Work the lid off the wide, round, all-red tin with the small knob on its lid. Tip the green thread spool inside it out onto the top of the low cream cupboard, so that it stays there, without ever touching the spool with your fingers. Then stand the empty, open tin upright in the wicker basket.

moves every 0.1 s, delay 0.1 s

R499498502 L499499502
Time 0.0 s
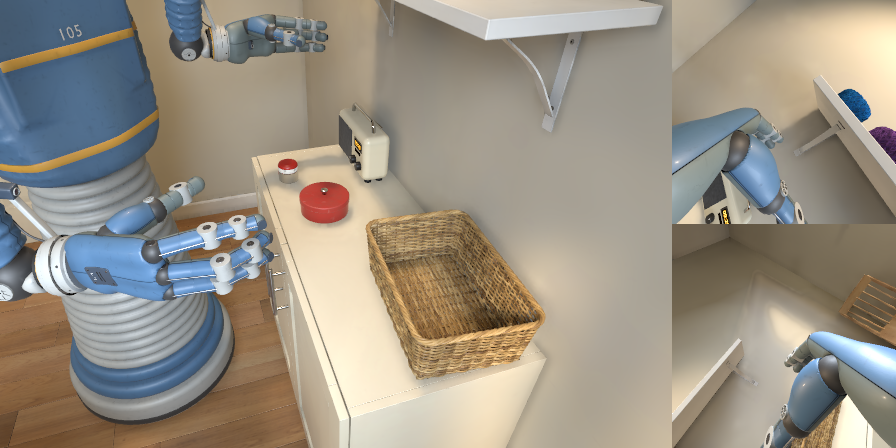C537 R455595388574490567566494425154t526483696i537667699m507668700r478668694e360508375 L482572555596504473473493404154t526517696i537333699m507332700r478331694e421476509

R499499502 L499500502
R500503501e502509501 L499504502e501504501
R500508501e502514501 L500509502e501509501
R500514501e502521501 L500515502e500515501
R499520502e502526501 L500520502e501521501
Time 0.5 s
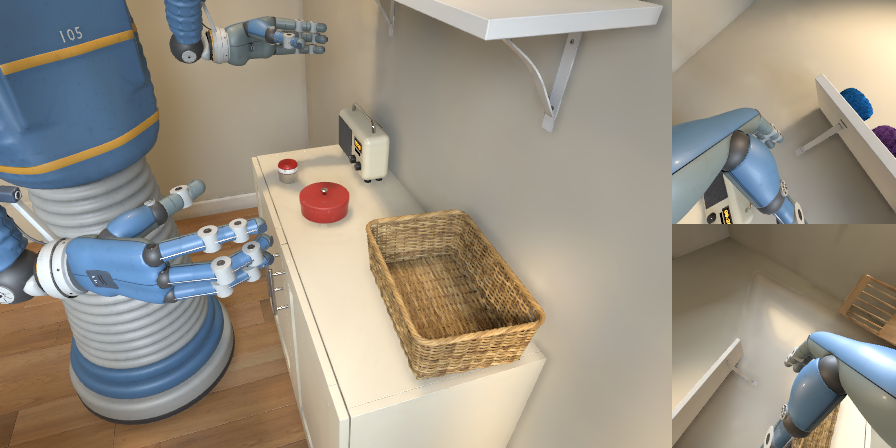C537 R455597388574490567566494425154t526483696i537667699m507668700r478668694e360509375 L482575555596504473473493404154t526517696i537333699m507332700r478331694e421478509

R499525502e502531501 L499526501e502527500
R499528502e502535501 L499530501e503531500
R499528502e502535501 L499530502e502531500
R499528502e502534501 L499529502e501529501
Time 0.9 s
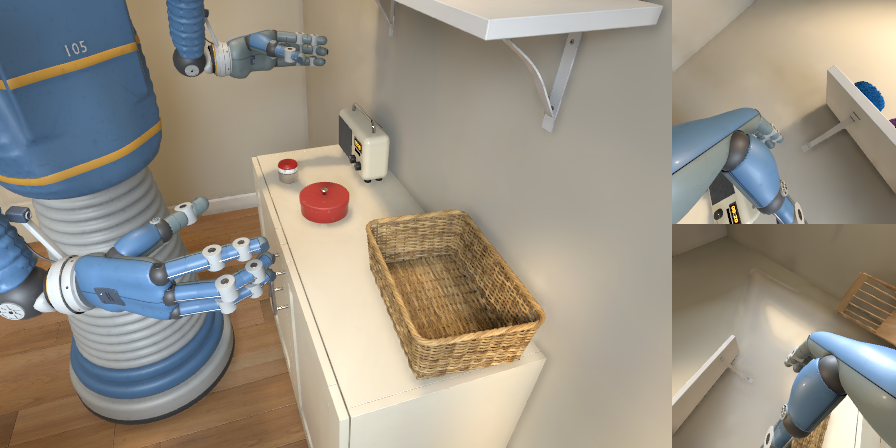C537 R455606388574490567566494425154t526483696i537667699m507668700r478668694e360518375 L482584555596504473473493404154t526517696i537333699m507332700r478331694e421486509

R499528502e502534501 L499528502e501528501
R499527502e502533501 L499527502e501527501
R499525501e501531501 L499526502e501525501
R500524501e501530501 L500525502e501525501
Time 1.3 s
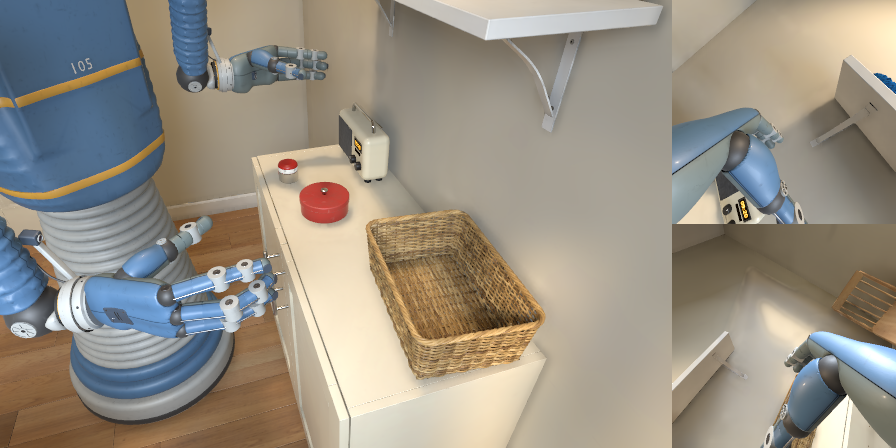C537 R455616388574490567566494425154t526483696i537667699m507668700r478668694e360528375 L482594555596504473473493404154t526517696i537333699m507332700r478331694e421497509

R500523501e501529501 L499525501e501524501
R500523502e502529501 L499524501e501523501
R499522502e502528501 L499524502e501523501
R499522502e502528501 L500523502e500523501
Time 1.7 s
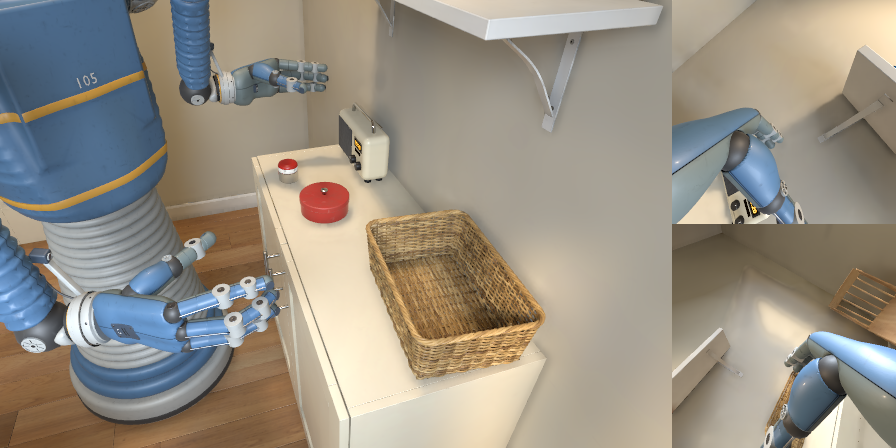C537 R455624388574490567566494425154t526483696i537667699m507668700r478668694e360537375 L482601555596504473473493404154t526517696i537333699m507332700r478331694e421505508

R499522501e501528501 L500523502e500523502
R499523501e501529501 L499524502e500524502
R499525501e501531501 L499525502e500525502
R499527501e502533501 L499528502e501528501
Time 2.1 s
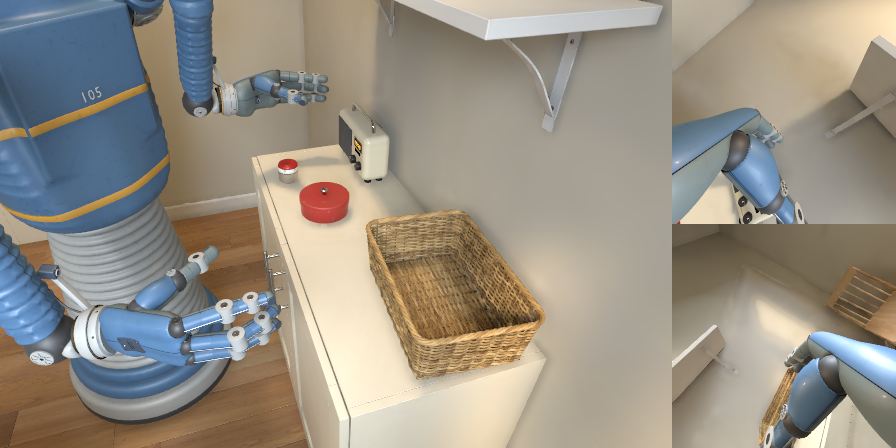C537 R455633388574490567566494425154t526483696i537667699m507668700r478668694e360545375 L482611555596504473473493404154t526517696i537333699m507332700r478331694e421514509

R500526502e502533501 L499527501e501528501
R500525502e502531501 L499526501e501526501
R500524502e501530501 L499525501e500525501
R499525501e501531501 L500526502e500526501
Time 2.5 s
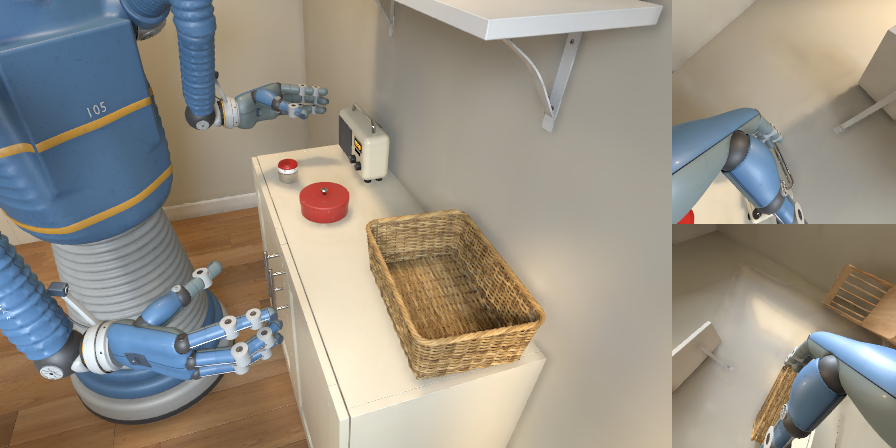C537 R455643388574490567566494425154t526483696i537667699m507668700r478668694e360555375 L482620555596504473473493404154t526517696i537333699m507332700r478331694e421523509

R499526501e501532501 L500527502e501527501
R499525501e501531501 L500526502e501527501
R500523501e501529501 L499524501e500524501
R500519502e501525501 L499520501e499520502
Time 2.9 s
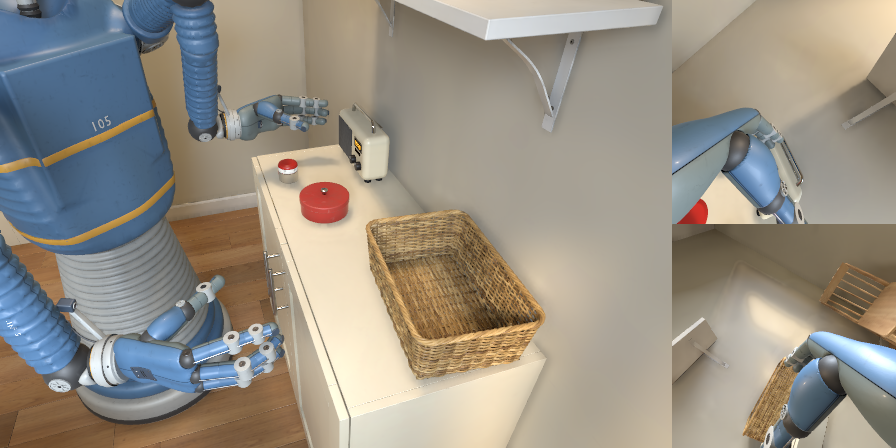C537 R455652388574490567566494425154t526483696i537667699m507668700r478668694e360564375 L482629556596504473473493404154t526517696i537333699m507332700r478331694e421532509

R499514502e501520501 L499515501e498514503
R499508501e501514501 L499509502e498509502
R499503501 Le500504502
hold
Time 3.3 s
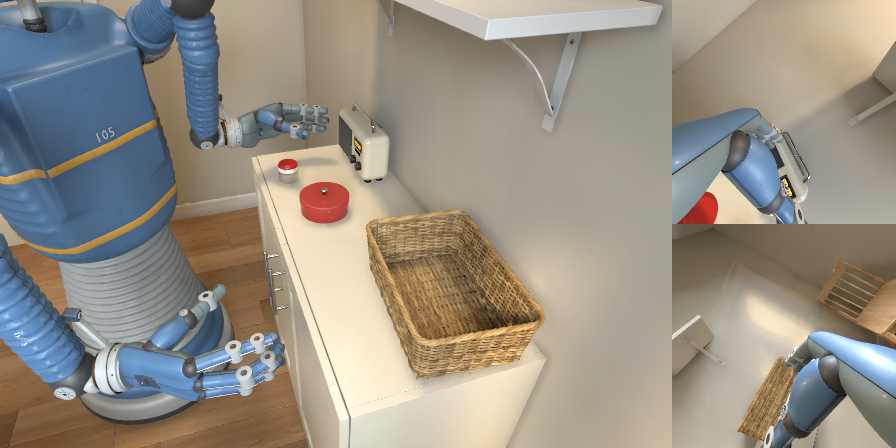C537 R455657388574490566566494425154t526483696i537667699m507668700r478668694e360570375 L482635556596504473473493404154t526517696i537333699m507332700r478331694e421538509

hold
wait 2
Li498500500m500508500r500501500
Li495500500m500545493r500528501
Li492500499m502584461r501575483
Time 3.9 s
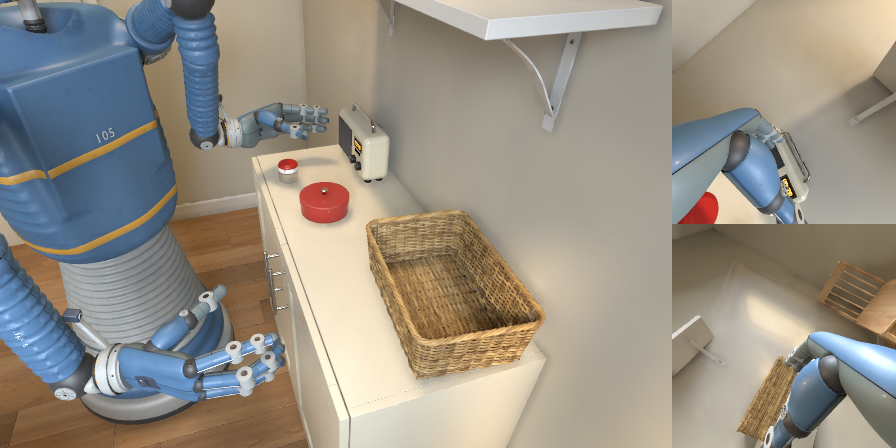C537 R455657388574490567566494425154t526483696i537667699m507668700r478668694e360570375 L482635556596504473473493404154t526517696i537333698m507334700r478332694e421538509

Li492500499m503581434r503598437
Lm502548432r503569421
Lr503528438
hold
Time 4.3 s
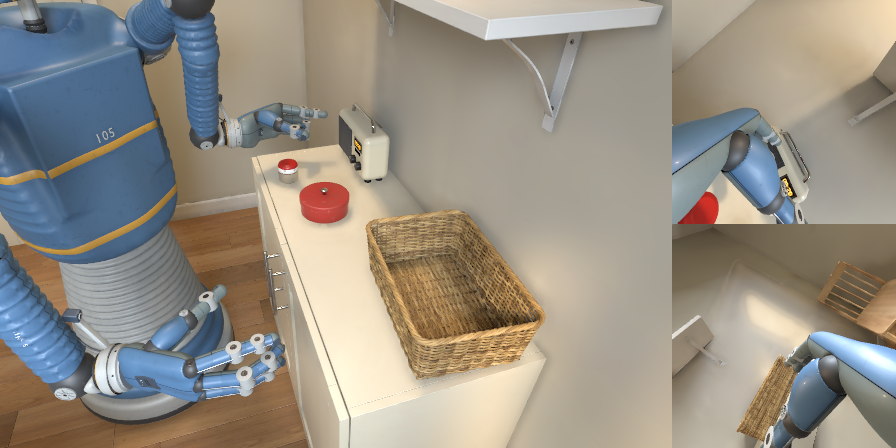C537 R455657388574490567566494425154t526483696i537667699m507668700r478668694e360570375 L482635555596504473473493404110t526518696i528337699m509426637r480433637e421538509

Lm501501495r501501490
L500500501t500497501i499505501r500499494
L500500499501501501500t500489502i499513501e504498504
L501500497502502502500e508495509
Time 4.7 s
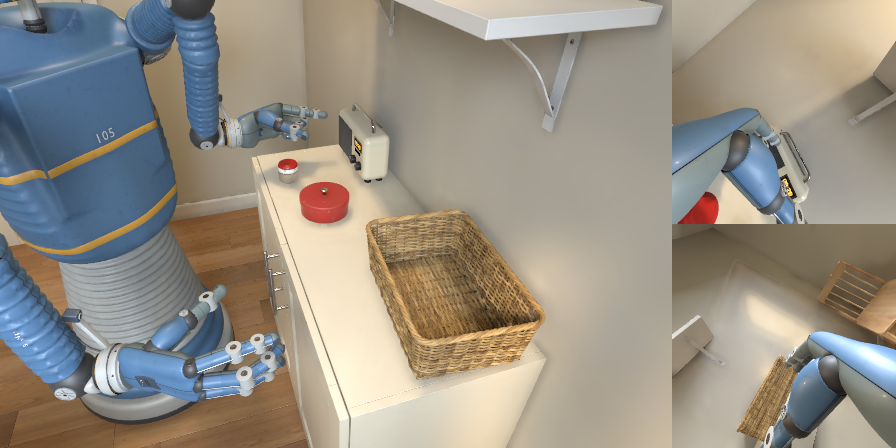C537 R455657388574490566566494425154t526483696i537667699m507668700r478668694e360570375 L482635556596504473473493404107t527517696i527339699m511430620r482436609e421538509

L503500493504503505500t500489501i500506499e513489518
L505501488506505507500t499490500i500507499e517483525
L508502483509508510500t500490500i500510500e517477530
L509503478511510512500t500491500i500511500e516472535
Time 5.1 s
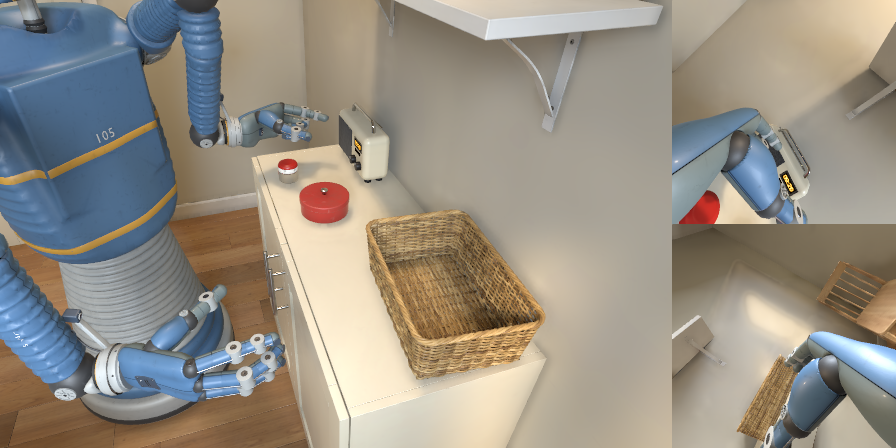C537 R455657388574490567566494425154t526483696i537667699m507668700r478668694e360570375 L483636553595510471471496404086t527503699i526352700m511430620r482435607e424535514

L510502474513512514500t500491500i500511500e516468542
L510503473514512515500t500491500i500511500e517466548
L510503472514513515500t500491500i500511500e508464543
L510504473514513515500t500491499i500511496
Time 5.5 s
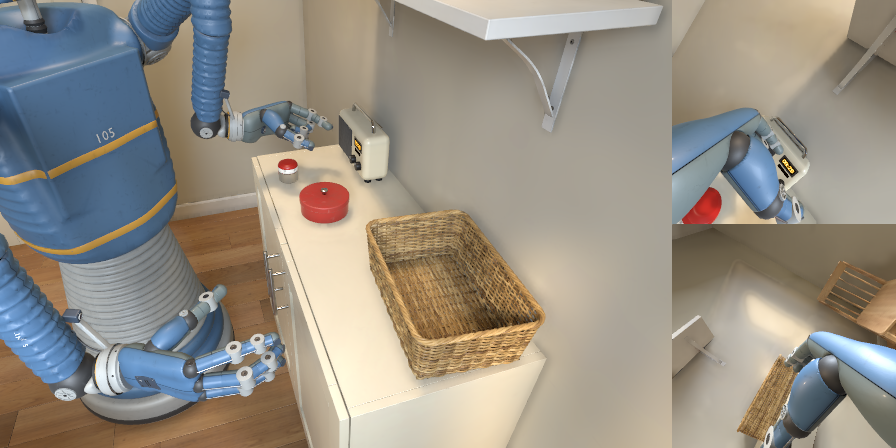C537 R455657388574490567566494425154t526483696i537667699m507668700r478668694e360570375 L486638545590526464462503408069t526492699i526365700m511430620r482435607e429524527

L509503472514513515500t500491500i502512490
L508503473514513515500t500490500i503512482
L508503473514512516500t500490497i503511483
L507504474514512516500t501490491i501503491
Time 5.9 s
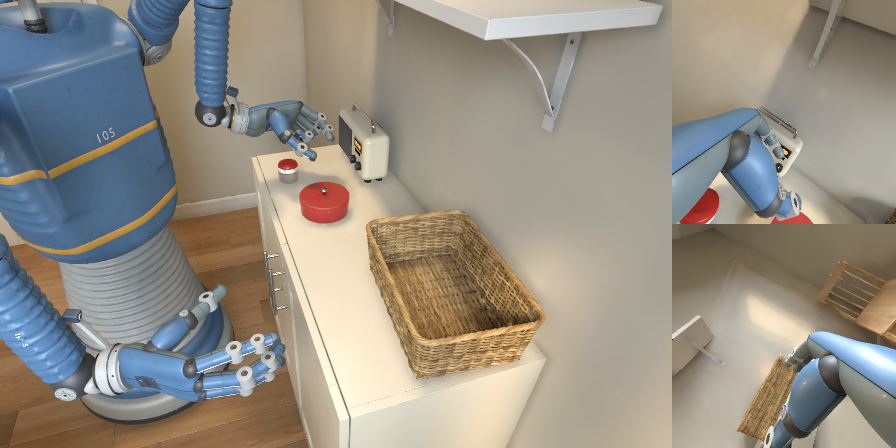C537 R455657388574490567566494425154t526483696i537667699m507668700r478668694e360570375 L489641534576550458447511416047t527480698i528384689m511430620r482435607e426512536

L507504475515512516500t502490485i501503496
L506504476515512516500t502492484
L506503476515512516500t501495489
L505503476514512516500t500496492
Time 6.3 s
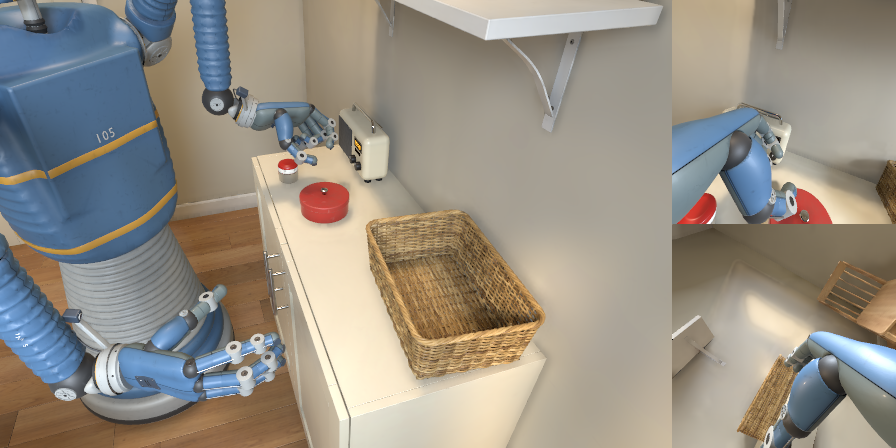C537 R455657388574490567566494425154t526483696i537667699m507668700r478668694e360570375 L491644525559570460433514427030t529466684i530390679m511430620r482435607e418502542

L505503477514512516500t500497496
L505503478514512516500t500496497
L505503478514511515500t500500502i500502500e485493495
L504503478514511515500t501497501i501505498m500500497r500500497e492498495
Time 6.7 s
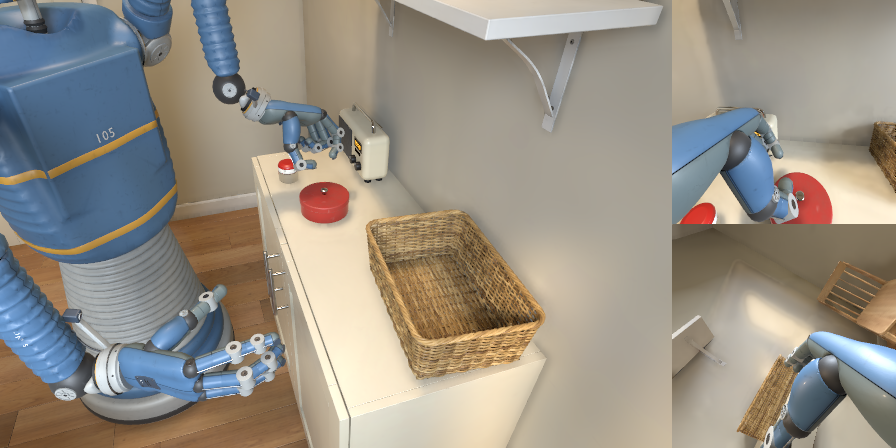C537 R455657388574490567566494425154t526483696i537667699m507668700r478668694e360570375 L492647517539586466422511439026t529461676i530390678m511430620r482435607e410495544

L503505480513511514500t501501501i500501500m499500500r500500499e502502498
L502508482512510512500t501497497i501503499m500500498r500500498e513507501
L501511487509508509500t500500498i499497501m500500502r500500502
L500513491506506506500t500500499i499500500m500500501r500500501
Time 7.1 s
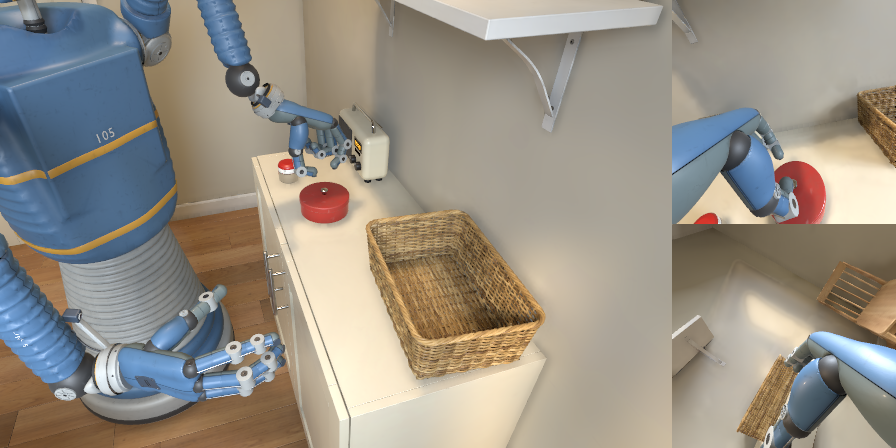C537 R455657388574490566566494425154t526483696i537667699m507668700r478668694e360570375 L492650510519596478413506450023t530460677i531393678m511430619r482435605e408494544

L500511495503504504500t499500501i499497501
L500509498
L500505501t500499500
hold
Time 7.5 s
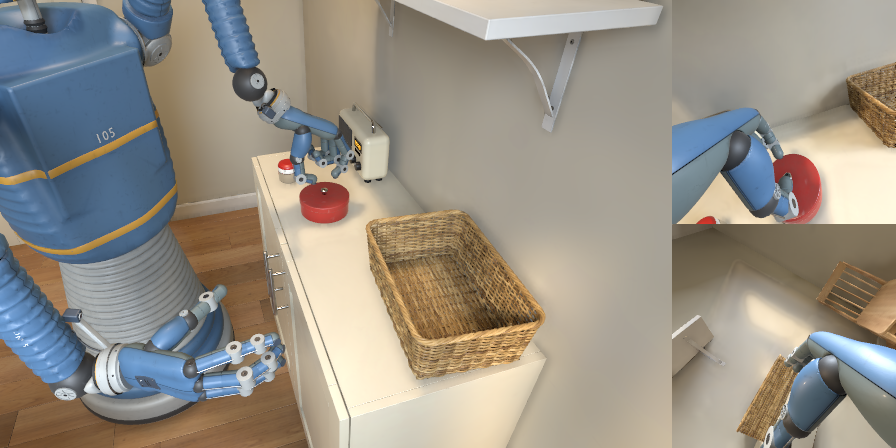C537 R455658388574490566566494425154t526483696i537667699m507668700r478668694e360570375 L492654507512598483411503455023t529460676i531391678m511430620r482435606e412496544

hold
hold
hold
hold
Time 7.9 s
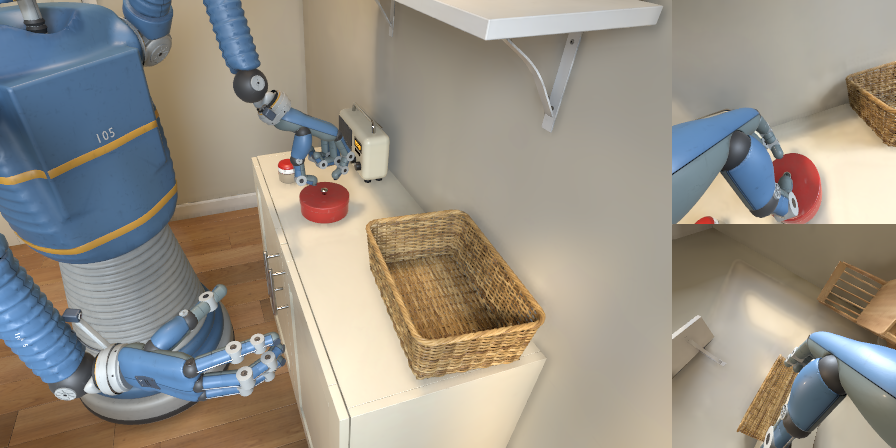C537 R455657388574490566566494425154t526483696i537667699m507668700r478668694e360570375 L492655508512598482410503456023t529459676i530391678m511430620r482435606e412497544

L499498502
hold
L499498503
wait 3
L499502501
L499506501
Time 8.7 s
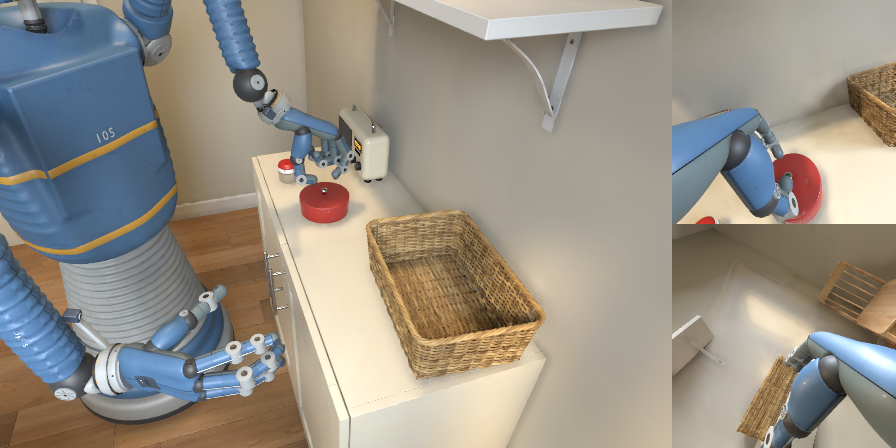C537 R455657388574490566566494425154t526483696i537667699m507668700r478668694e360570375 L492655508512598482410503456023t529459676i530391678m511430620r482435606e412497544

L499513501
L500518501
L500520501
L499518501
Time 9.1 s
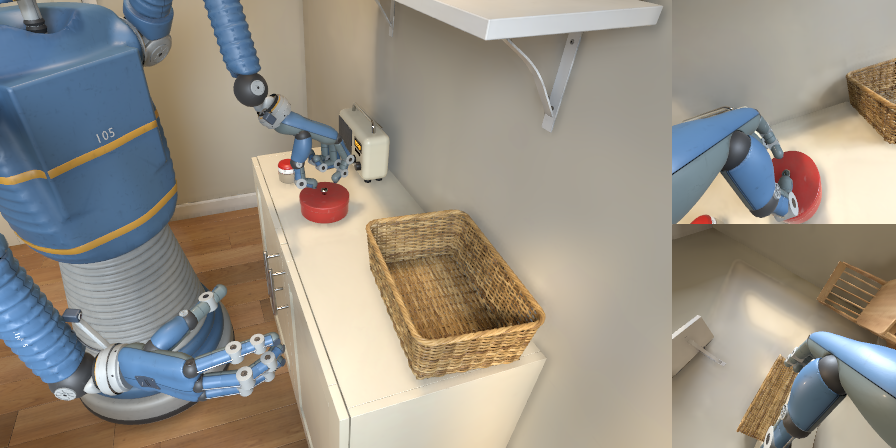C537 R455657388574490566566494425154t526483696i537667699m507668700r478668694e360570375 L492658508512598482410503456023t529459676i530391678m511430620r482435606e414499542

L499513502
L499508502
hold
hold
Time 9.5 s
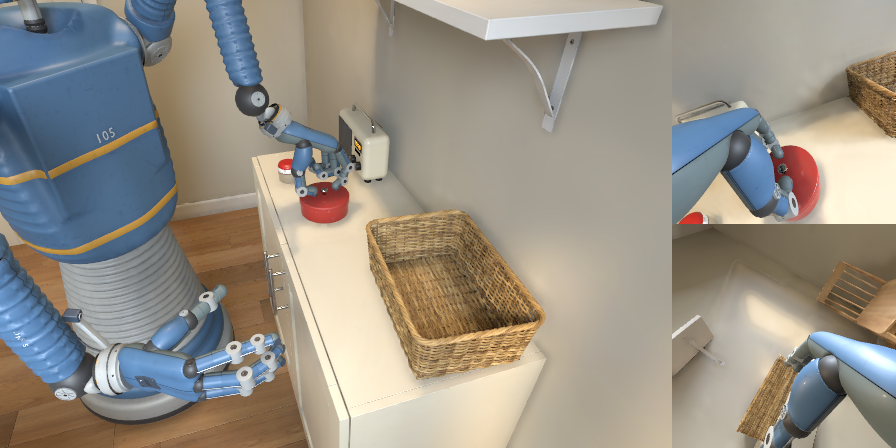C537 R455657388574490566566494425154t526483696i537667699m507668700r478668694e360570375 L492664508512598482410503456023t529459676i530391678m511430620r482435606e418503540

hold
hold
Lt500494500i501505500
hold
Li501505500
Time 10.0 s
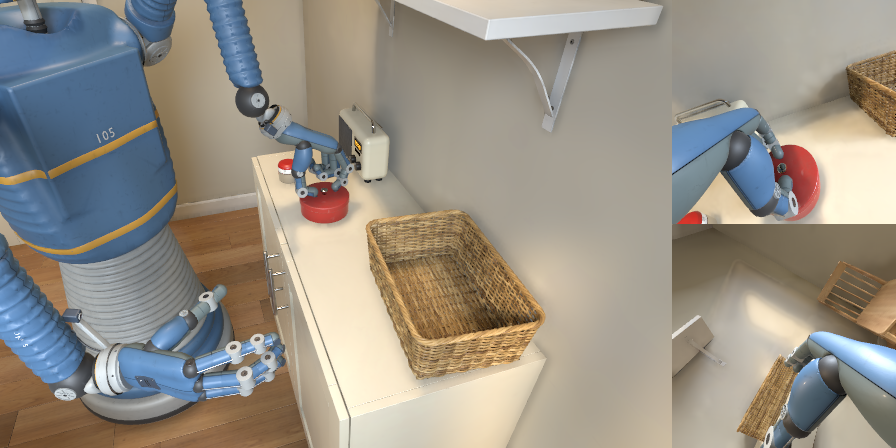C537 R455657388574490567566494425154t526483696i537667699m507668700r478668694e360570375 L492665508512598482410503456022t529458676i531391679m511430620r482435606e418503540

Lt500497500i500505500
Li500505500
Li500505500
Lt500498500i501505500
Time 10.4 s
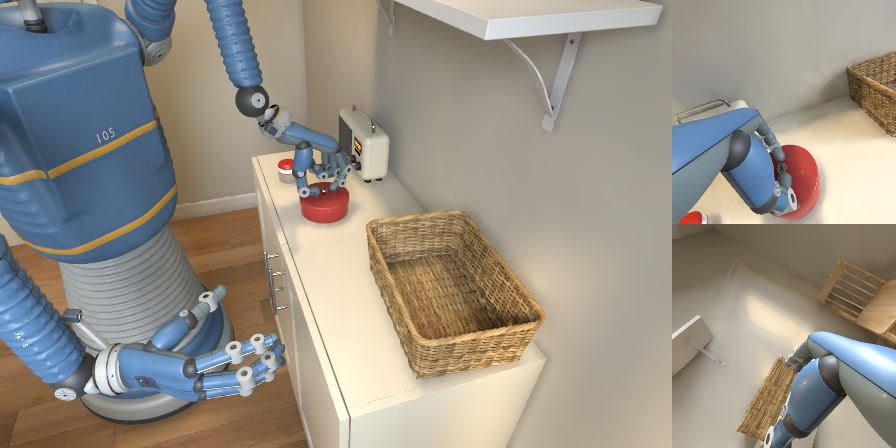C537 R455657388574490567566494425154t526483696i537667699m507668700r478668694e360570375 L492665508512598482410503456012t530452676i531399679m511430619r482435606e418503540

Lt500497500i501505500
Lt500497500i501505500
Lt500496500i500505500
Lt500496500i500505500
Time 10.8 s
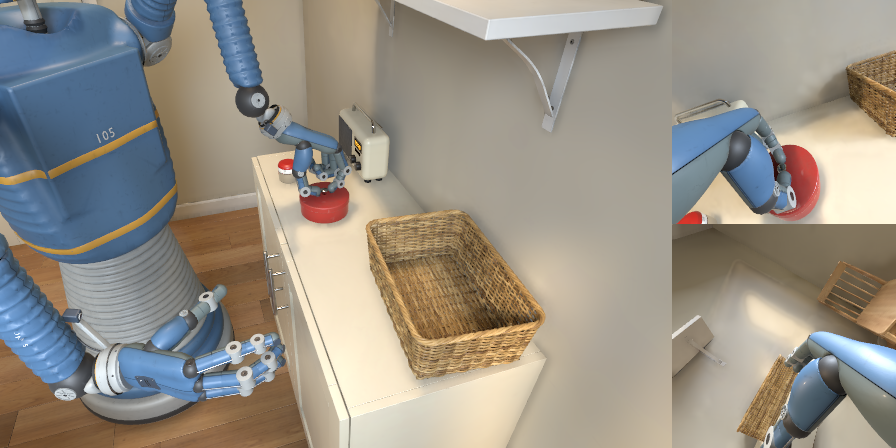C537 R455657388574490566566494425154t526483696i537667699m507668700r478668694e360570375 L492665508512598482410503456006t530449676i533404679m511430620r482435606e418503540

L499499501t500501500i500500499
Lt501496498i501505497m500500498r500500498
Lt501491496i502510495m500501495r500500495
Lt502486494i503515493
Li502513494m500500495r500500495
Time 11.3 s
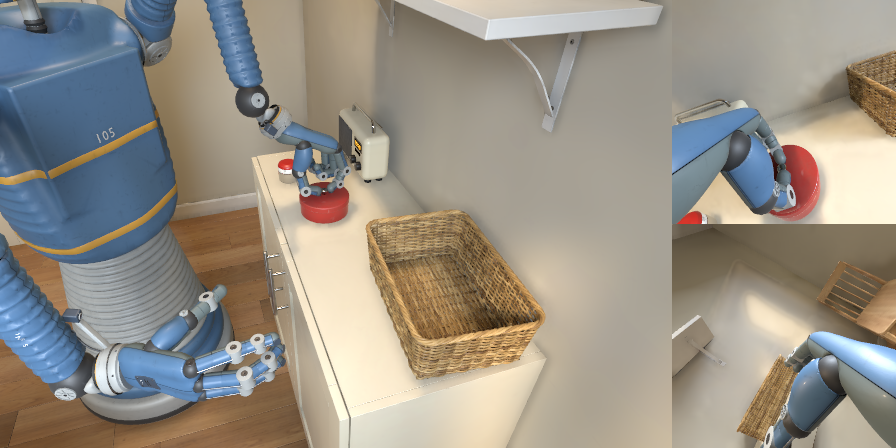C537 R455657388574490567566494425154t526483696i537667699m507668700r478668694e360570375 L492665508512598482410503456003t530447676i533407678m511430617r482435604e418503540

L499498501t501486495i502514494m500500495r500500495
L499497502t501489496i501511495m500500495
L499495502t501492498i501508497m500500495r500499496
L499491502t501495498i501505498m500500495r500499497
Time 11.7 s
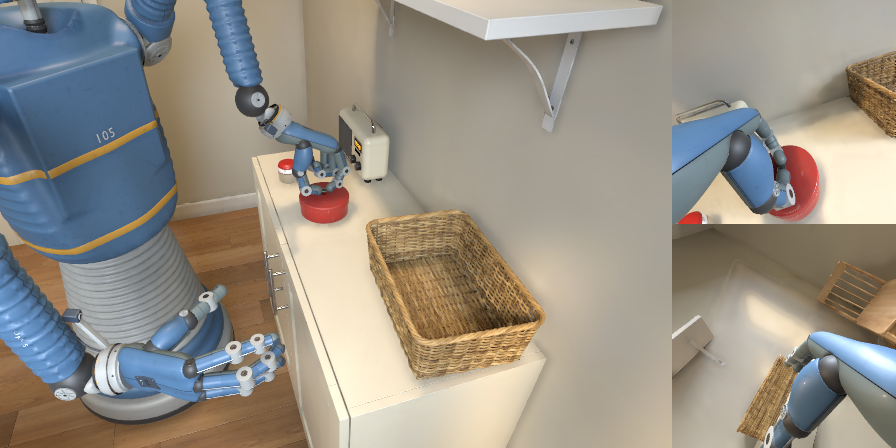C537 R455657388574490566566494425154t526483696i537667699m507668700r478668694e360570375 L492664508512598482410503456000t529446675i533409677m511430611r482435598e418503540

L499486502t500498500i500502500m500499498r500498498
L500480502i500502499m500499501r500499501
L500475501t501495499i501505499
L500473501t501494498i501506498m500500502r500500502
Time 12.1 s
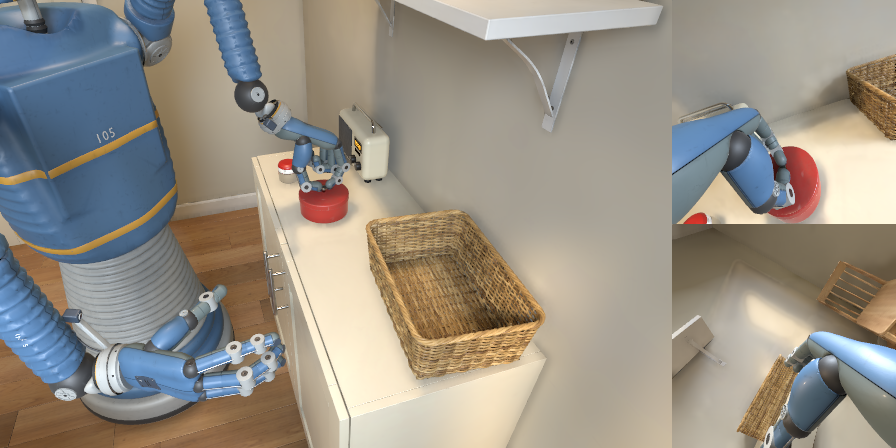C537 R455657388574490567566494425154t526483696i537667699m507668700r478668694e360570375 L492660508512598482410503456000t529445675i533410678m511430607r482434595e415500541

L499474501t501493498i501507498
L499480502t501492498i501508497
L500487502t501492497r500500499
L500493502t501491497i502509496m500500499
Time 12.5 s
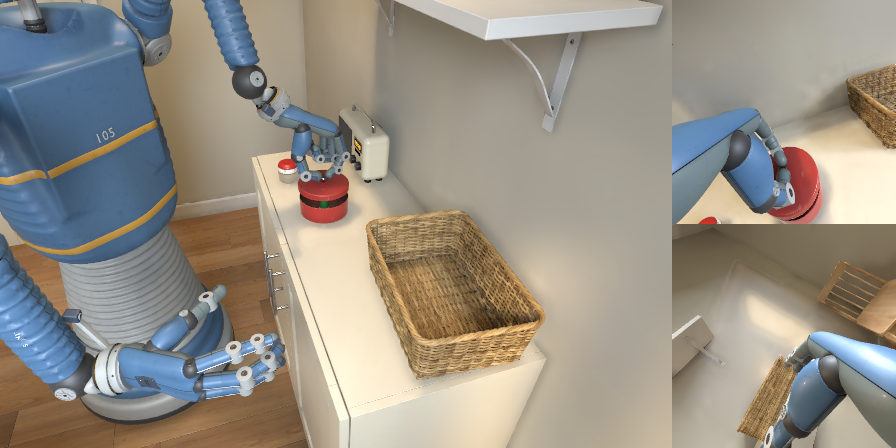C537 R455657388574490567566494425154t526483696i537667699m507668700r478668694e360570375 L491652508512598482410503456000t530445676i533410679m511430609r482433597e410495545

Lt501490496i502510495
hold
Lt501489496i502511495m500499498r500499499
hold
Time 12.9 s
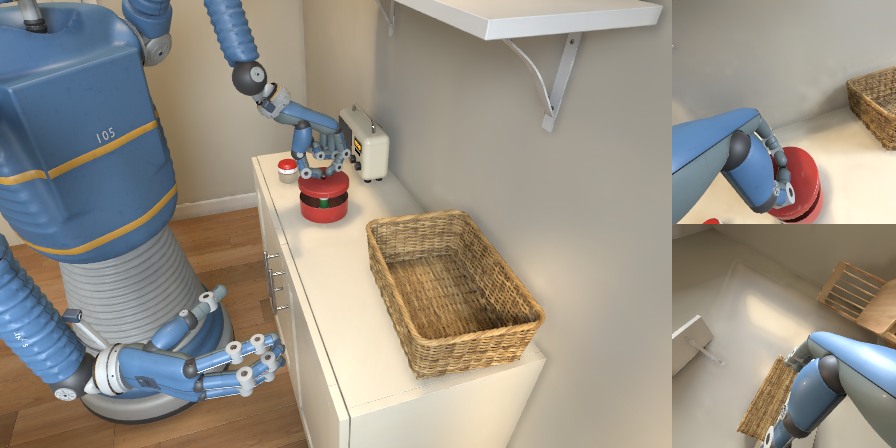C537 R455658388574490567566494425154t526483696i537667699m507668700r478668694e360570375 L492651508512598482410503456000t530445676i533410679m511430608r482434596e410494546

L499499503t501488495i502512494m500499498r500499498
L498498508500498500500
L497496516500496500500t502487494i502513493m500500498r500500498
L495492529500492500500e497496505
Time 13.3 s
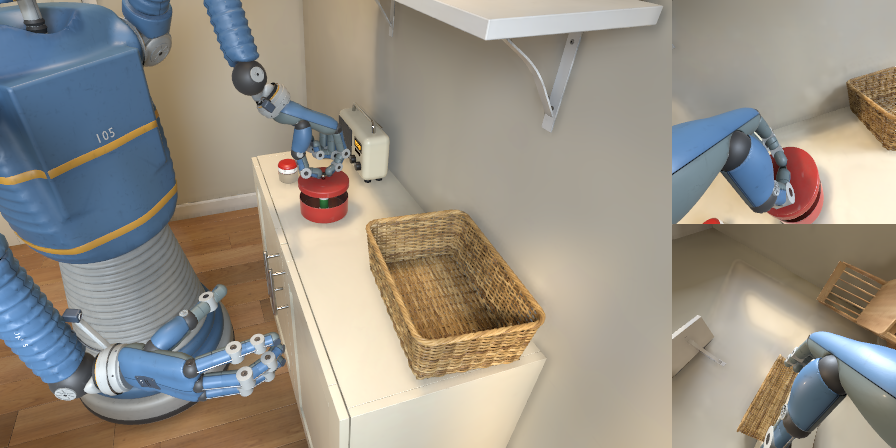C537 R455658388574490566566494425154t526483696i537667699m507668700r478668694e360570375 L492651508512598482411503455000t529444677i533411680m511429606r482432594e410494546

L493488543500489500500t502485494i503514493m500500498r500500498
L491486554500486500500
L490484561500484500500t502484493i503515492m500500498r500499498
L489486565500482501500
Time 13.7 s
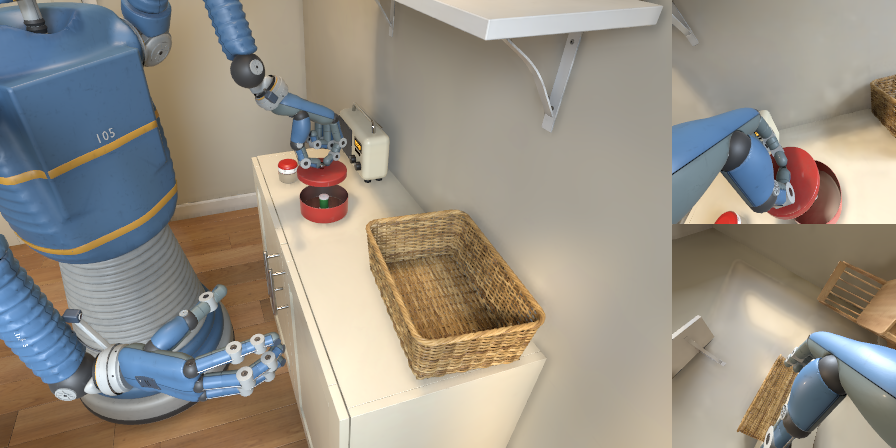C537 R455657388574490567566494425154t526483696i537667699m507668700r478668694e360570375 L490648520514598484416503445000t530444677i534410680m511429604r482432592e406490550

L489489566501481501500
L489494566501480501500e501495516
L489499566501480501500i502516491m500499499r500500499
L489502566501479500500
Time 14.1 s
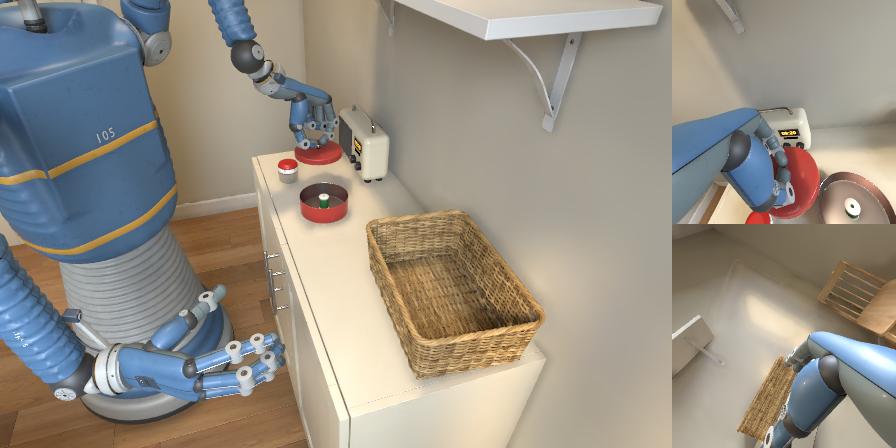C537 R455657388574490567566494425154t526483696i537667699m507668700r478668694e360570375 L487644542517598486430502429000t530444677i534410680m511429602r482432591e404486559

L489505567502478500500
L489507567502478500500
L489509564502479501500
L491514556501482501500
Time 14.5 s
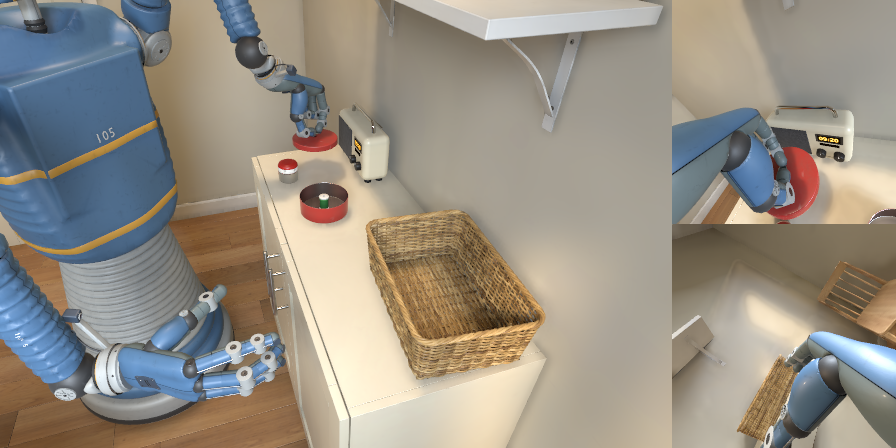C537 R455657388574490567566494425154t526483696i537667699m507668700r478668694e360570375 L484645562520598490447502415000t530444677i533410680m511428602r482432590e405485563

L492521545501485501500
L495530530501490500500e532524481
L497537517502494500500
L498542507
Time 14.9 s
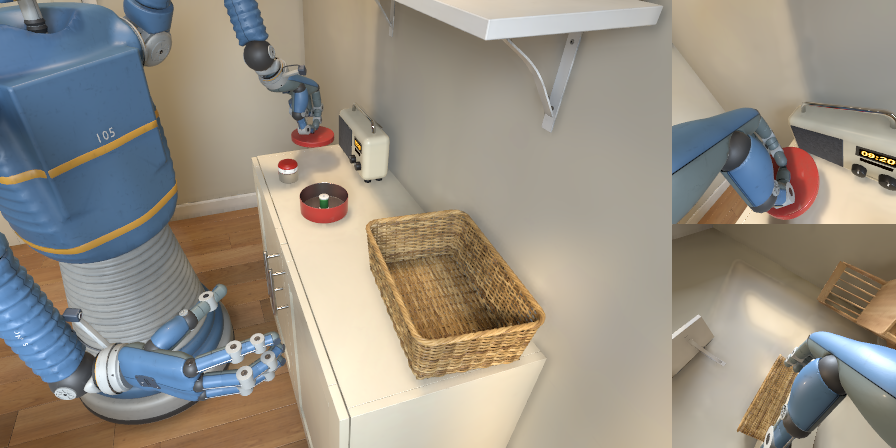C537 R455657388574490566566494425154t526483696i537667699m507668700r478668694e360570375 L481652581520598494466501406000t530444677i533410680m511428602r482432590e412488565

L499543502
L499539501
L499532501
L499521501
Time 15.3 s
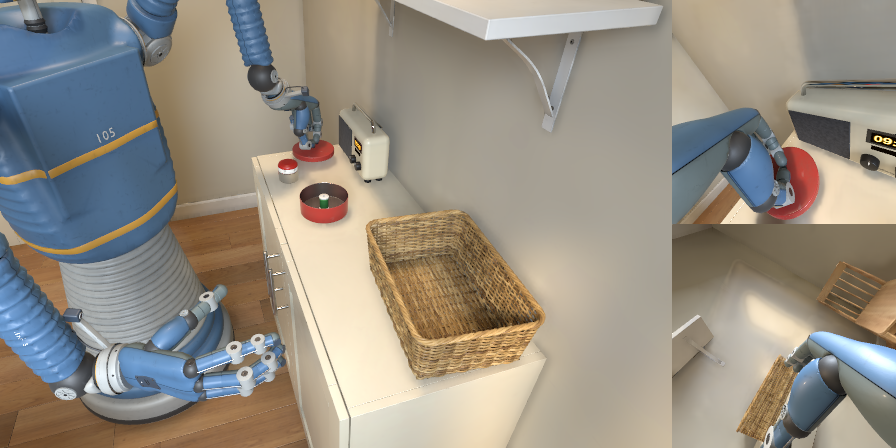C537 R455658388574490566566494425154t526483696i537667699m507668700r478668694e360570375 L481666582520598496468503405000t530444677i533410680m511428602r482432590e423499555

L499512501
L499505501
hold
Lt502486494i502514492m500500499r500499500
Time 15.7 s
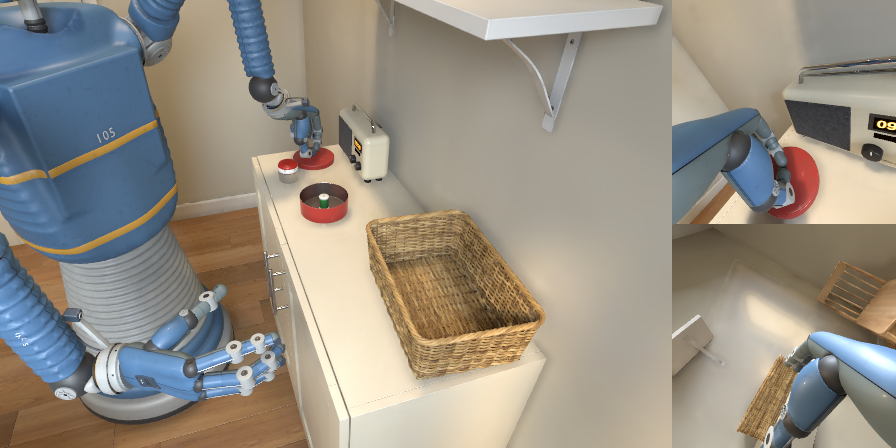C537 R455657388574490566566494425154t526483696i537667699m507668700r478668694e360570375 L481672582521598496468503405000t530444677i533411680m511428602r482432590e428504552

Lt502485493i503515491
Li503516491
hold
R500498504499500500500 Lt501492497i501508496
R502497508498499501500 L499501501t500499500i500500501
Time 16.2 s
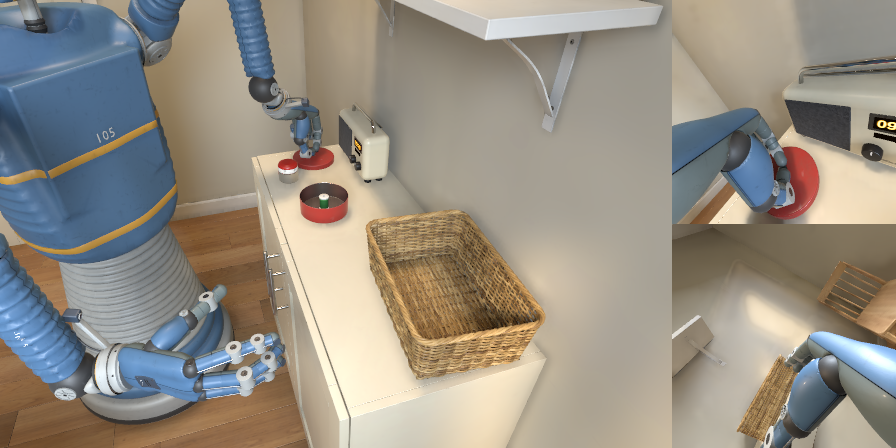C537 R455657388574490566566494425154t526483696i537667699m507668700r478668694e360570375 L481672582521598496468503405000t530444676i533411679m511428601r482431590e428504552

R505496517496498502500 Lt500502500i500498500
R509494527494497503500 Lt500503500i500497500
R512493539491496505500 L499499501t500504500i499496500
R516492550488495506500 L499495501t500508501i499490499m500501505r500502504
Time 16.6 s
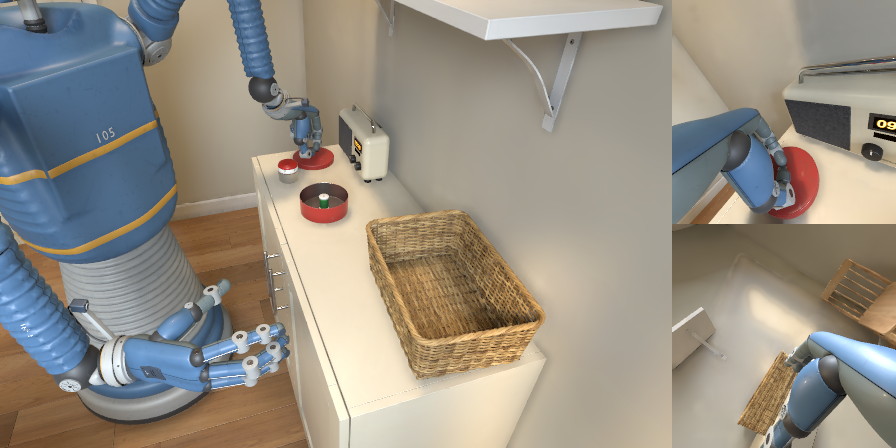C537 R457657394573495568568492427154t526483696i537667698m507668700r478668694e361568377 L481672582521598497468503405002t530446677i533408679m511428601r482431590e428504552

R518490557486494507500 L499487501t500513501i498485499m500501509r500502508
R519490562485492508500 L499479502t500507500i499489499m500501509r500502508
R520490564484492509500 L497468504499498499500m500500510r500501509
R520491565484492509500e528462550 L495458507498495498500t500499499m500500509r500502508
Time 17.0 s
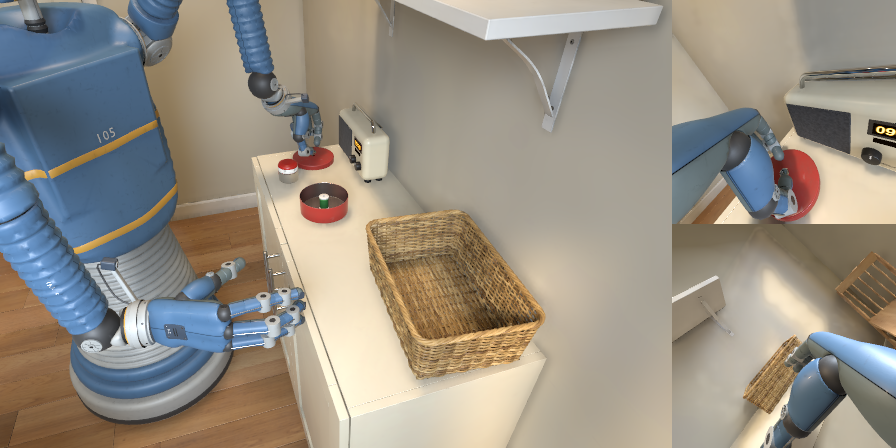C537 R463656413568512573574488433154t526483696i537667698m507668700r478668694e368557386 L481668582521598497468503405019t529457677i531394679m511429610r482433598e425502554

R520491566483492508500 L492450511498491497500t500499499i500501500m500501508r500502507
R519491566483492508500 L489444515497488496500
R519490566483492509500 L488443517497486495500
R519490566483492509500e518462566 L487446517497486495500e460470536
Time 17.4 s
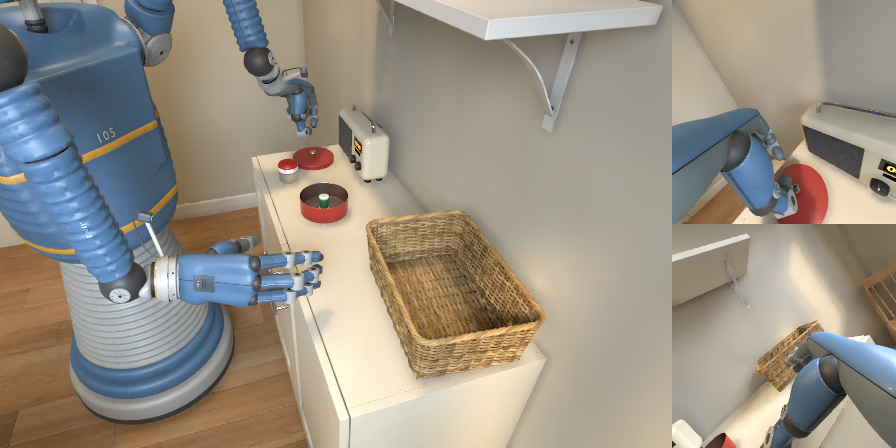C537 R470654435559533574581484443154t526483696i537667698m507668700r478668694e377543404 L479651586525597497479502402017t529456676i531395679m511430619r482435606e413490562

R519491566483492509500e516463571 L488455515497488496500e467478529
R520491566482492509500e512465575 L491467511498491497500e478486521
R520491567482492509500e505467566 L495479506499494498500
R520491566482492509500e496470547
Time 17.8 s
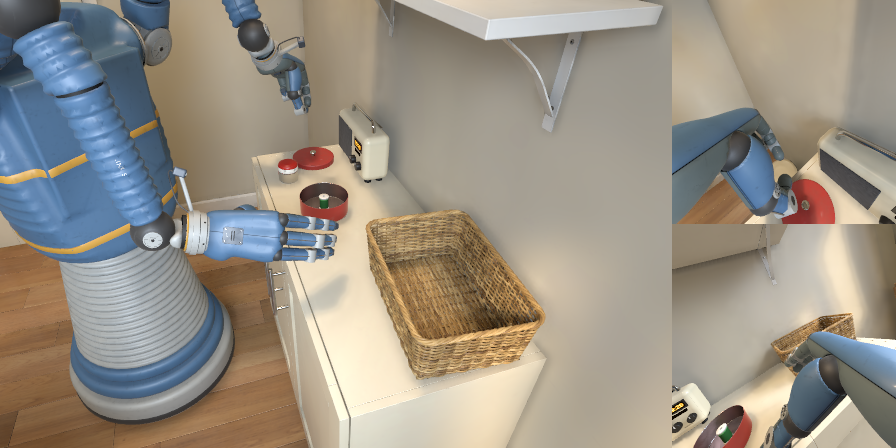C537 R476653455549551571587483453154t526483696i537667698m507668700r478668694e382529427 L476637591530595497491500400017t529456676i531395679m511430619r482435606e399480574

R519491567482492509500e491474531
R518490566482492509500e490478523
R518488568481492509500e493482526
R519487568481491509500e496486533 L498498500
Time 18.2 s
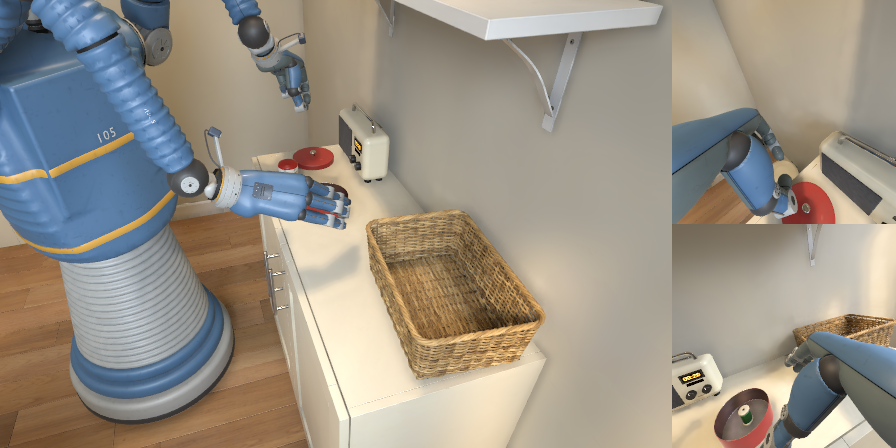C537 R483652480533572561593486466154t526483696i537667698m507668700r478668694e380519441 L475635591531595498494500400017t529456676i531395679m511430619r482435606e397479575

R518488567482491508500e500491544
R517492562483492508500e503497554
R514497553486493506500e505502555
R511501541489495504500e506507547
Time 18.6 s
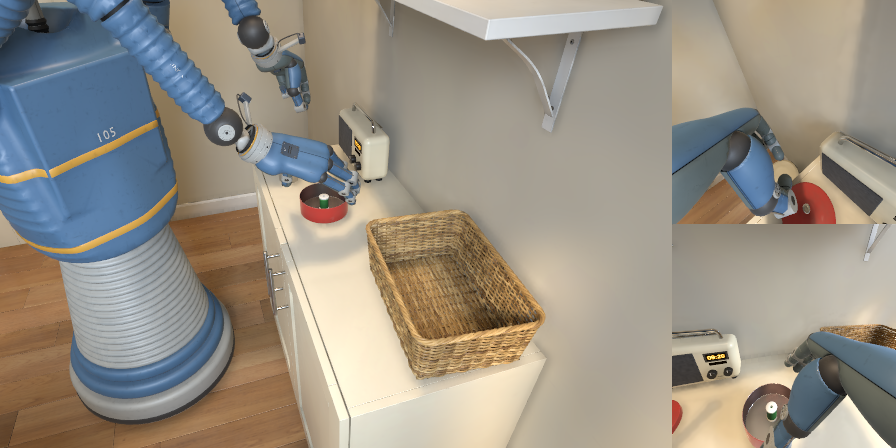C537 R488651499519586548597491477154t526483696i537667698m507668700r478668694e378513455 L475635592531595498494500400017t529456676i531395679m511430619r482435606e397479575

R507504527493497502500
R504505514
R502504505499499499500
R500501501500500498500
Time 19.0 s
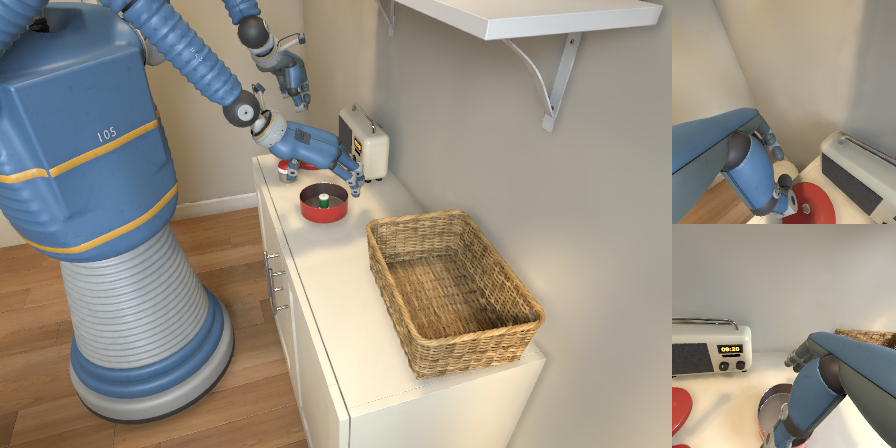C537 R491653510512591539598495483154t526483696i537667698m507668700r478668694e379515469 L475635592531595498494500400017t529456676i531395679m511430619r482435606e397479575

hold
R499498500
hold
hold
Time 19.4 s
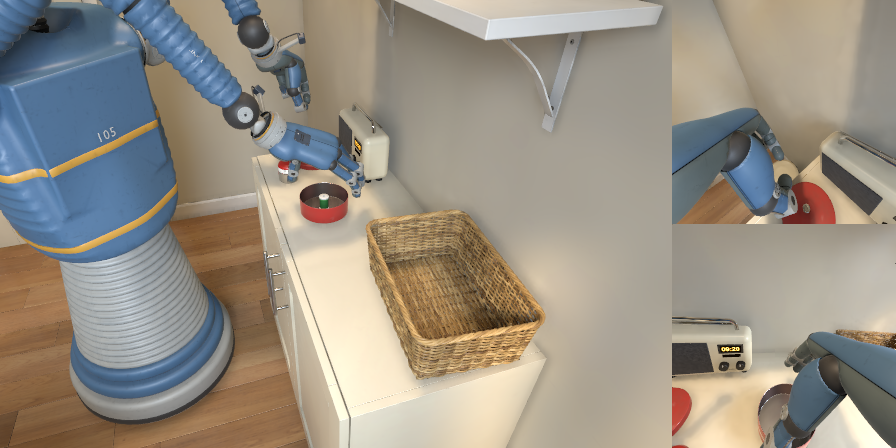C537 R492654511513591539598493483154t526483696i537667698m507668700r478668694e380515470 L475635591531595498494500400017t529456676i531395679m511430619r482435606e397479575

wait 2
R498497499 L498497499
R497497499 L498497498
R497496499
hold
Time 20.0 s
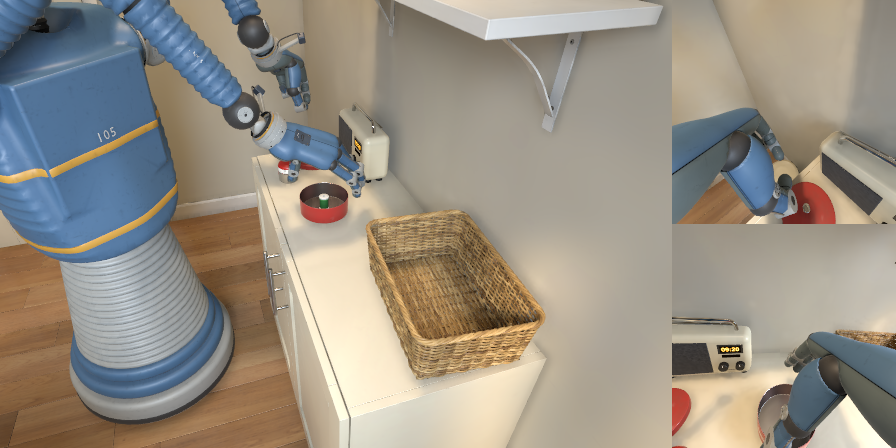C537 R492653511513591539598493483154t526483696i537667698m507668700r478668694e380515470 L475635591531595498494500400017t529456676i531395679m511430619r482435606e397479575

L499498499
L499498499
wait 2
R498502499
R498507499
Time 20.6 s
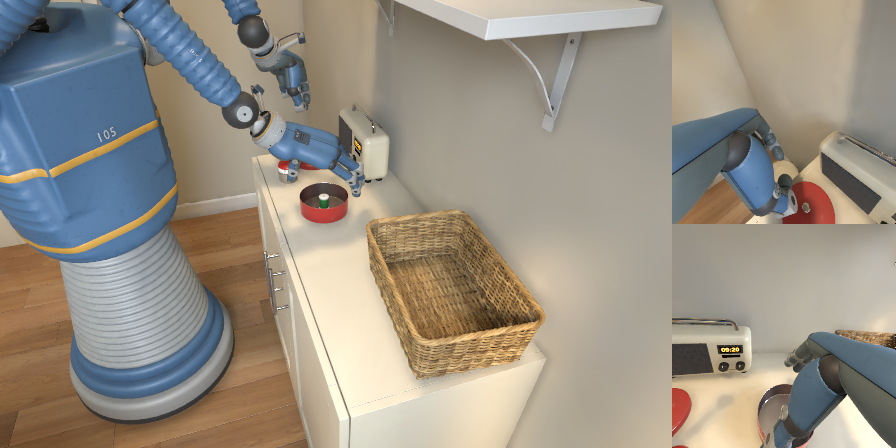C537 R491653510513591539598493483154t526483696i537667698m507668700r478668694e379515470 L475635591531595498494500400017t529456676i531395679m511430619r482435606e397479575

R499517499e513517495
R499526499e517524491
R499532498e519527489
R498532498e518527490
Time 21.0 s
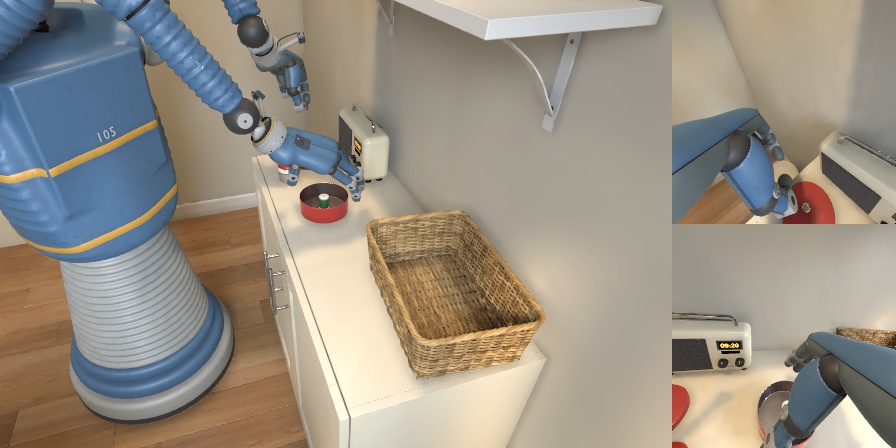C537 R491657510513591539598493483154t526483696i537667698m507668700r478668694e382518469 L475635591531595498494500400017t529456676i531395679m511430619r482435606e397479575

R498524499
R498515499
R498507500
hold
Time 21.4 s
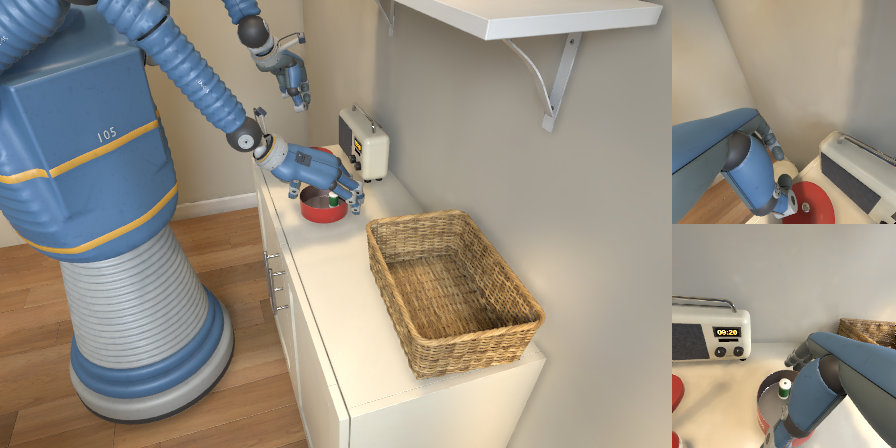C537 R492667510513591539598493483154t526483696i537667698m507668700r478668694e386525467 L475635591531595498494500400017t529456676i531395679m511430619r482435606e397479575

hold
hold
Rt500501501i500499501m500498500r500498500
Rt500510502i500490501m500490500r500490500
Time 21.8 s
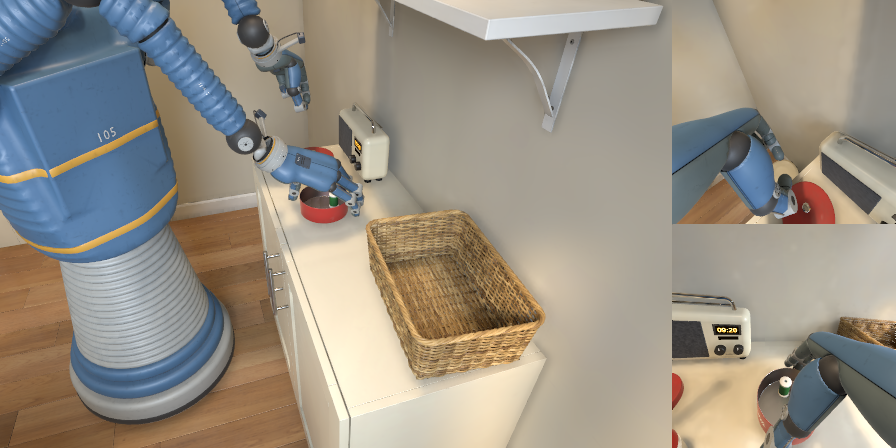C537 R491669510513591539598493483154t526483696i537667698m507668700r478668694e387525467 L475635591531595498494500400017t529456676i531395679m511430619r482435606e397479575

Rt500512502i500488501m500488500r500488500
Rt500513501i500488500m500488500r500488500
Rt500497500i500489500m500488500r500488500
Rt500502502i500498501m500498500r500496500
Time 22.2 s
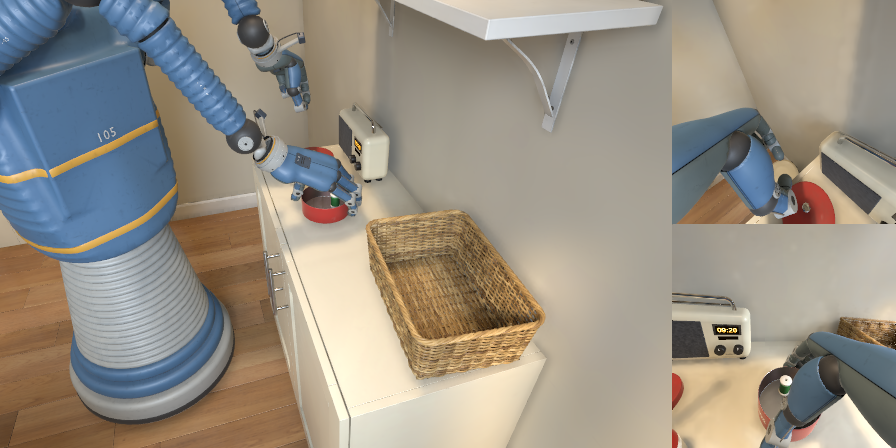C537 R491669510513591539598493483141t526490697i537656699m507658699r478656694e387525467 L475635591531595498494500400017t529456676i531395679m511430619r482435606e397479575

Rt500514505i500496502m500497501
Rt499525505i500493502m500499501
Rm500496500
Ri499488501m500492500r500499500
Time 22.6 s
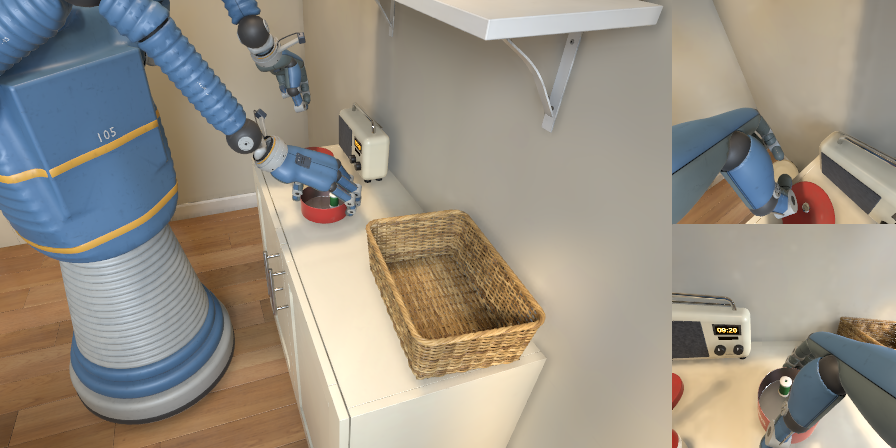C537 R491668510513591539598493483133t527496700i537652701m507656700r478652694e387525467 L475635591531595498494500400017t529456676i531395679m511430619r482435606e397479575

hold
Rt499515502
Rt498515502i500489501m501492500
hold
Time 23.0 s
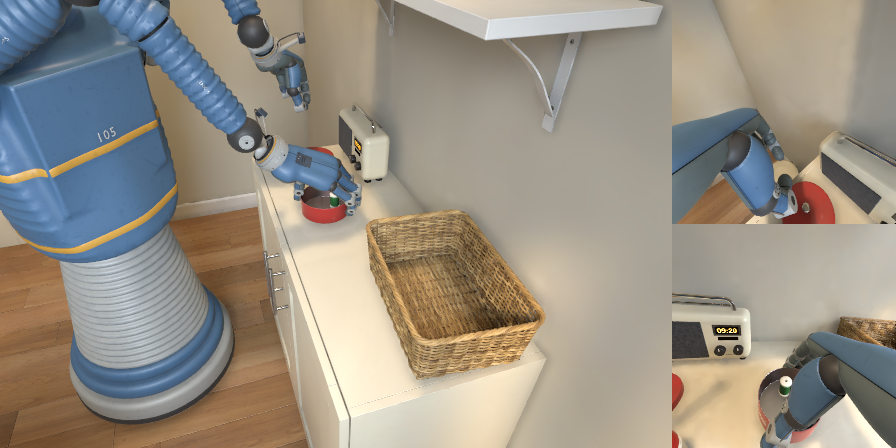C537 R491668510512591539598494483130t527497700i537651701m507656700r478651694e386525467 L475635591531595498494500400017t529456676i531395679m511430619r482435606e397479575

Rt498514502i500489501m501492500r500499500
R498498499
R498496499
R499493499499499499500e502502491
R500488499497497499500
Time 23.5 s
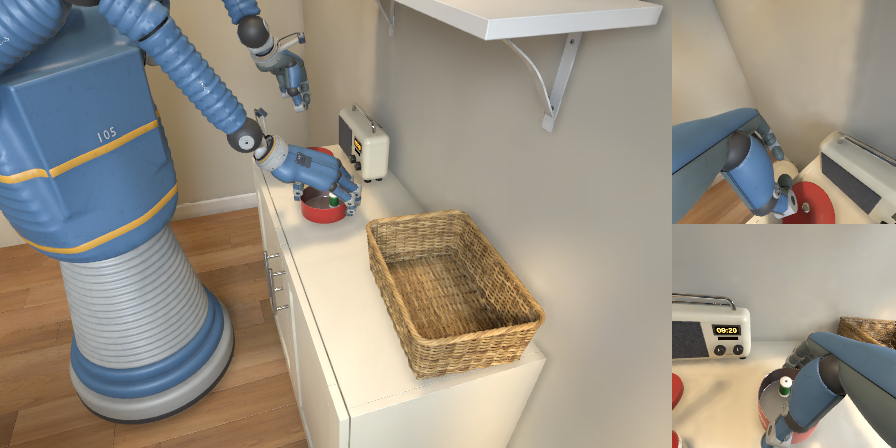C537 R491668510512591539598494483128t526498700i537650701m507655700r478651694e386525467 L475635591531595498494500400017t529456676i531395679m511430619r482435606e397479575

R502484498495494499500
R504482497492490499500
R506481496489486499500
R507482494486484499500
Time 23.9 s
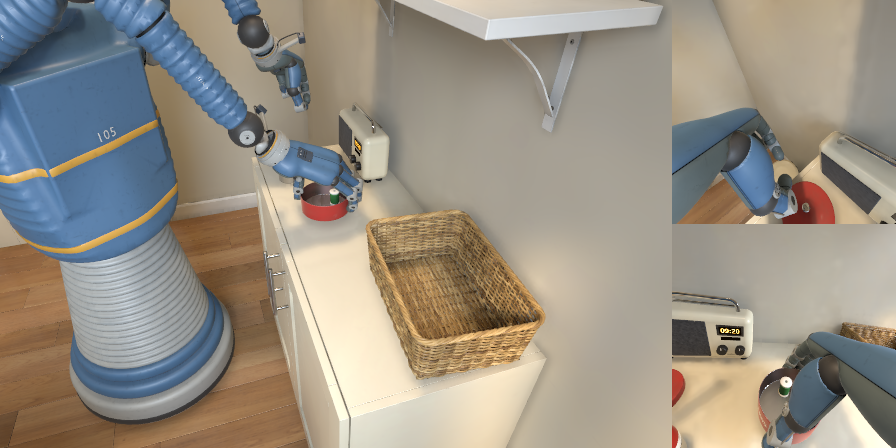C537 R492665509511593534599493489128t525498700i537649701m507655700r478651694e385523465 L475635591531595498494500400017t529456676i531395679m511430619r482435606e397479575

R507484493485483498500
R506486493484482497500
R506487494485482496500
R506487494485482495500t501515502i499489501m500492500r500499500
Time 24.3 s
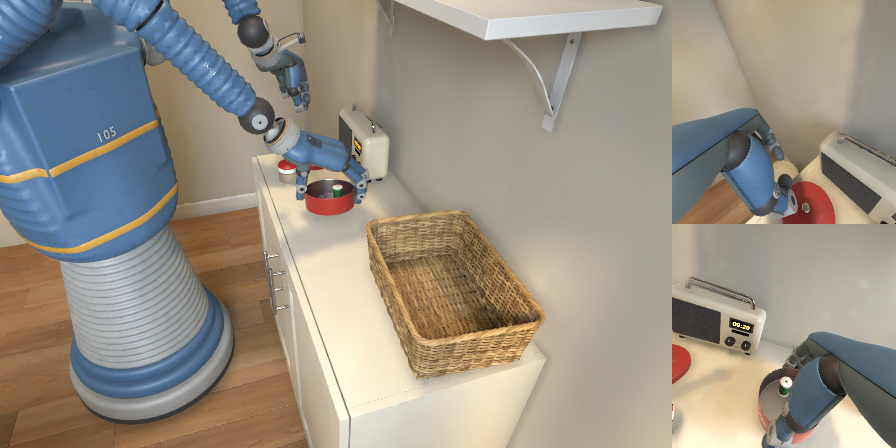C537 R494661507506598519599492511128t525498700i537649701m507655700r478651694e385522463 L475635591531595498494500400017t529456676i531395679m511430619r482435606e397479575

R505487493485483494500
R505488493485483493500
R504490492486483493500
R504491492486482492500
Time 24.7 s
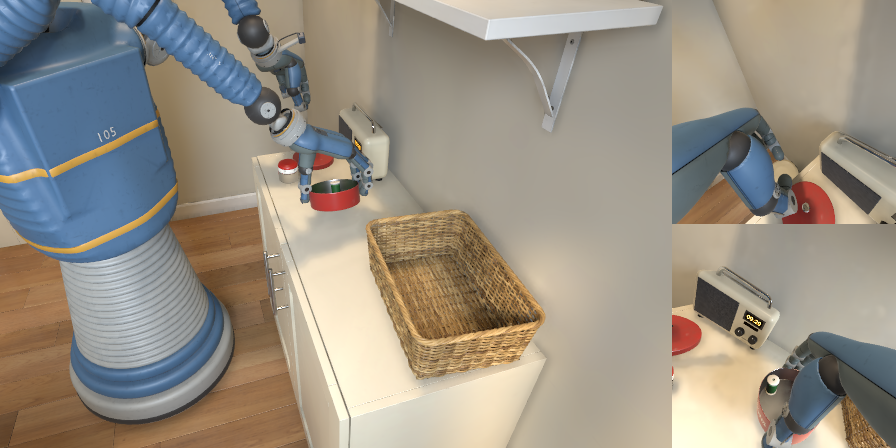C537 R497658504509600503594490533127t526499700i537649701m507654700r478650694e384521462 L475635591531595498494500400017t529456676i531395679m511430619r482435606e397479575

R503492491486482492500
R503493491487482491500
R503494491487482491500
R503495490488482490500
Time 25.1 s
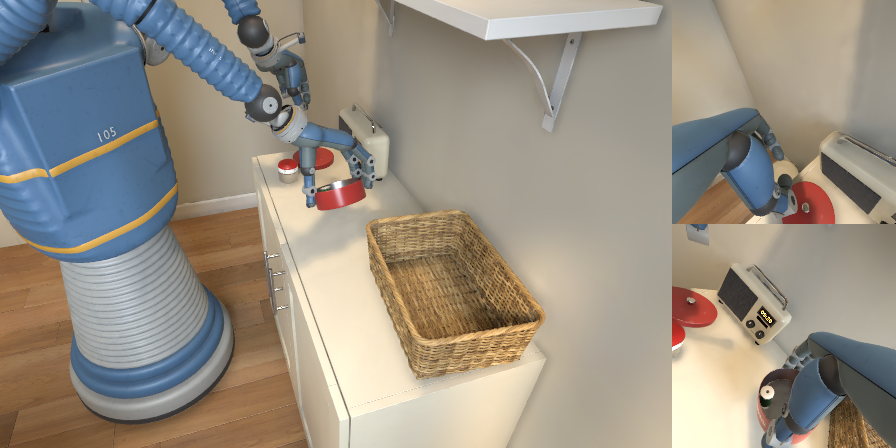C537 R499656500519597489583490554127t526499700i537649701m507654700r478650694e384520460 L475635591531595498494500400017t529456676i531395679m511430619r482435606e397479575

R503496490488482489500
R503497489489483488500
R503498489489483488500
R502499488490482488500
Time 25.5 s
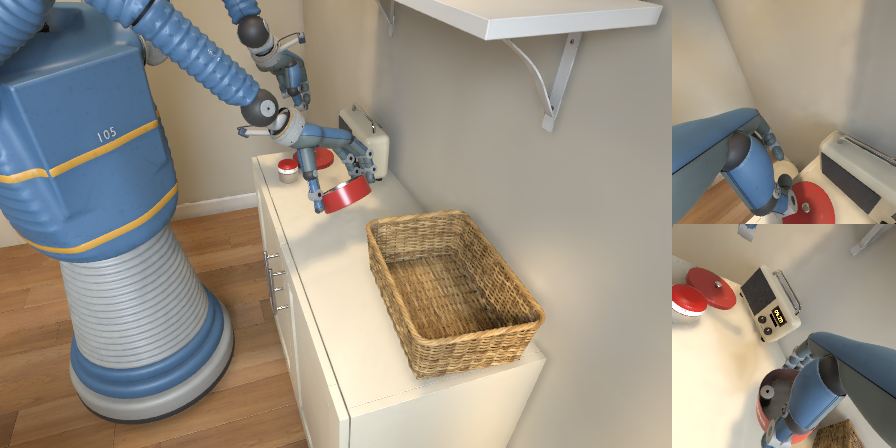C537 R502655496535592481568489572126t527499700i537649701m507654700r478650694e383520458 L475635591531595498494500400017t529456676i531395679m511430619r482435606e397479575

R502500488490482488500e507513477
R503502486491482487500e508517466
R503503487492483486500e509522458
R504504486493483485500e509524458
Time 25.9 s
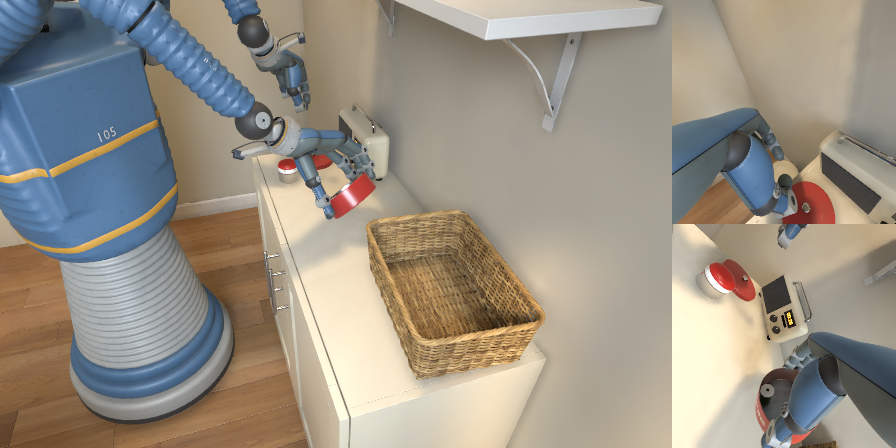C537 R504655492552583480549490586126t527499700i537649701m507654700r478650694e384521454 L475635591531595498494499400017t529456676i531395679m511430619r482435606e397479575

R505504486494483485500t499514501i499488501m500492500r500499500e508525461
R505506485495482485500e509529463
R505507485495482485500
R506508484496482485500
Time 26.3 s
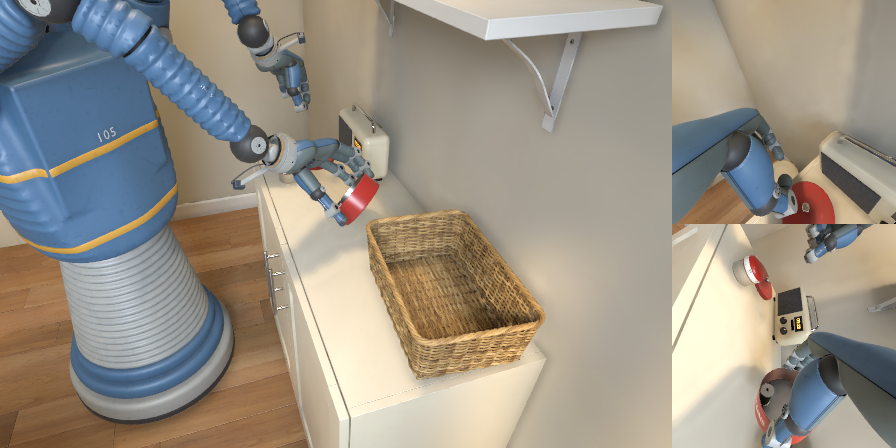C537 R507656488570571487528490595125t527499700i537648701m507652700r478649694e386528441 L475635591531595498494500400017t529456676i531395679m511430619r482435606e397479575

R505509484497483484500t498516501i500488501m501493500r500499500
R503510485498485483500
R501511488498487482500e509539475
R497510492498490481500e507537477
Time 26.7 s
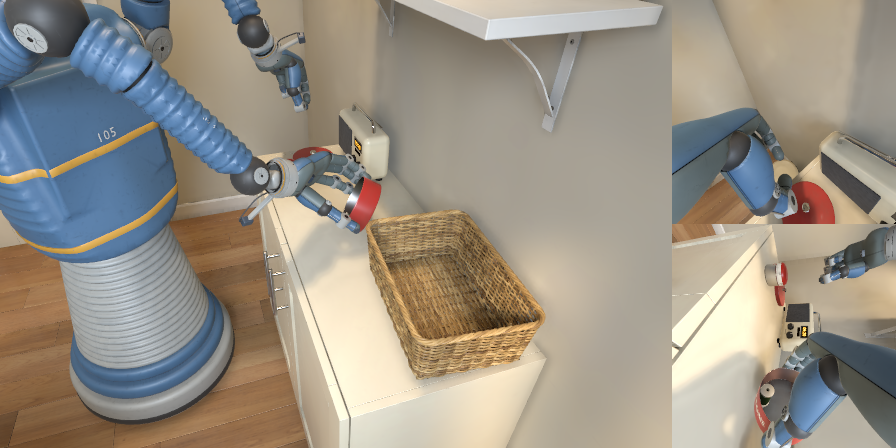C537 R511659483583556500506491599125t527499700i538647701m507652700r478648694e388538430 L475635591531595498494499400017t529456676i531395679m511430619r482435606e397479575

R494509494498494480500t499517502m500492500r500498500e506536479
R490507497499497480500e505535481
R488506499499500481500e504533484
R489504499500501482500
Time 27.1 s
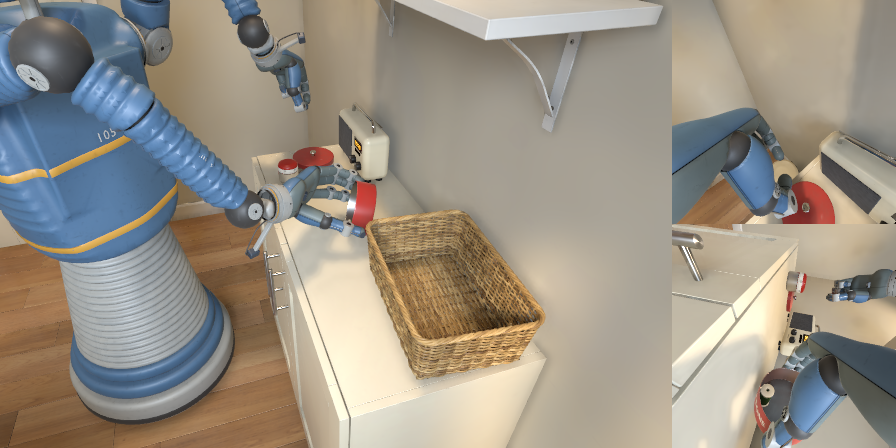C537 R510662481593536508494493600125t527498699i538647701m508651700r478647694e390549422 L475635591531595498494500400017t529456676i531395679m511430619r482435606e397479575

R489503499500501483500
R490502499500500484500
R491501500499500486500
R492501500499500488500
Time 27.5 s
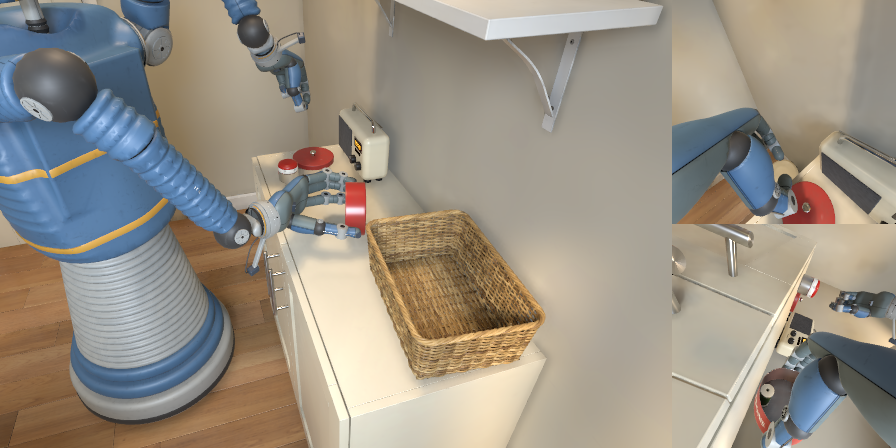C537 R507663481598518507494494600125t527498699i538647701m507651700r478647694e390559417 L475635591531595498494500400017t529456676i531395679m511430619r482435606e397479576

R494500500499500490500
R495500500500500492500
hold
R498498500500500497500
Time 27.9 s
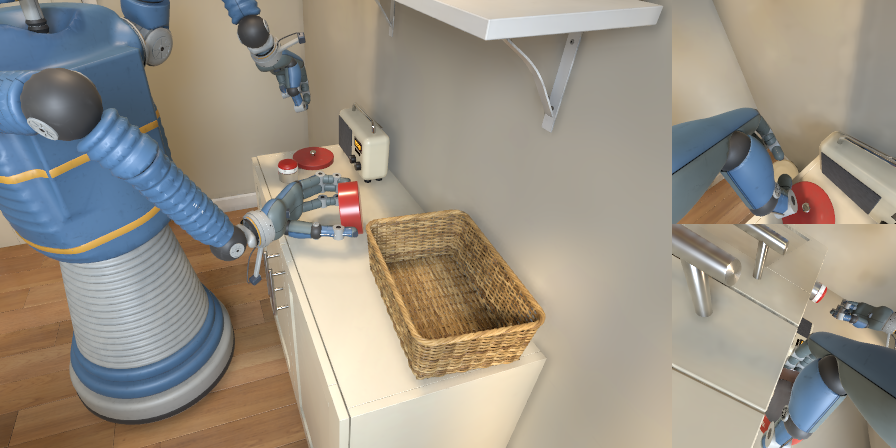C537 R505663481600504507493496600125t527498699i538647701m507651700r478647694e391565416 L475635591531595498494500400017t529456676i531395679m511430619r482435606e397479575

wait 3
R498498499
hold
hold
R498498500
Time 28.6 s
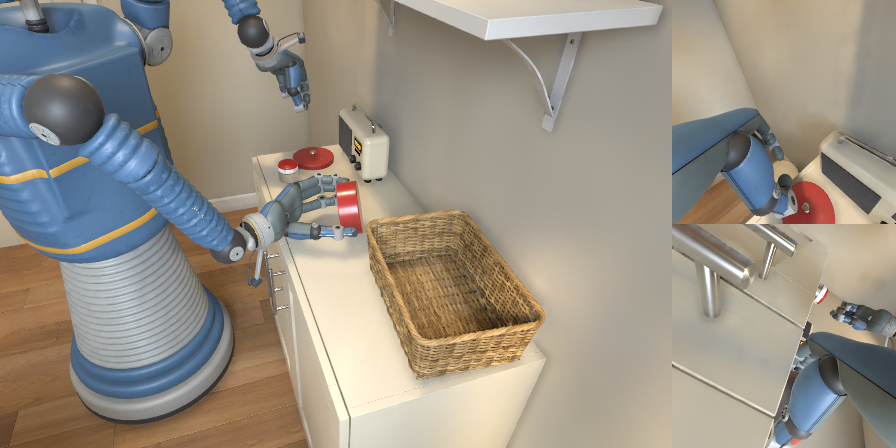C537 R505663481600501507493496600125t527498699i538647701m507651700r478647694e391566416 L475635591531595498494500400017t529456676i531395679m511430619r482435606e397479575

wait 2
R498498500500500499500
R497498499500500497500
R496499499499500495500
R495500499499500493500
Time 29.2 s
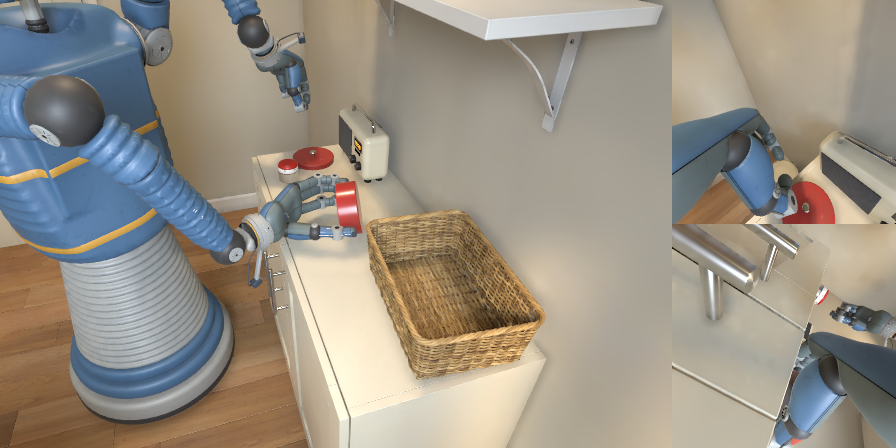C537 R504663481600500507493496600125t527498699i538647701m507651700r478647694e391567416 L475635591531595498494500400017t529456676i531395679m511430619r482435606e397479575

R495499500500500492500
R495497500500500491500
R494494500500500491500
R495491500500500491500
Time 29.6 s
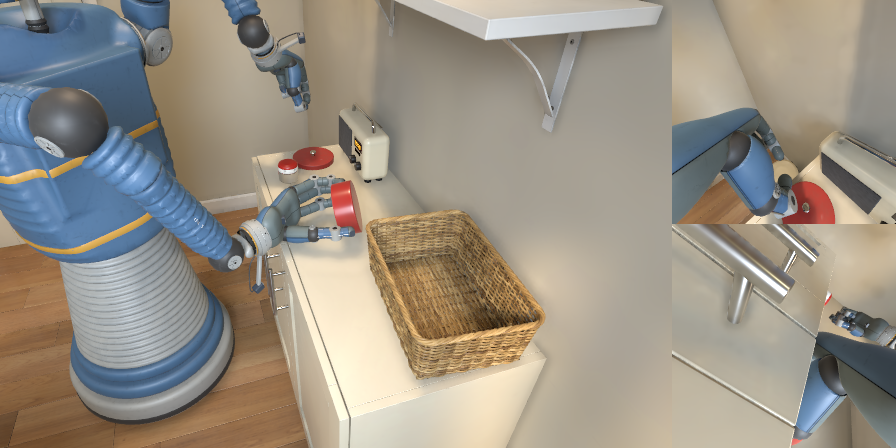C537 R503663481599491508492498600125t527498699i538647701m507651700r478647694e391571415 L475635591531595498494500400017t529456676i531395679m511430619r482435606e397479575

R496491500500500493500
R497493500500500495500
hold
R498496500
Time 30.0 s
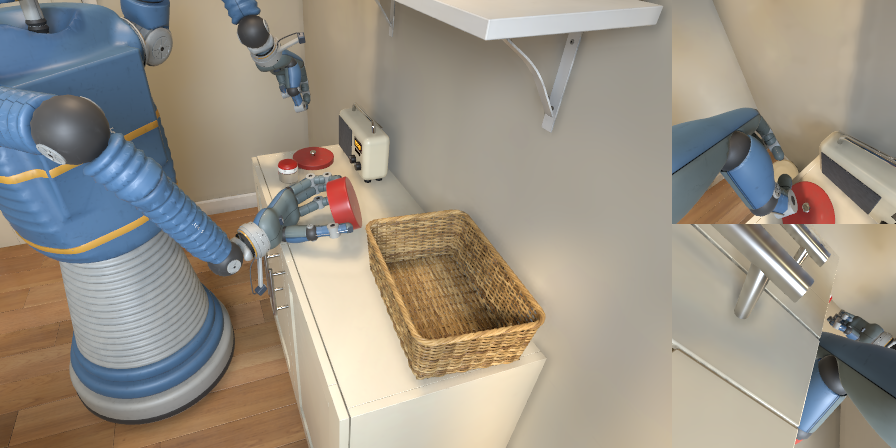C537 R502661481598484508492498600125t527498699i538647701m507651700r478647694e391574415 L475635591531595498494500400017t529456676i531395679m511430619r482435606e397479575

hold
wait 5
R500497500
hold
hold
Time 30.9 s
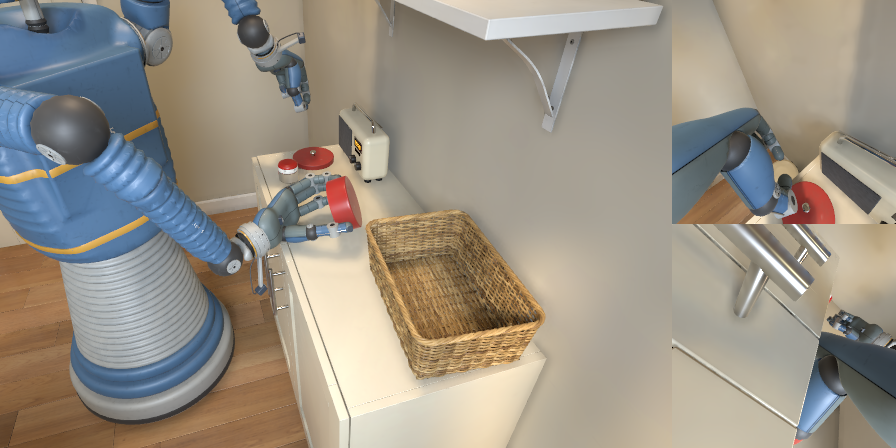C537 R502661481598483508492499600125t527498699i538647701m507651700r478647694e391574415 L475635591531595498494500400017t529456676i531395679m511430619r482435606e397479575

Rt498517501i498488501
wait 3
R499493500
R500488499
R503479498502501500500
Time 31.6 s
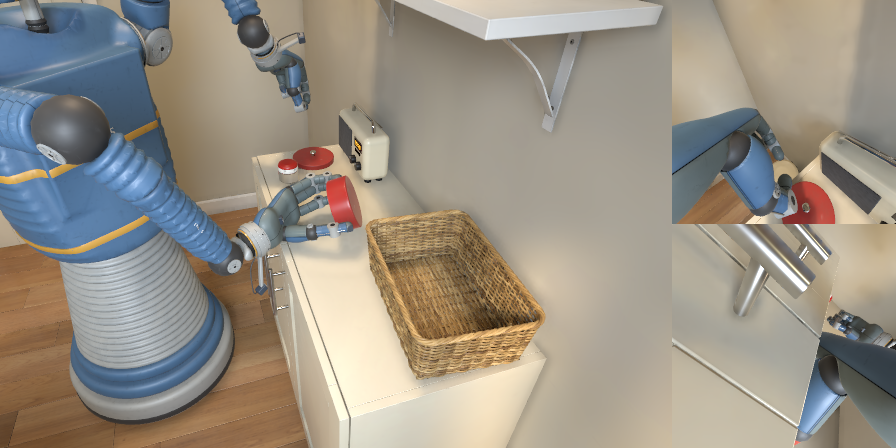C537 R502660481598483508492498600125t527498699i537646701m507651700r478647694e391574415 L475635591531595498494500400017t529456676i531395679m511430619r482435606e397479575

R506471496503502501500e496486495
R509462493507505503500e494482492
R512455490510507505500e492478490
R515452486514509507500
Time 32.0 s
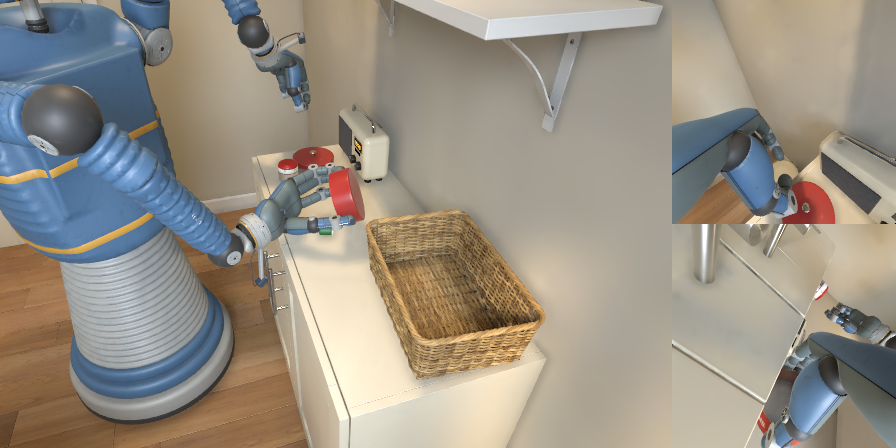C537 R504654480599484506494496600125t527498699i537646701m507651700r478647694e390569413 L475635591531595498494500400017t529456676i531395679m511430619r482435606e397479575

R517452483516510507500
R517455480517511508500
R518456478518512508500
R518459478518512508500
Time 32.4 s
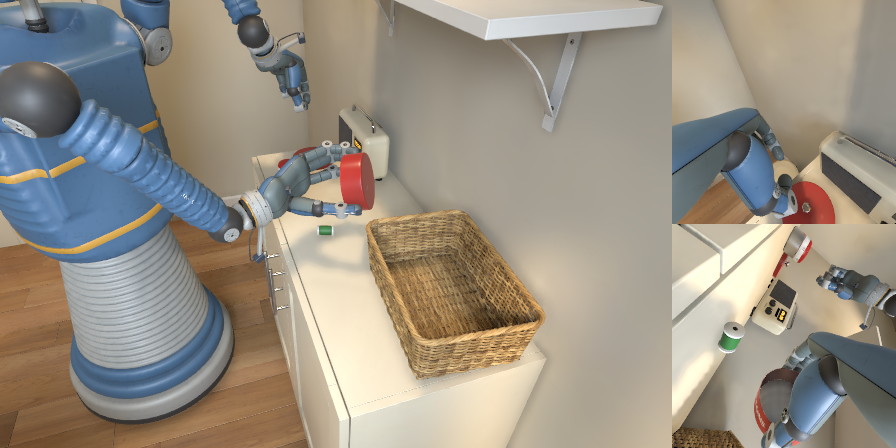C537 R510639475599493492506480598125t527498699i537646701m507651700r478647694e386559409 L475635591531595498494500400017t529456676i531395679m511430619r482435606e397479575

R518461478518512507500e491489490
R518464478518512507500e492491491
R518466477518512507500e493493492
R518468476518512507500
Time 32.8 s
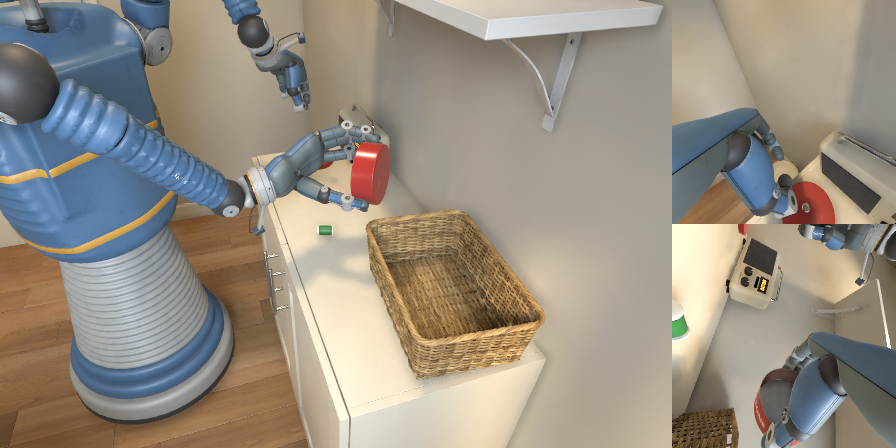C537 R517626466597509475526460588125t527498699i537646701m507651700r478647694e382552406 L475635591531595498494500400017t529456676i531395679m511430619r482435606e397479575

R517471477518511508500
R517474477518512508500
R517475477518512507500
R516478477518512507500
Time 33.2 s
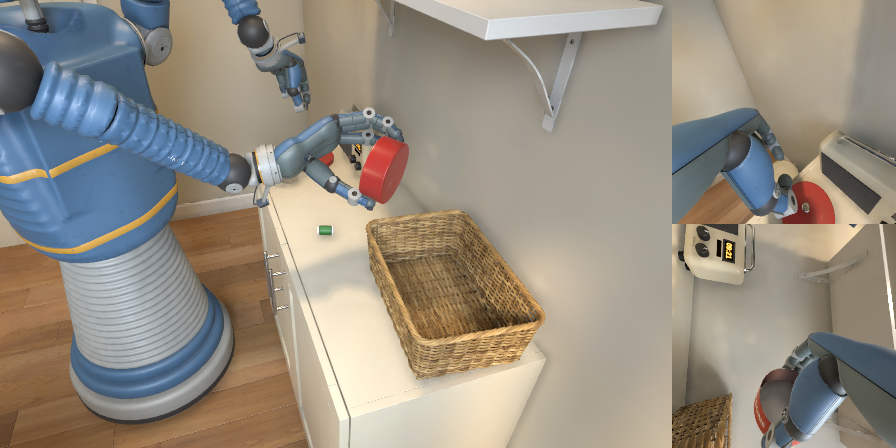C537 R523618457590525465543446572125t527498699i537646701m507650700r478646694e380547404 L475635591531595498494500400017t529456676i531395679m511430619r482435606e397479575

R515481477518512508500
R515483478518512508500
R515484478518512508500e502496506
R514488480517512508500e504499507
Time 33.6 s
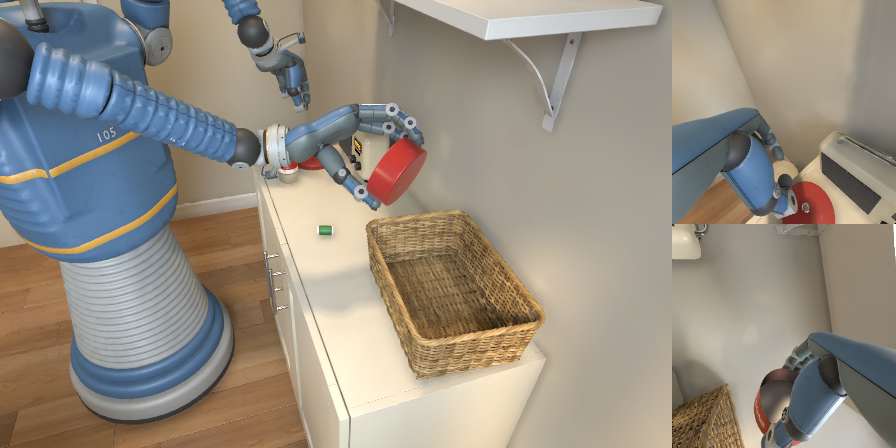C537 R528614450582541460557438554125t527497699i537645701m507650700r478646694e378543406 L475635591531595498494500400017t529456676i531395679m511430619r482435606e397479575

R514489479517513507500
R513492480517513507500
R513494481517513507500
R512496483517512508500
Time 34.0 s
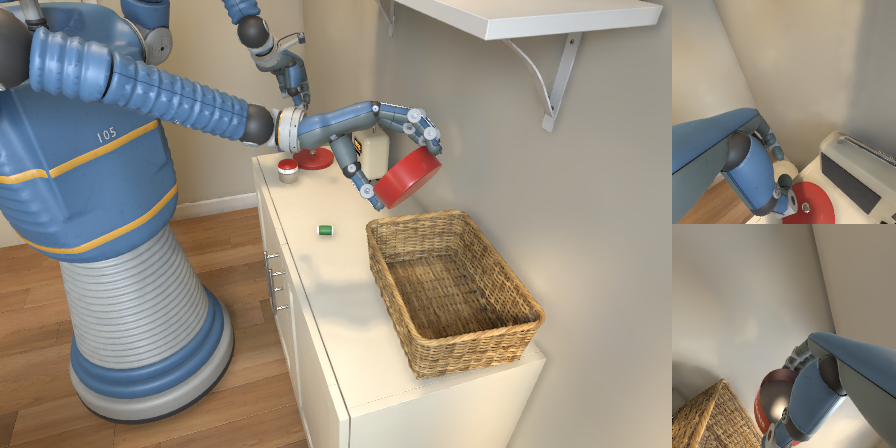C537 R534611442569560459571436527125t526497699i537645701m507650700r478646694e379540408 L475635591531595498494500400017t529456676i531395679m511430619r482435606e397479575

R512498483517512508500
R511500484518512507500
R511502485517512507500e512510514
R510503486517513507500e514513514
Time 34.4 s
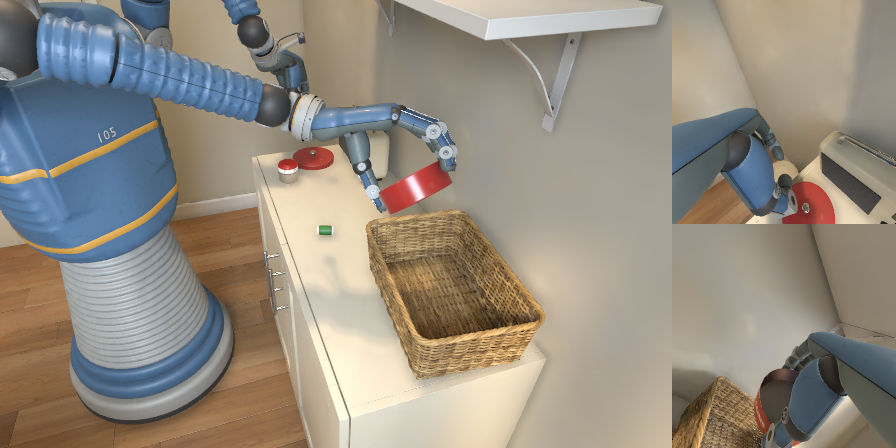C537 R537612437558573464580440506125t526497699i537645701m507650700r478646694e381538413 L475635591531595498494500400017t529456676i531395679m511430619r482435606e397479575

R510505486517513508500
R510507488517513507500
R509509489517512507500
R509509490517512507500
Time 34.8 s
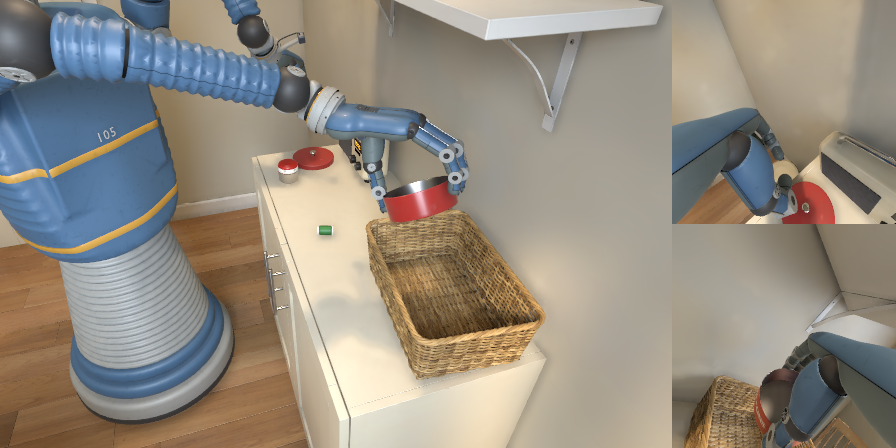C537 R541616433542587475585452478125t526497699i537645701m507650700r478646694e384541417 L475635591531595498494500400017t529456676i531395679m511430619r482435606e397479575

R509510490517513507500
R509512492517513507500
R509513493516513507500
R509516495516512507500
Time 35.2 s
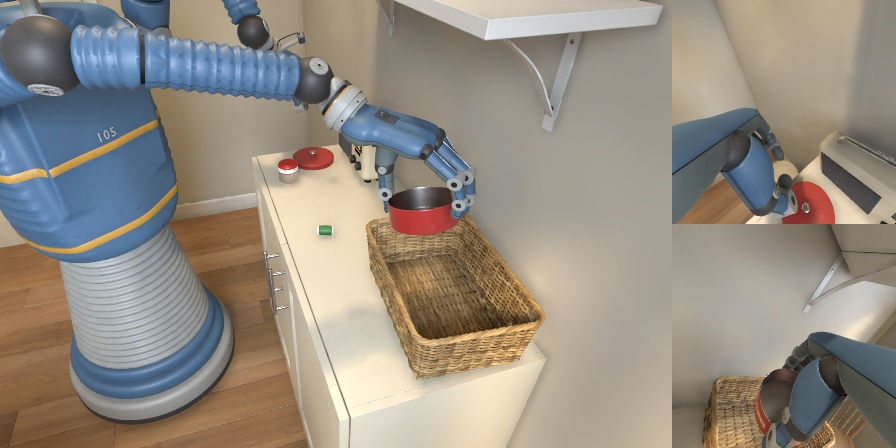C537 R544620431532594488585466459125t525497699i537645701m507650700r478646694e389548421 L475635591531595498494500400017t529456676i531395679m511430619r482435606e397479575

R507519495515511507500
R505527496513510505500
R502534497509508503500
R500544498505505501500t501519502m501493500r500499500
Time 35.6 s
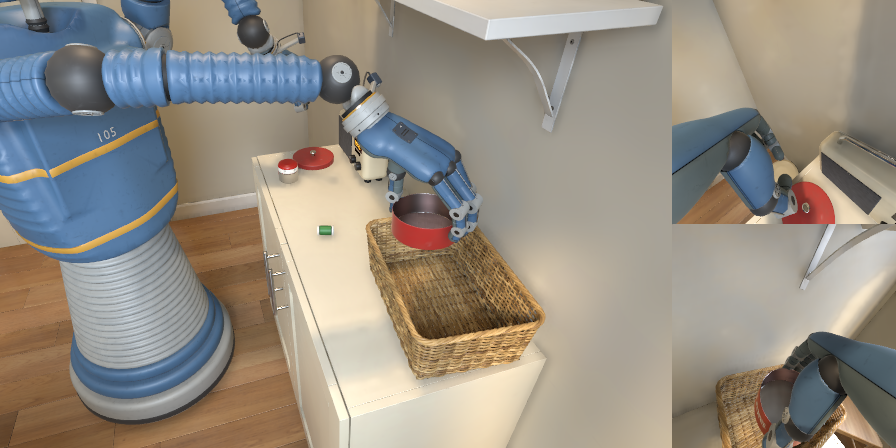C537 R547627430520598506580487441125t525498699i537645701m507650700r478646694e396561430 L475635591531595498494500400017t529456676i531395679m511430619r482435606e397479575

R499551499502503500500
R498557499
R497557499
R496552500
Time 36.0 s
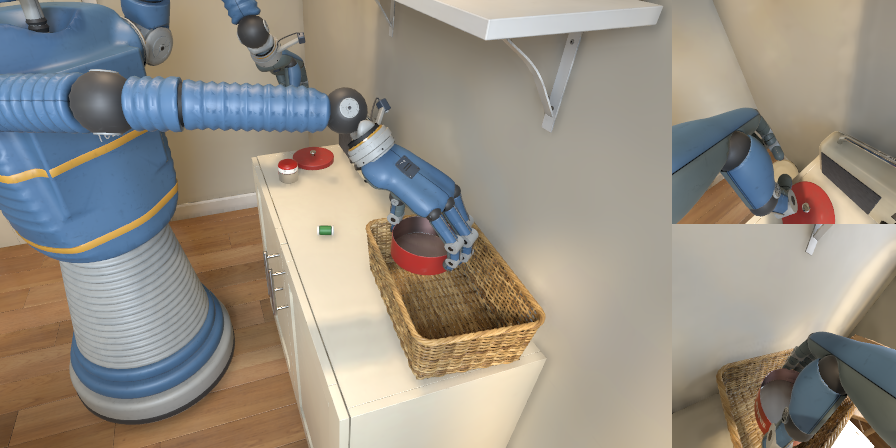C537 R548644430518598510577493437125t525498699i537646701m507650700r478646694e398572434 L475635591531595498494500400017t529456676i531395679m511430619r482435606e397479575

R496544500
R495533500
R495522500
R495512500
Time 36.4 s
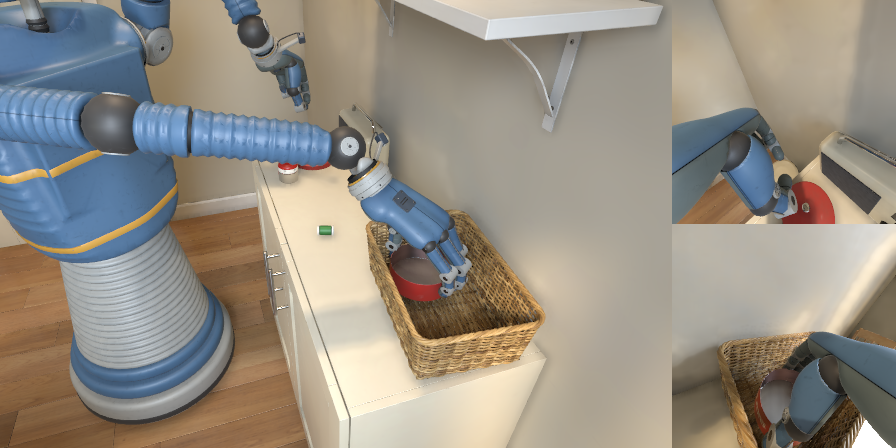C537 R548660430519598510577492437125t525498699i537646701m507650700r478646694e399581435 L475635591531595498494500400017t529456676i531395679m511430619r482435606e397479575

R495505500
hold
R495498500
hold
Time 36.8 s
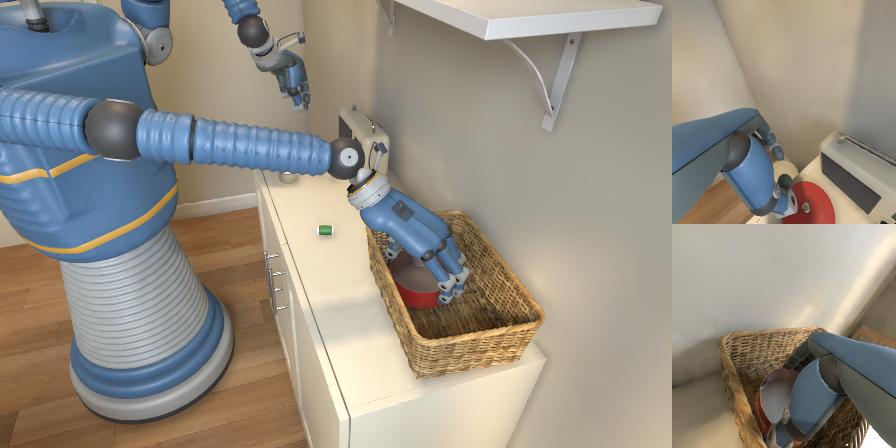C537 R548666430519598510577492437125t525498699i537646701m507650700r478646694e399584435 L475635591531595498494500400017t529456676i531395679m511430619r482435606e397479575

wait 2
R495498500t502514502i499491501m501495500
Rt500505501i500497500m500498500
Rt500499500i500501500m500501500r500501500
R495495500t499498500i500502500m500502500r500503500
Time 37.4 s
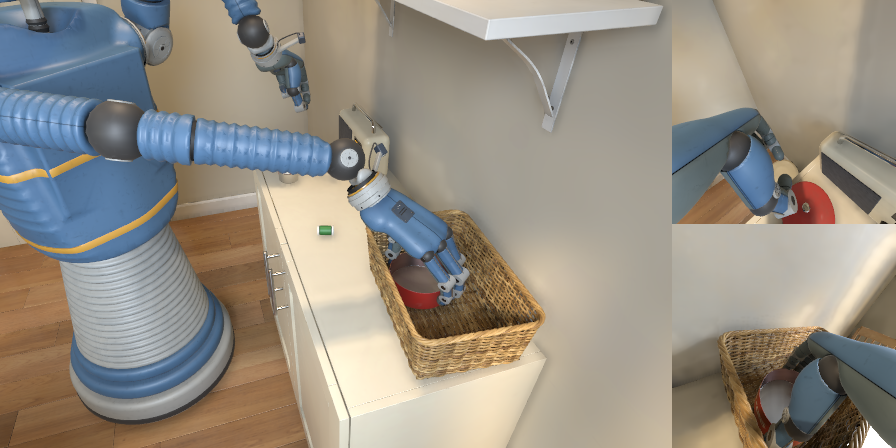C537 R548666430519598510577491437126t526497699i537646701m507651700r478646694e399584436 L475635591531595498494500400017t529456676i531395679m511430619r482435606e397479575

R495492500t500498500i500504500m500504500r500504500
R495488500t500499501i500504500m500505500r500505500
R495481500t501493499i500511500m500509500r500513500
R495473501t501495499i500511499m500508499r500512500
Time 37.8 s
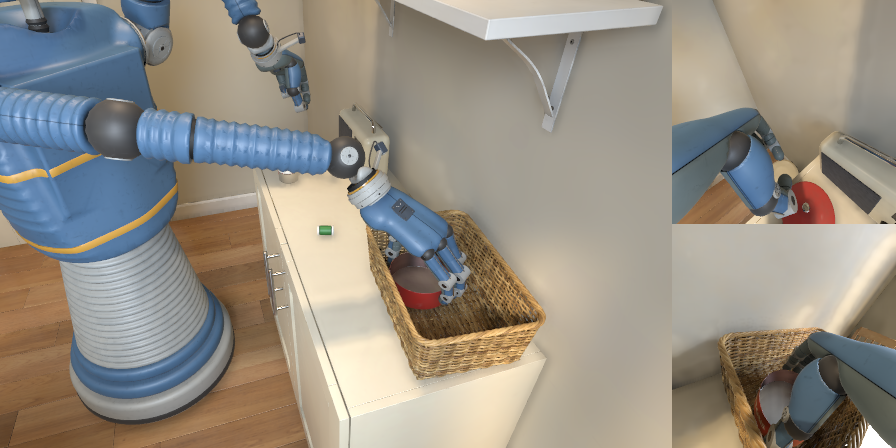C537 R548665430519598509577491437131t525494699i537649701m507654700r478649694e399583435 L475635591531595498494500400017t529456676i531395679m511430619r482435606e397479575

R495462501t501496499i500508499r500510500
R495453501500500501500i500503499
R494444501t500499500
R492440502t500499500i500501500
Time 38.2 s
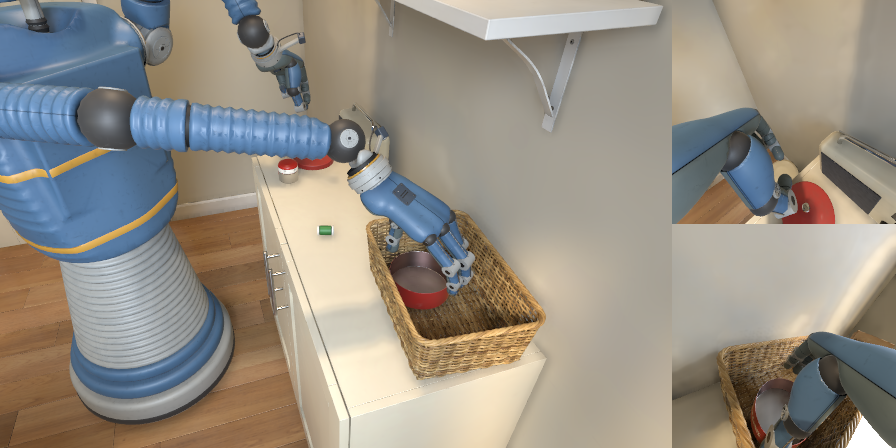C537 R548656430519598509577491437147t526488698i537661700m507662700r478662694e399577434 L475635591531595498494500400017t529456676i531395679m511430619r482435606e397479575

R486441502
R479444502
R469451502
R461458504
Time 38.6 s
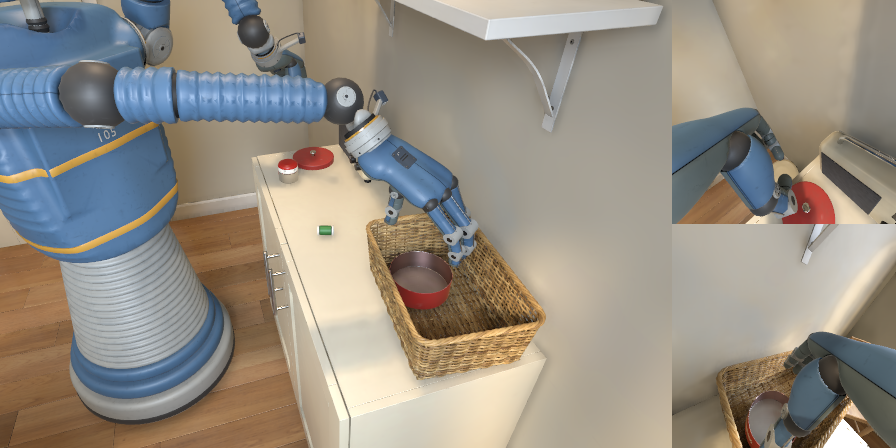C537 R546638430519598509577491436149t526487698i537662700m507662700r478663694e396564429 L475635591531595498494500400017t529456676i531395679m511430619r482435606e397479575

R456465505
R456469505
R462476504
R472482503
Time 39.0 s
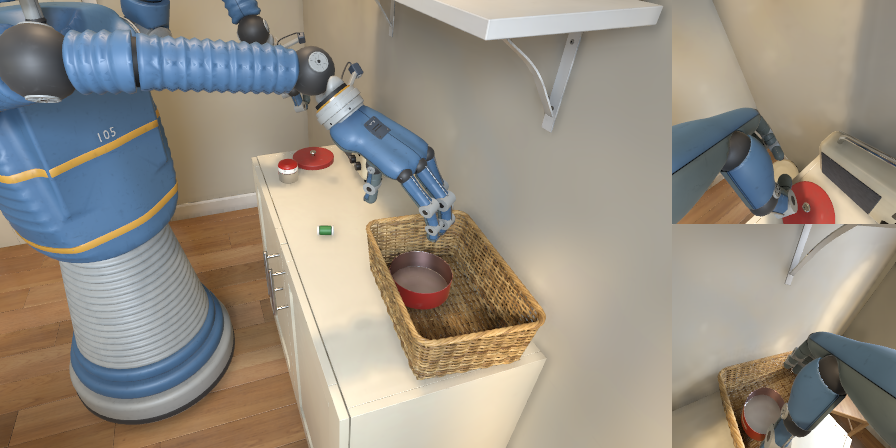C537 R532623432521598508576489436149t526487698i537662700m507662700r478663694e386547416 L475635591531595498494500400017t529456676i531395679m511430619r482435606e397479575

R482490502
hold
hold
R498500499501500501500
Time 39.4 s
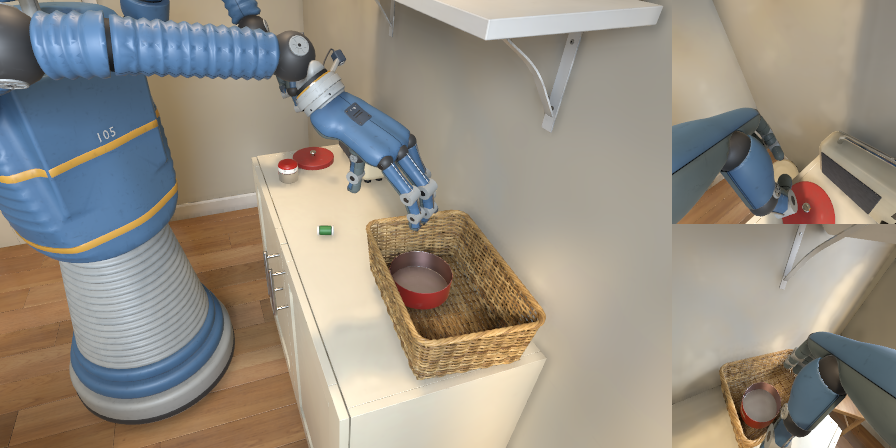C537 R525618433519598509577490436149t526487698i537662700m507662700r478663694e381541411 L475635591531595498494500400017t529456676i531395679m511430619r482435606e397479575

R498499499
hold
hold
hold
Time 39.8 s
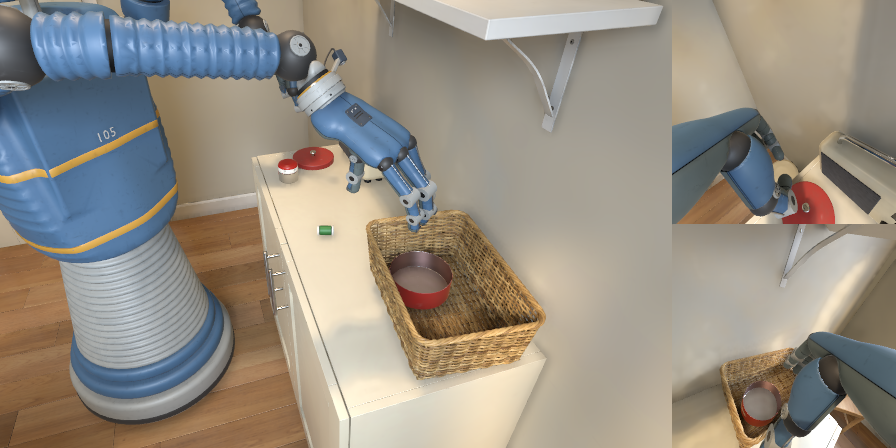C537 R525618433518598510577492436149t526487698i537662700m507662700r478663694e381542411 L475635591531595498494500400017t529456676i531395679m511430619r482435606e397479575

hold
hold
hold
hold
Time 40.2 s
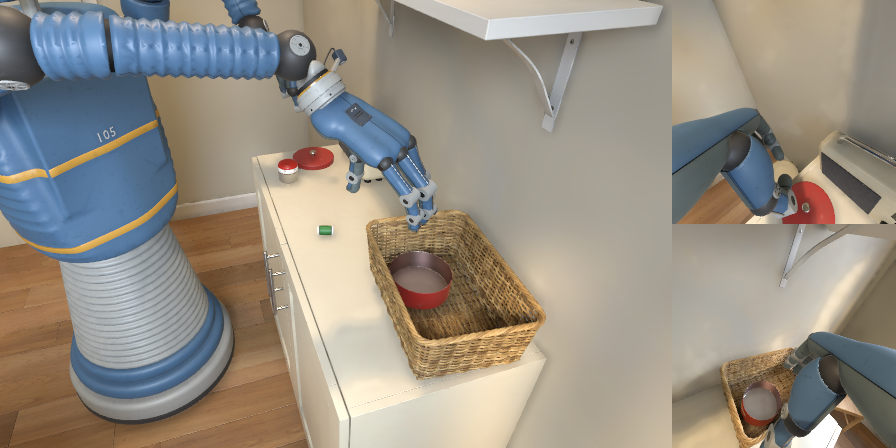C537 R525618433518598510577492436149t526487698i537662700m507662700r478663694e381542411 L475635591531595498494500400017t529456676i531395679m511430619r482435606e397479575

hold
hold
hold
hold
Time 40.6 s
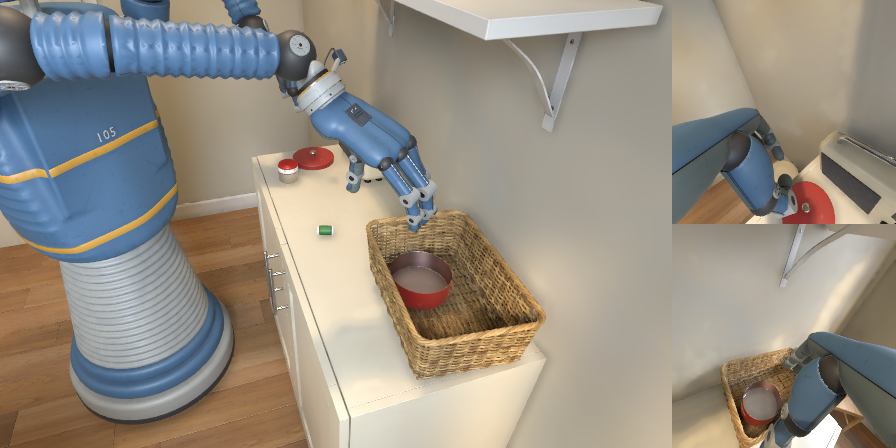C537 R525618433518598510577492436149t526487698i537662700m507662700r478663694e381542411 L475635591531595498494500400017t529456676i531395679m511430619r482435606e397479575

done
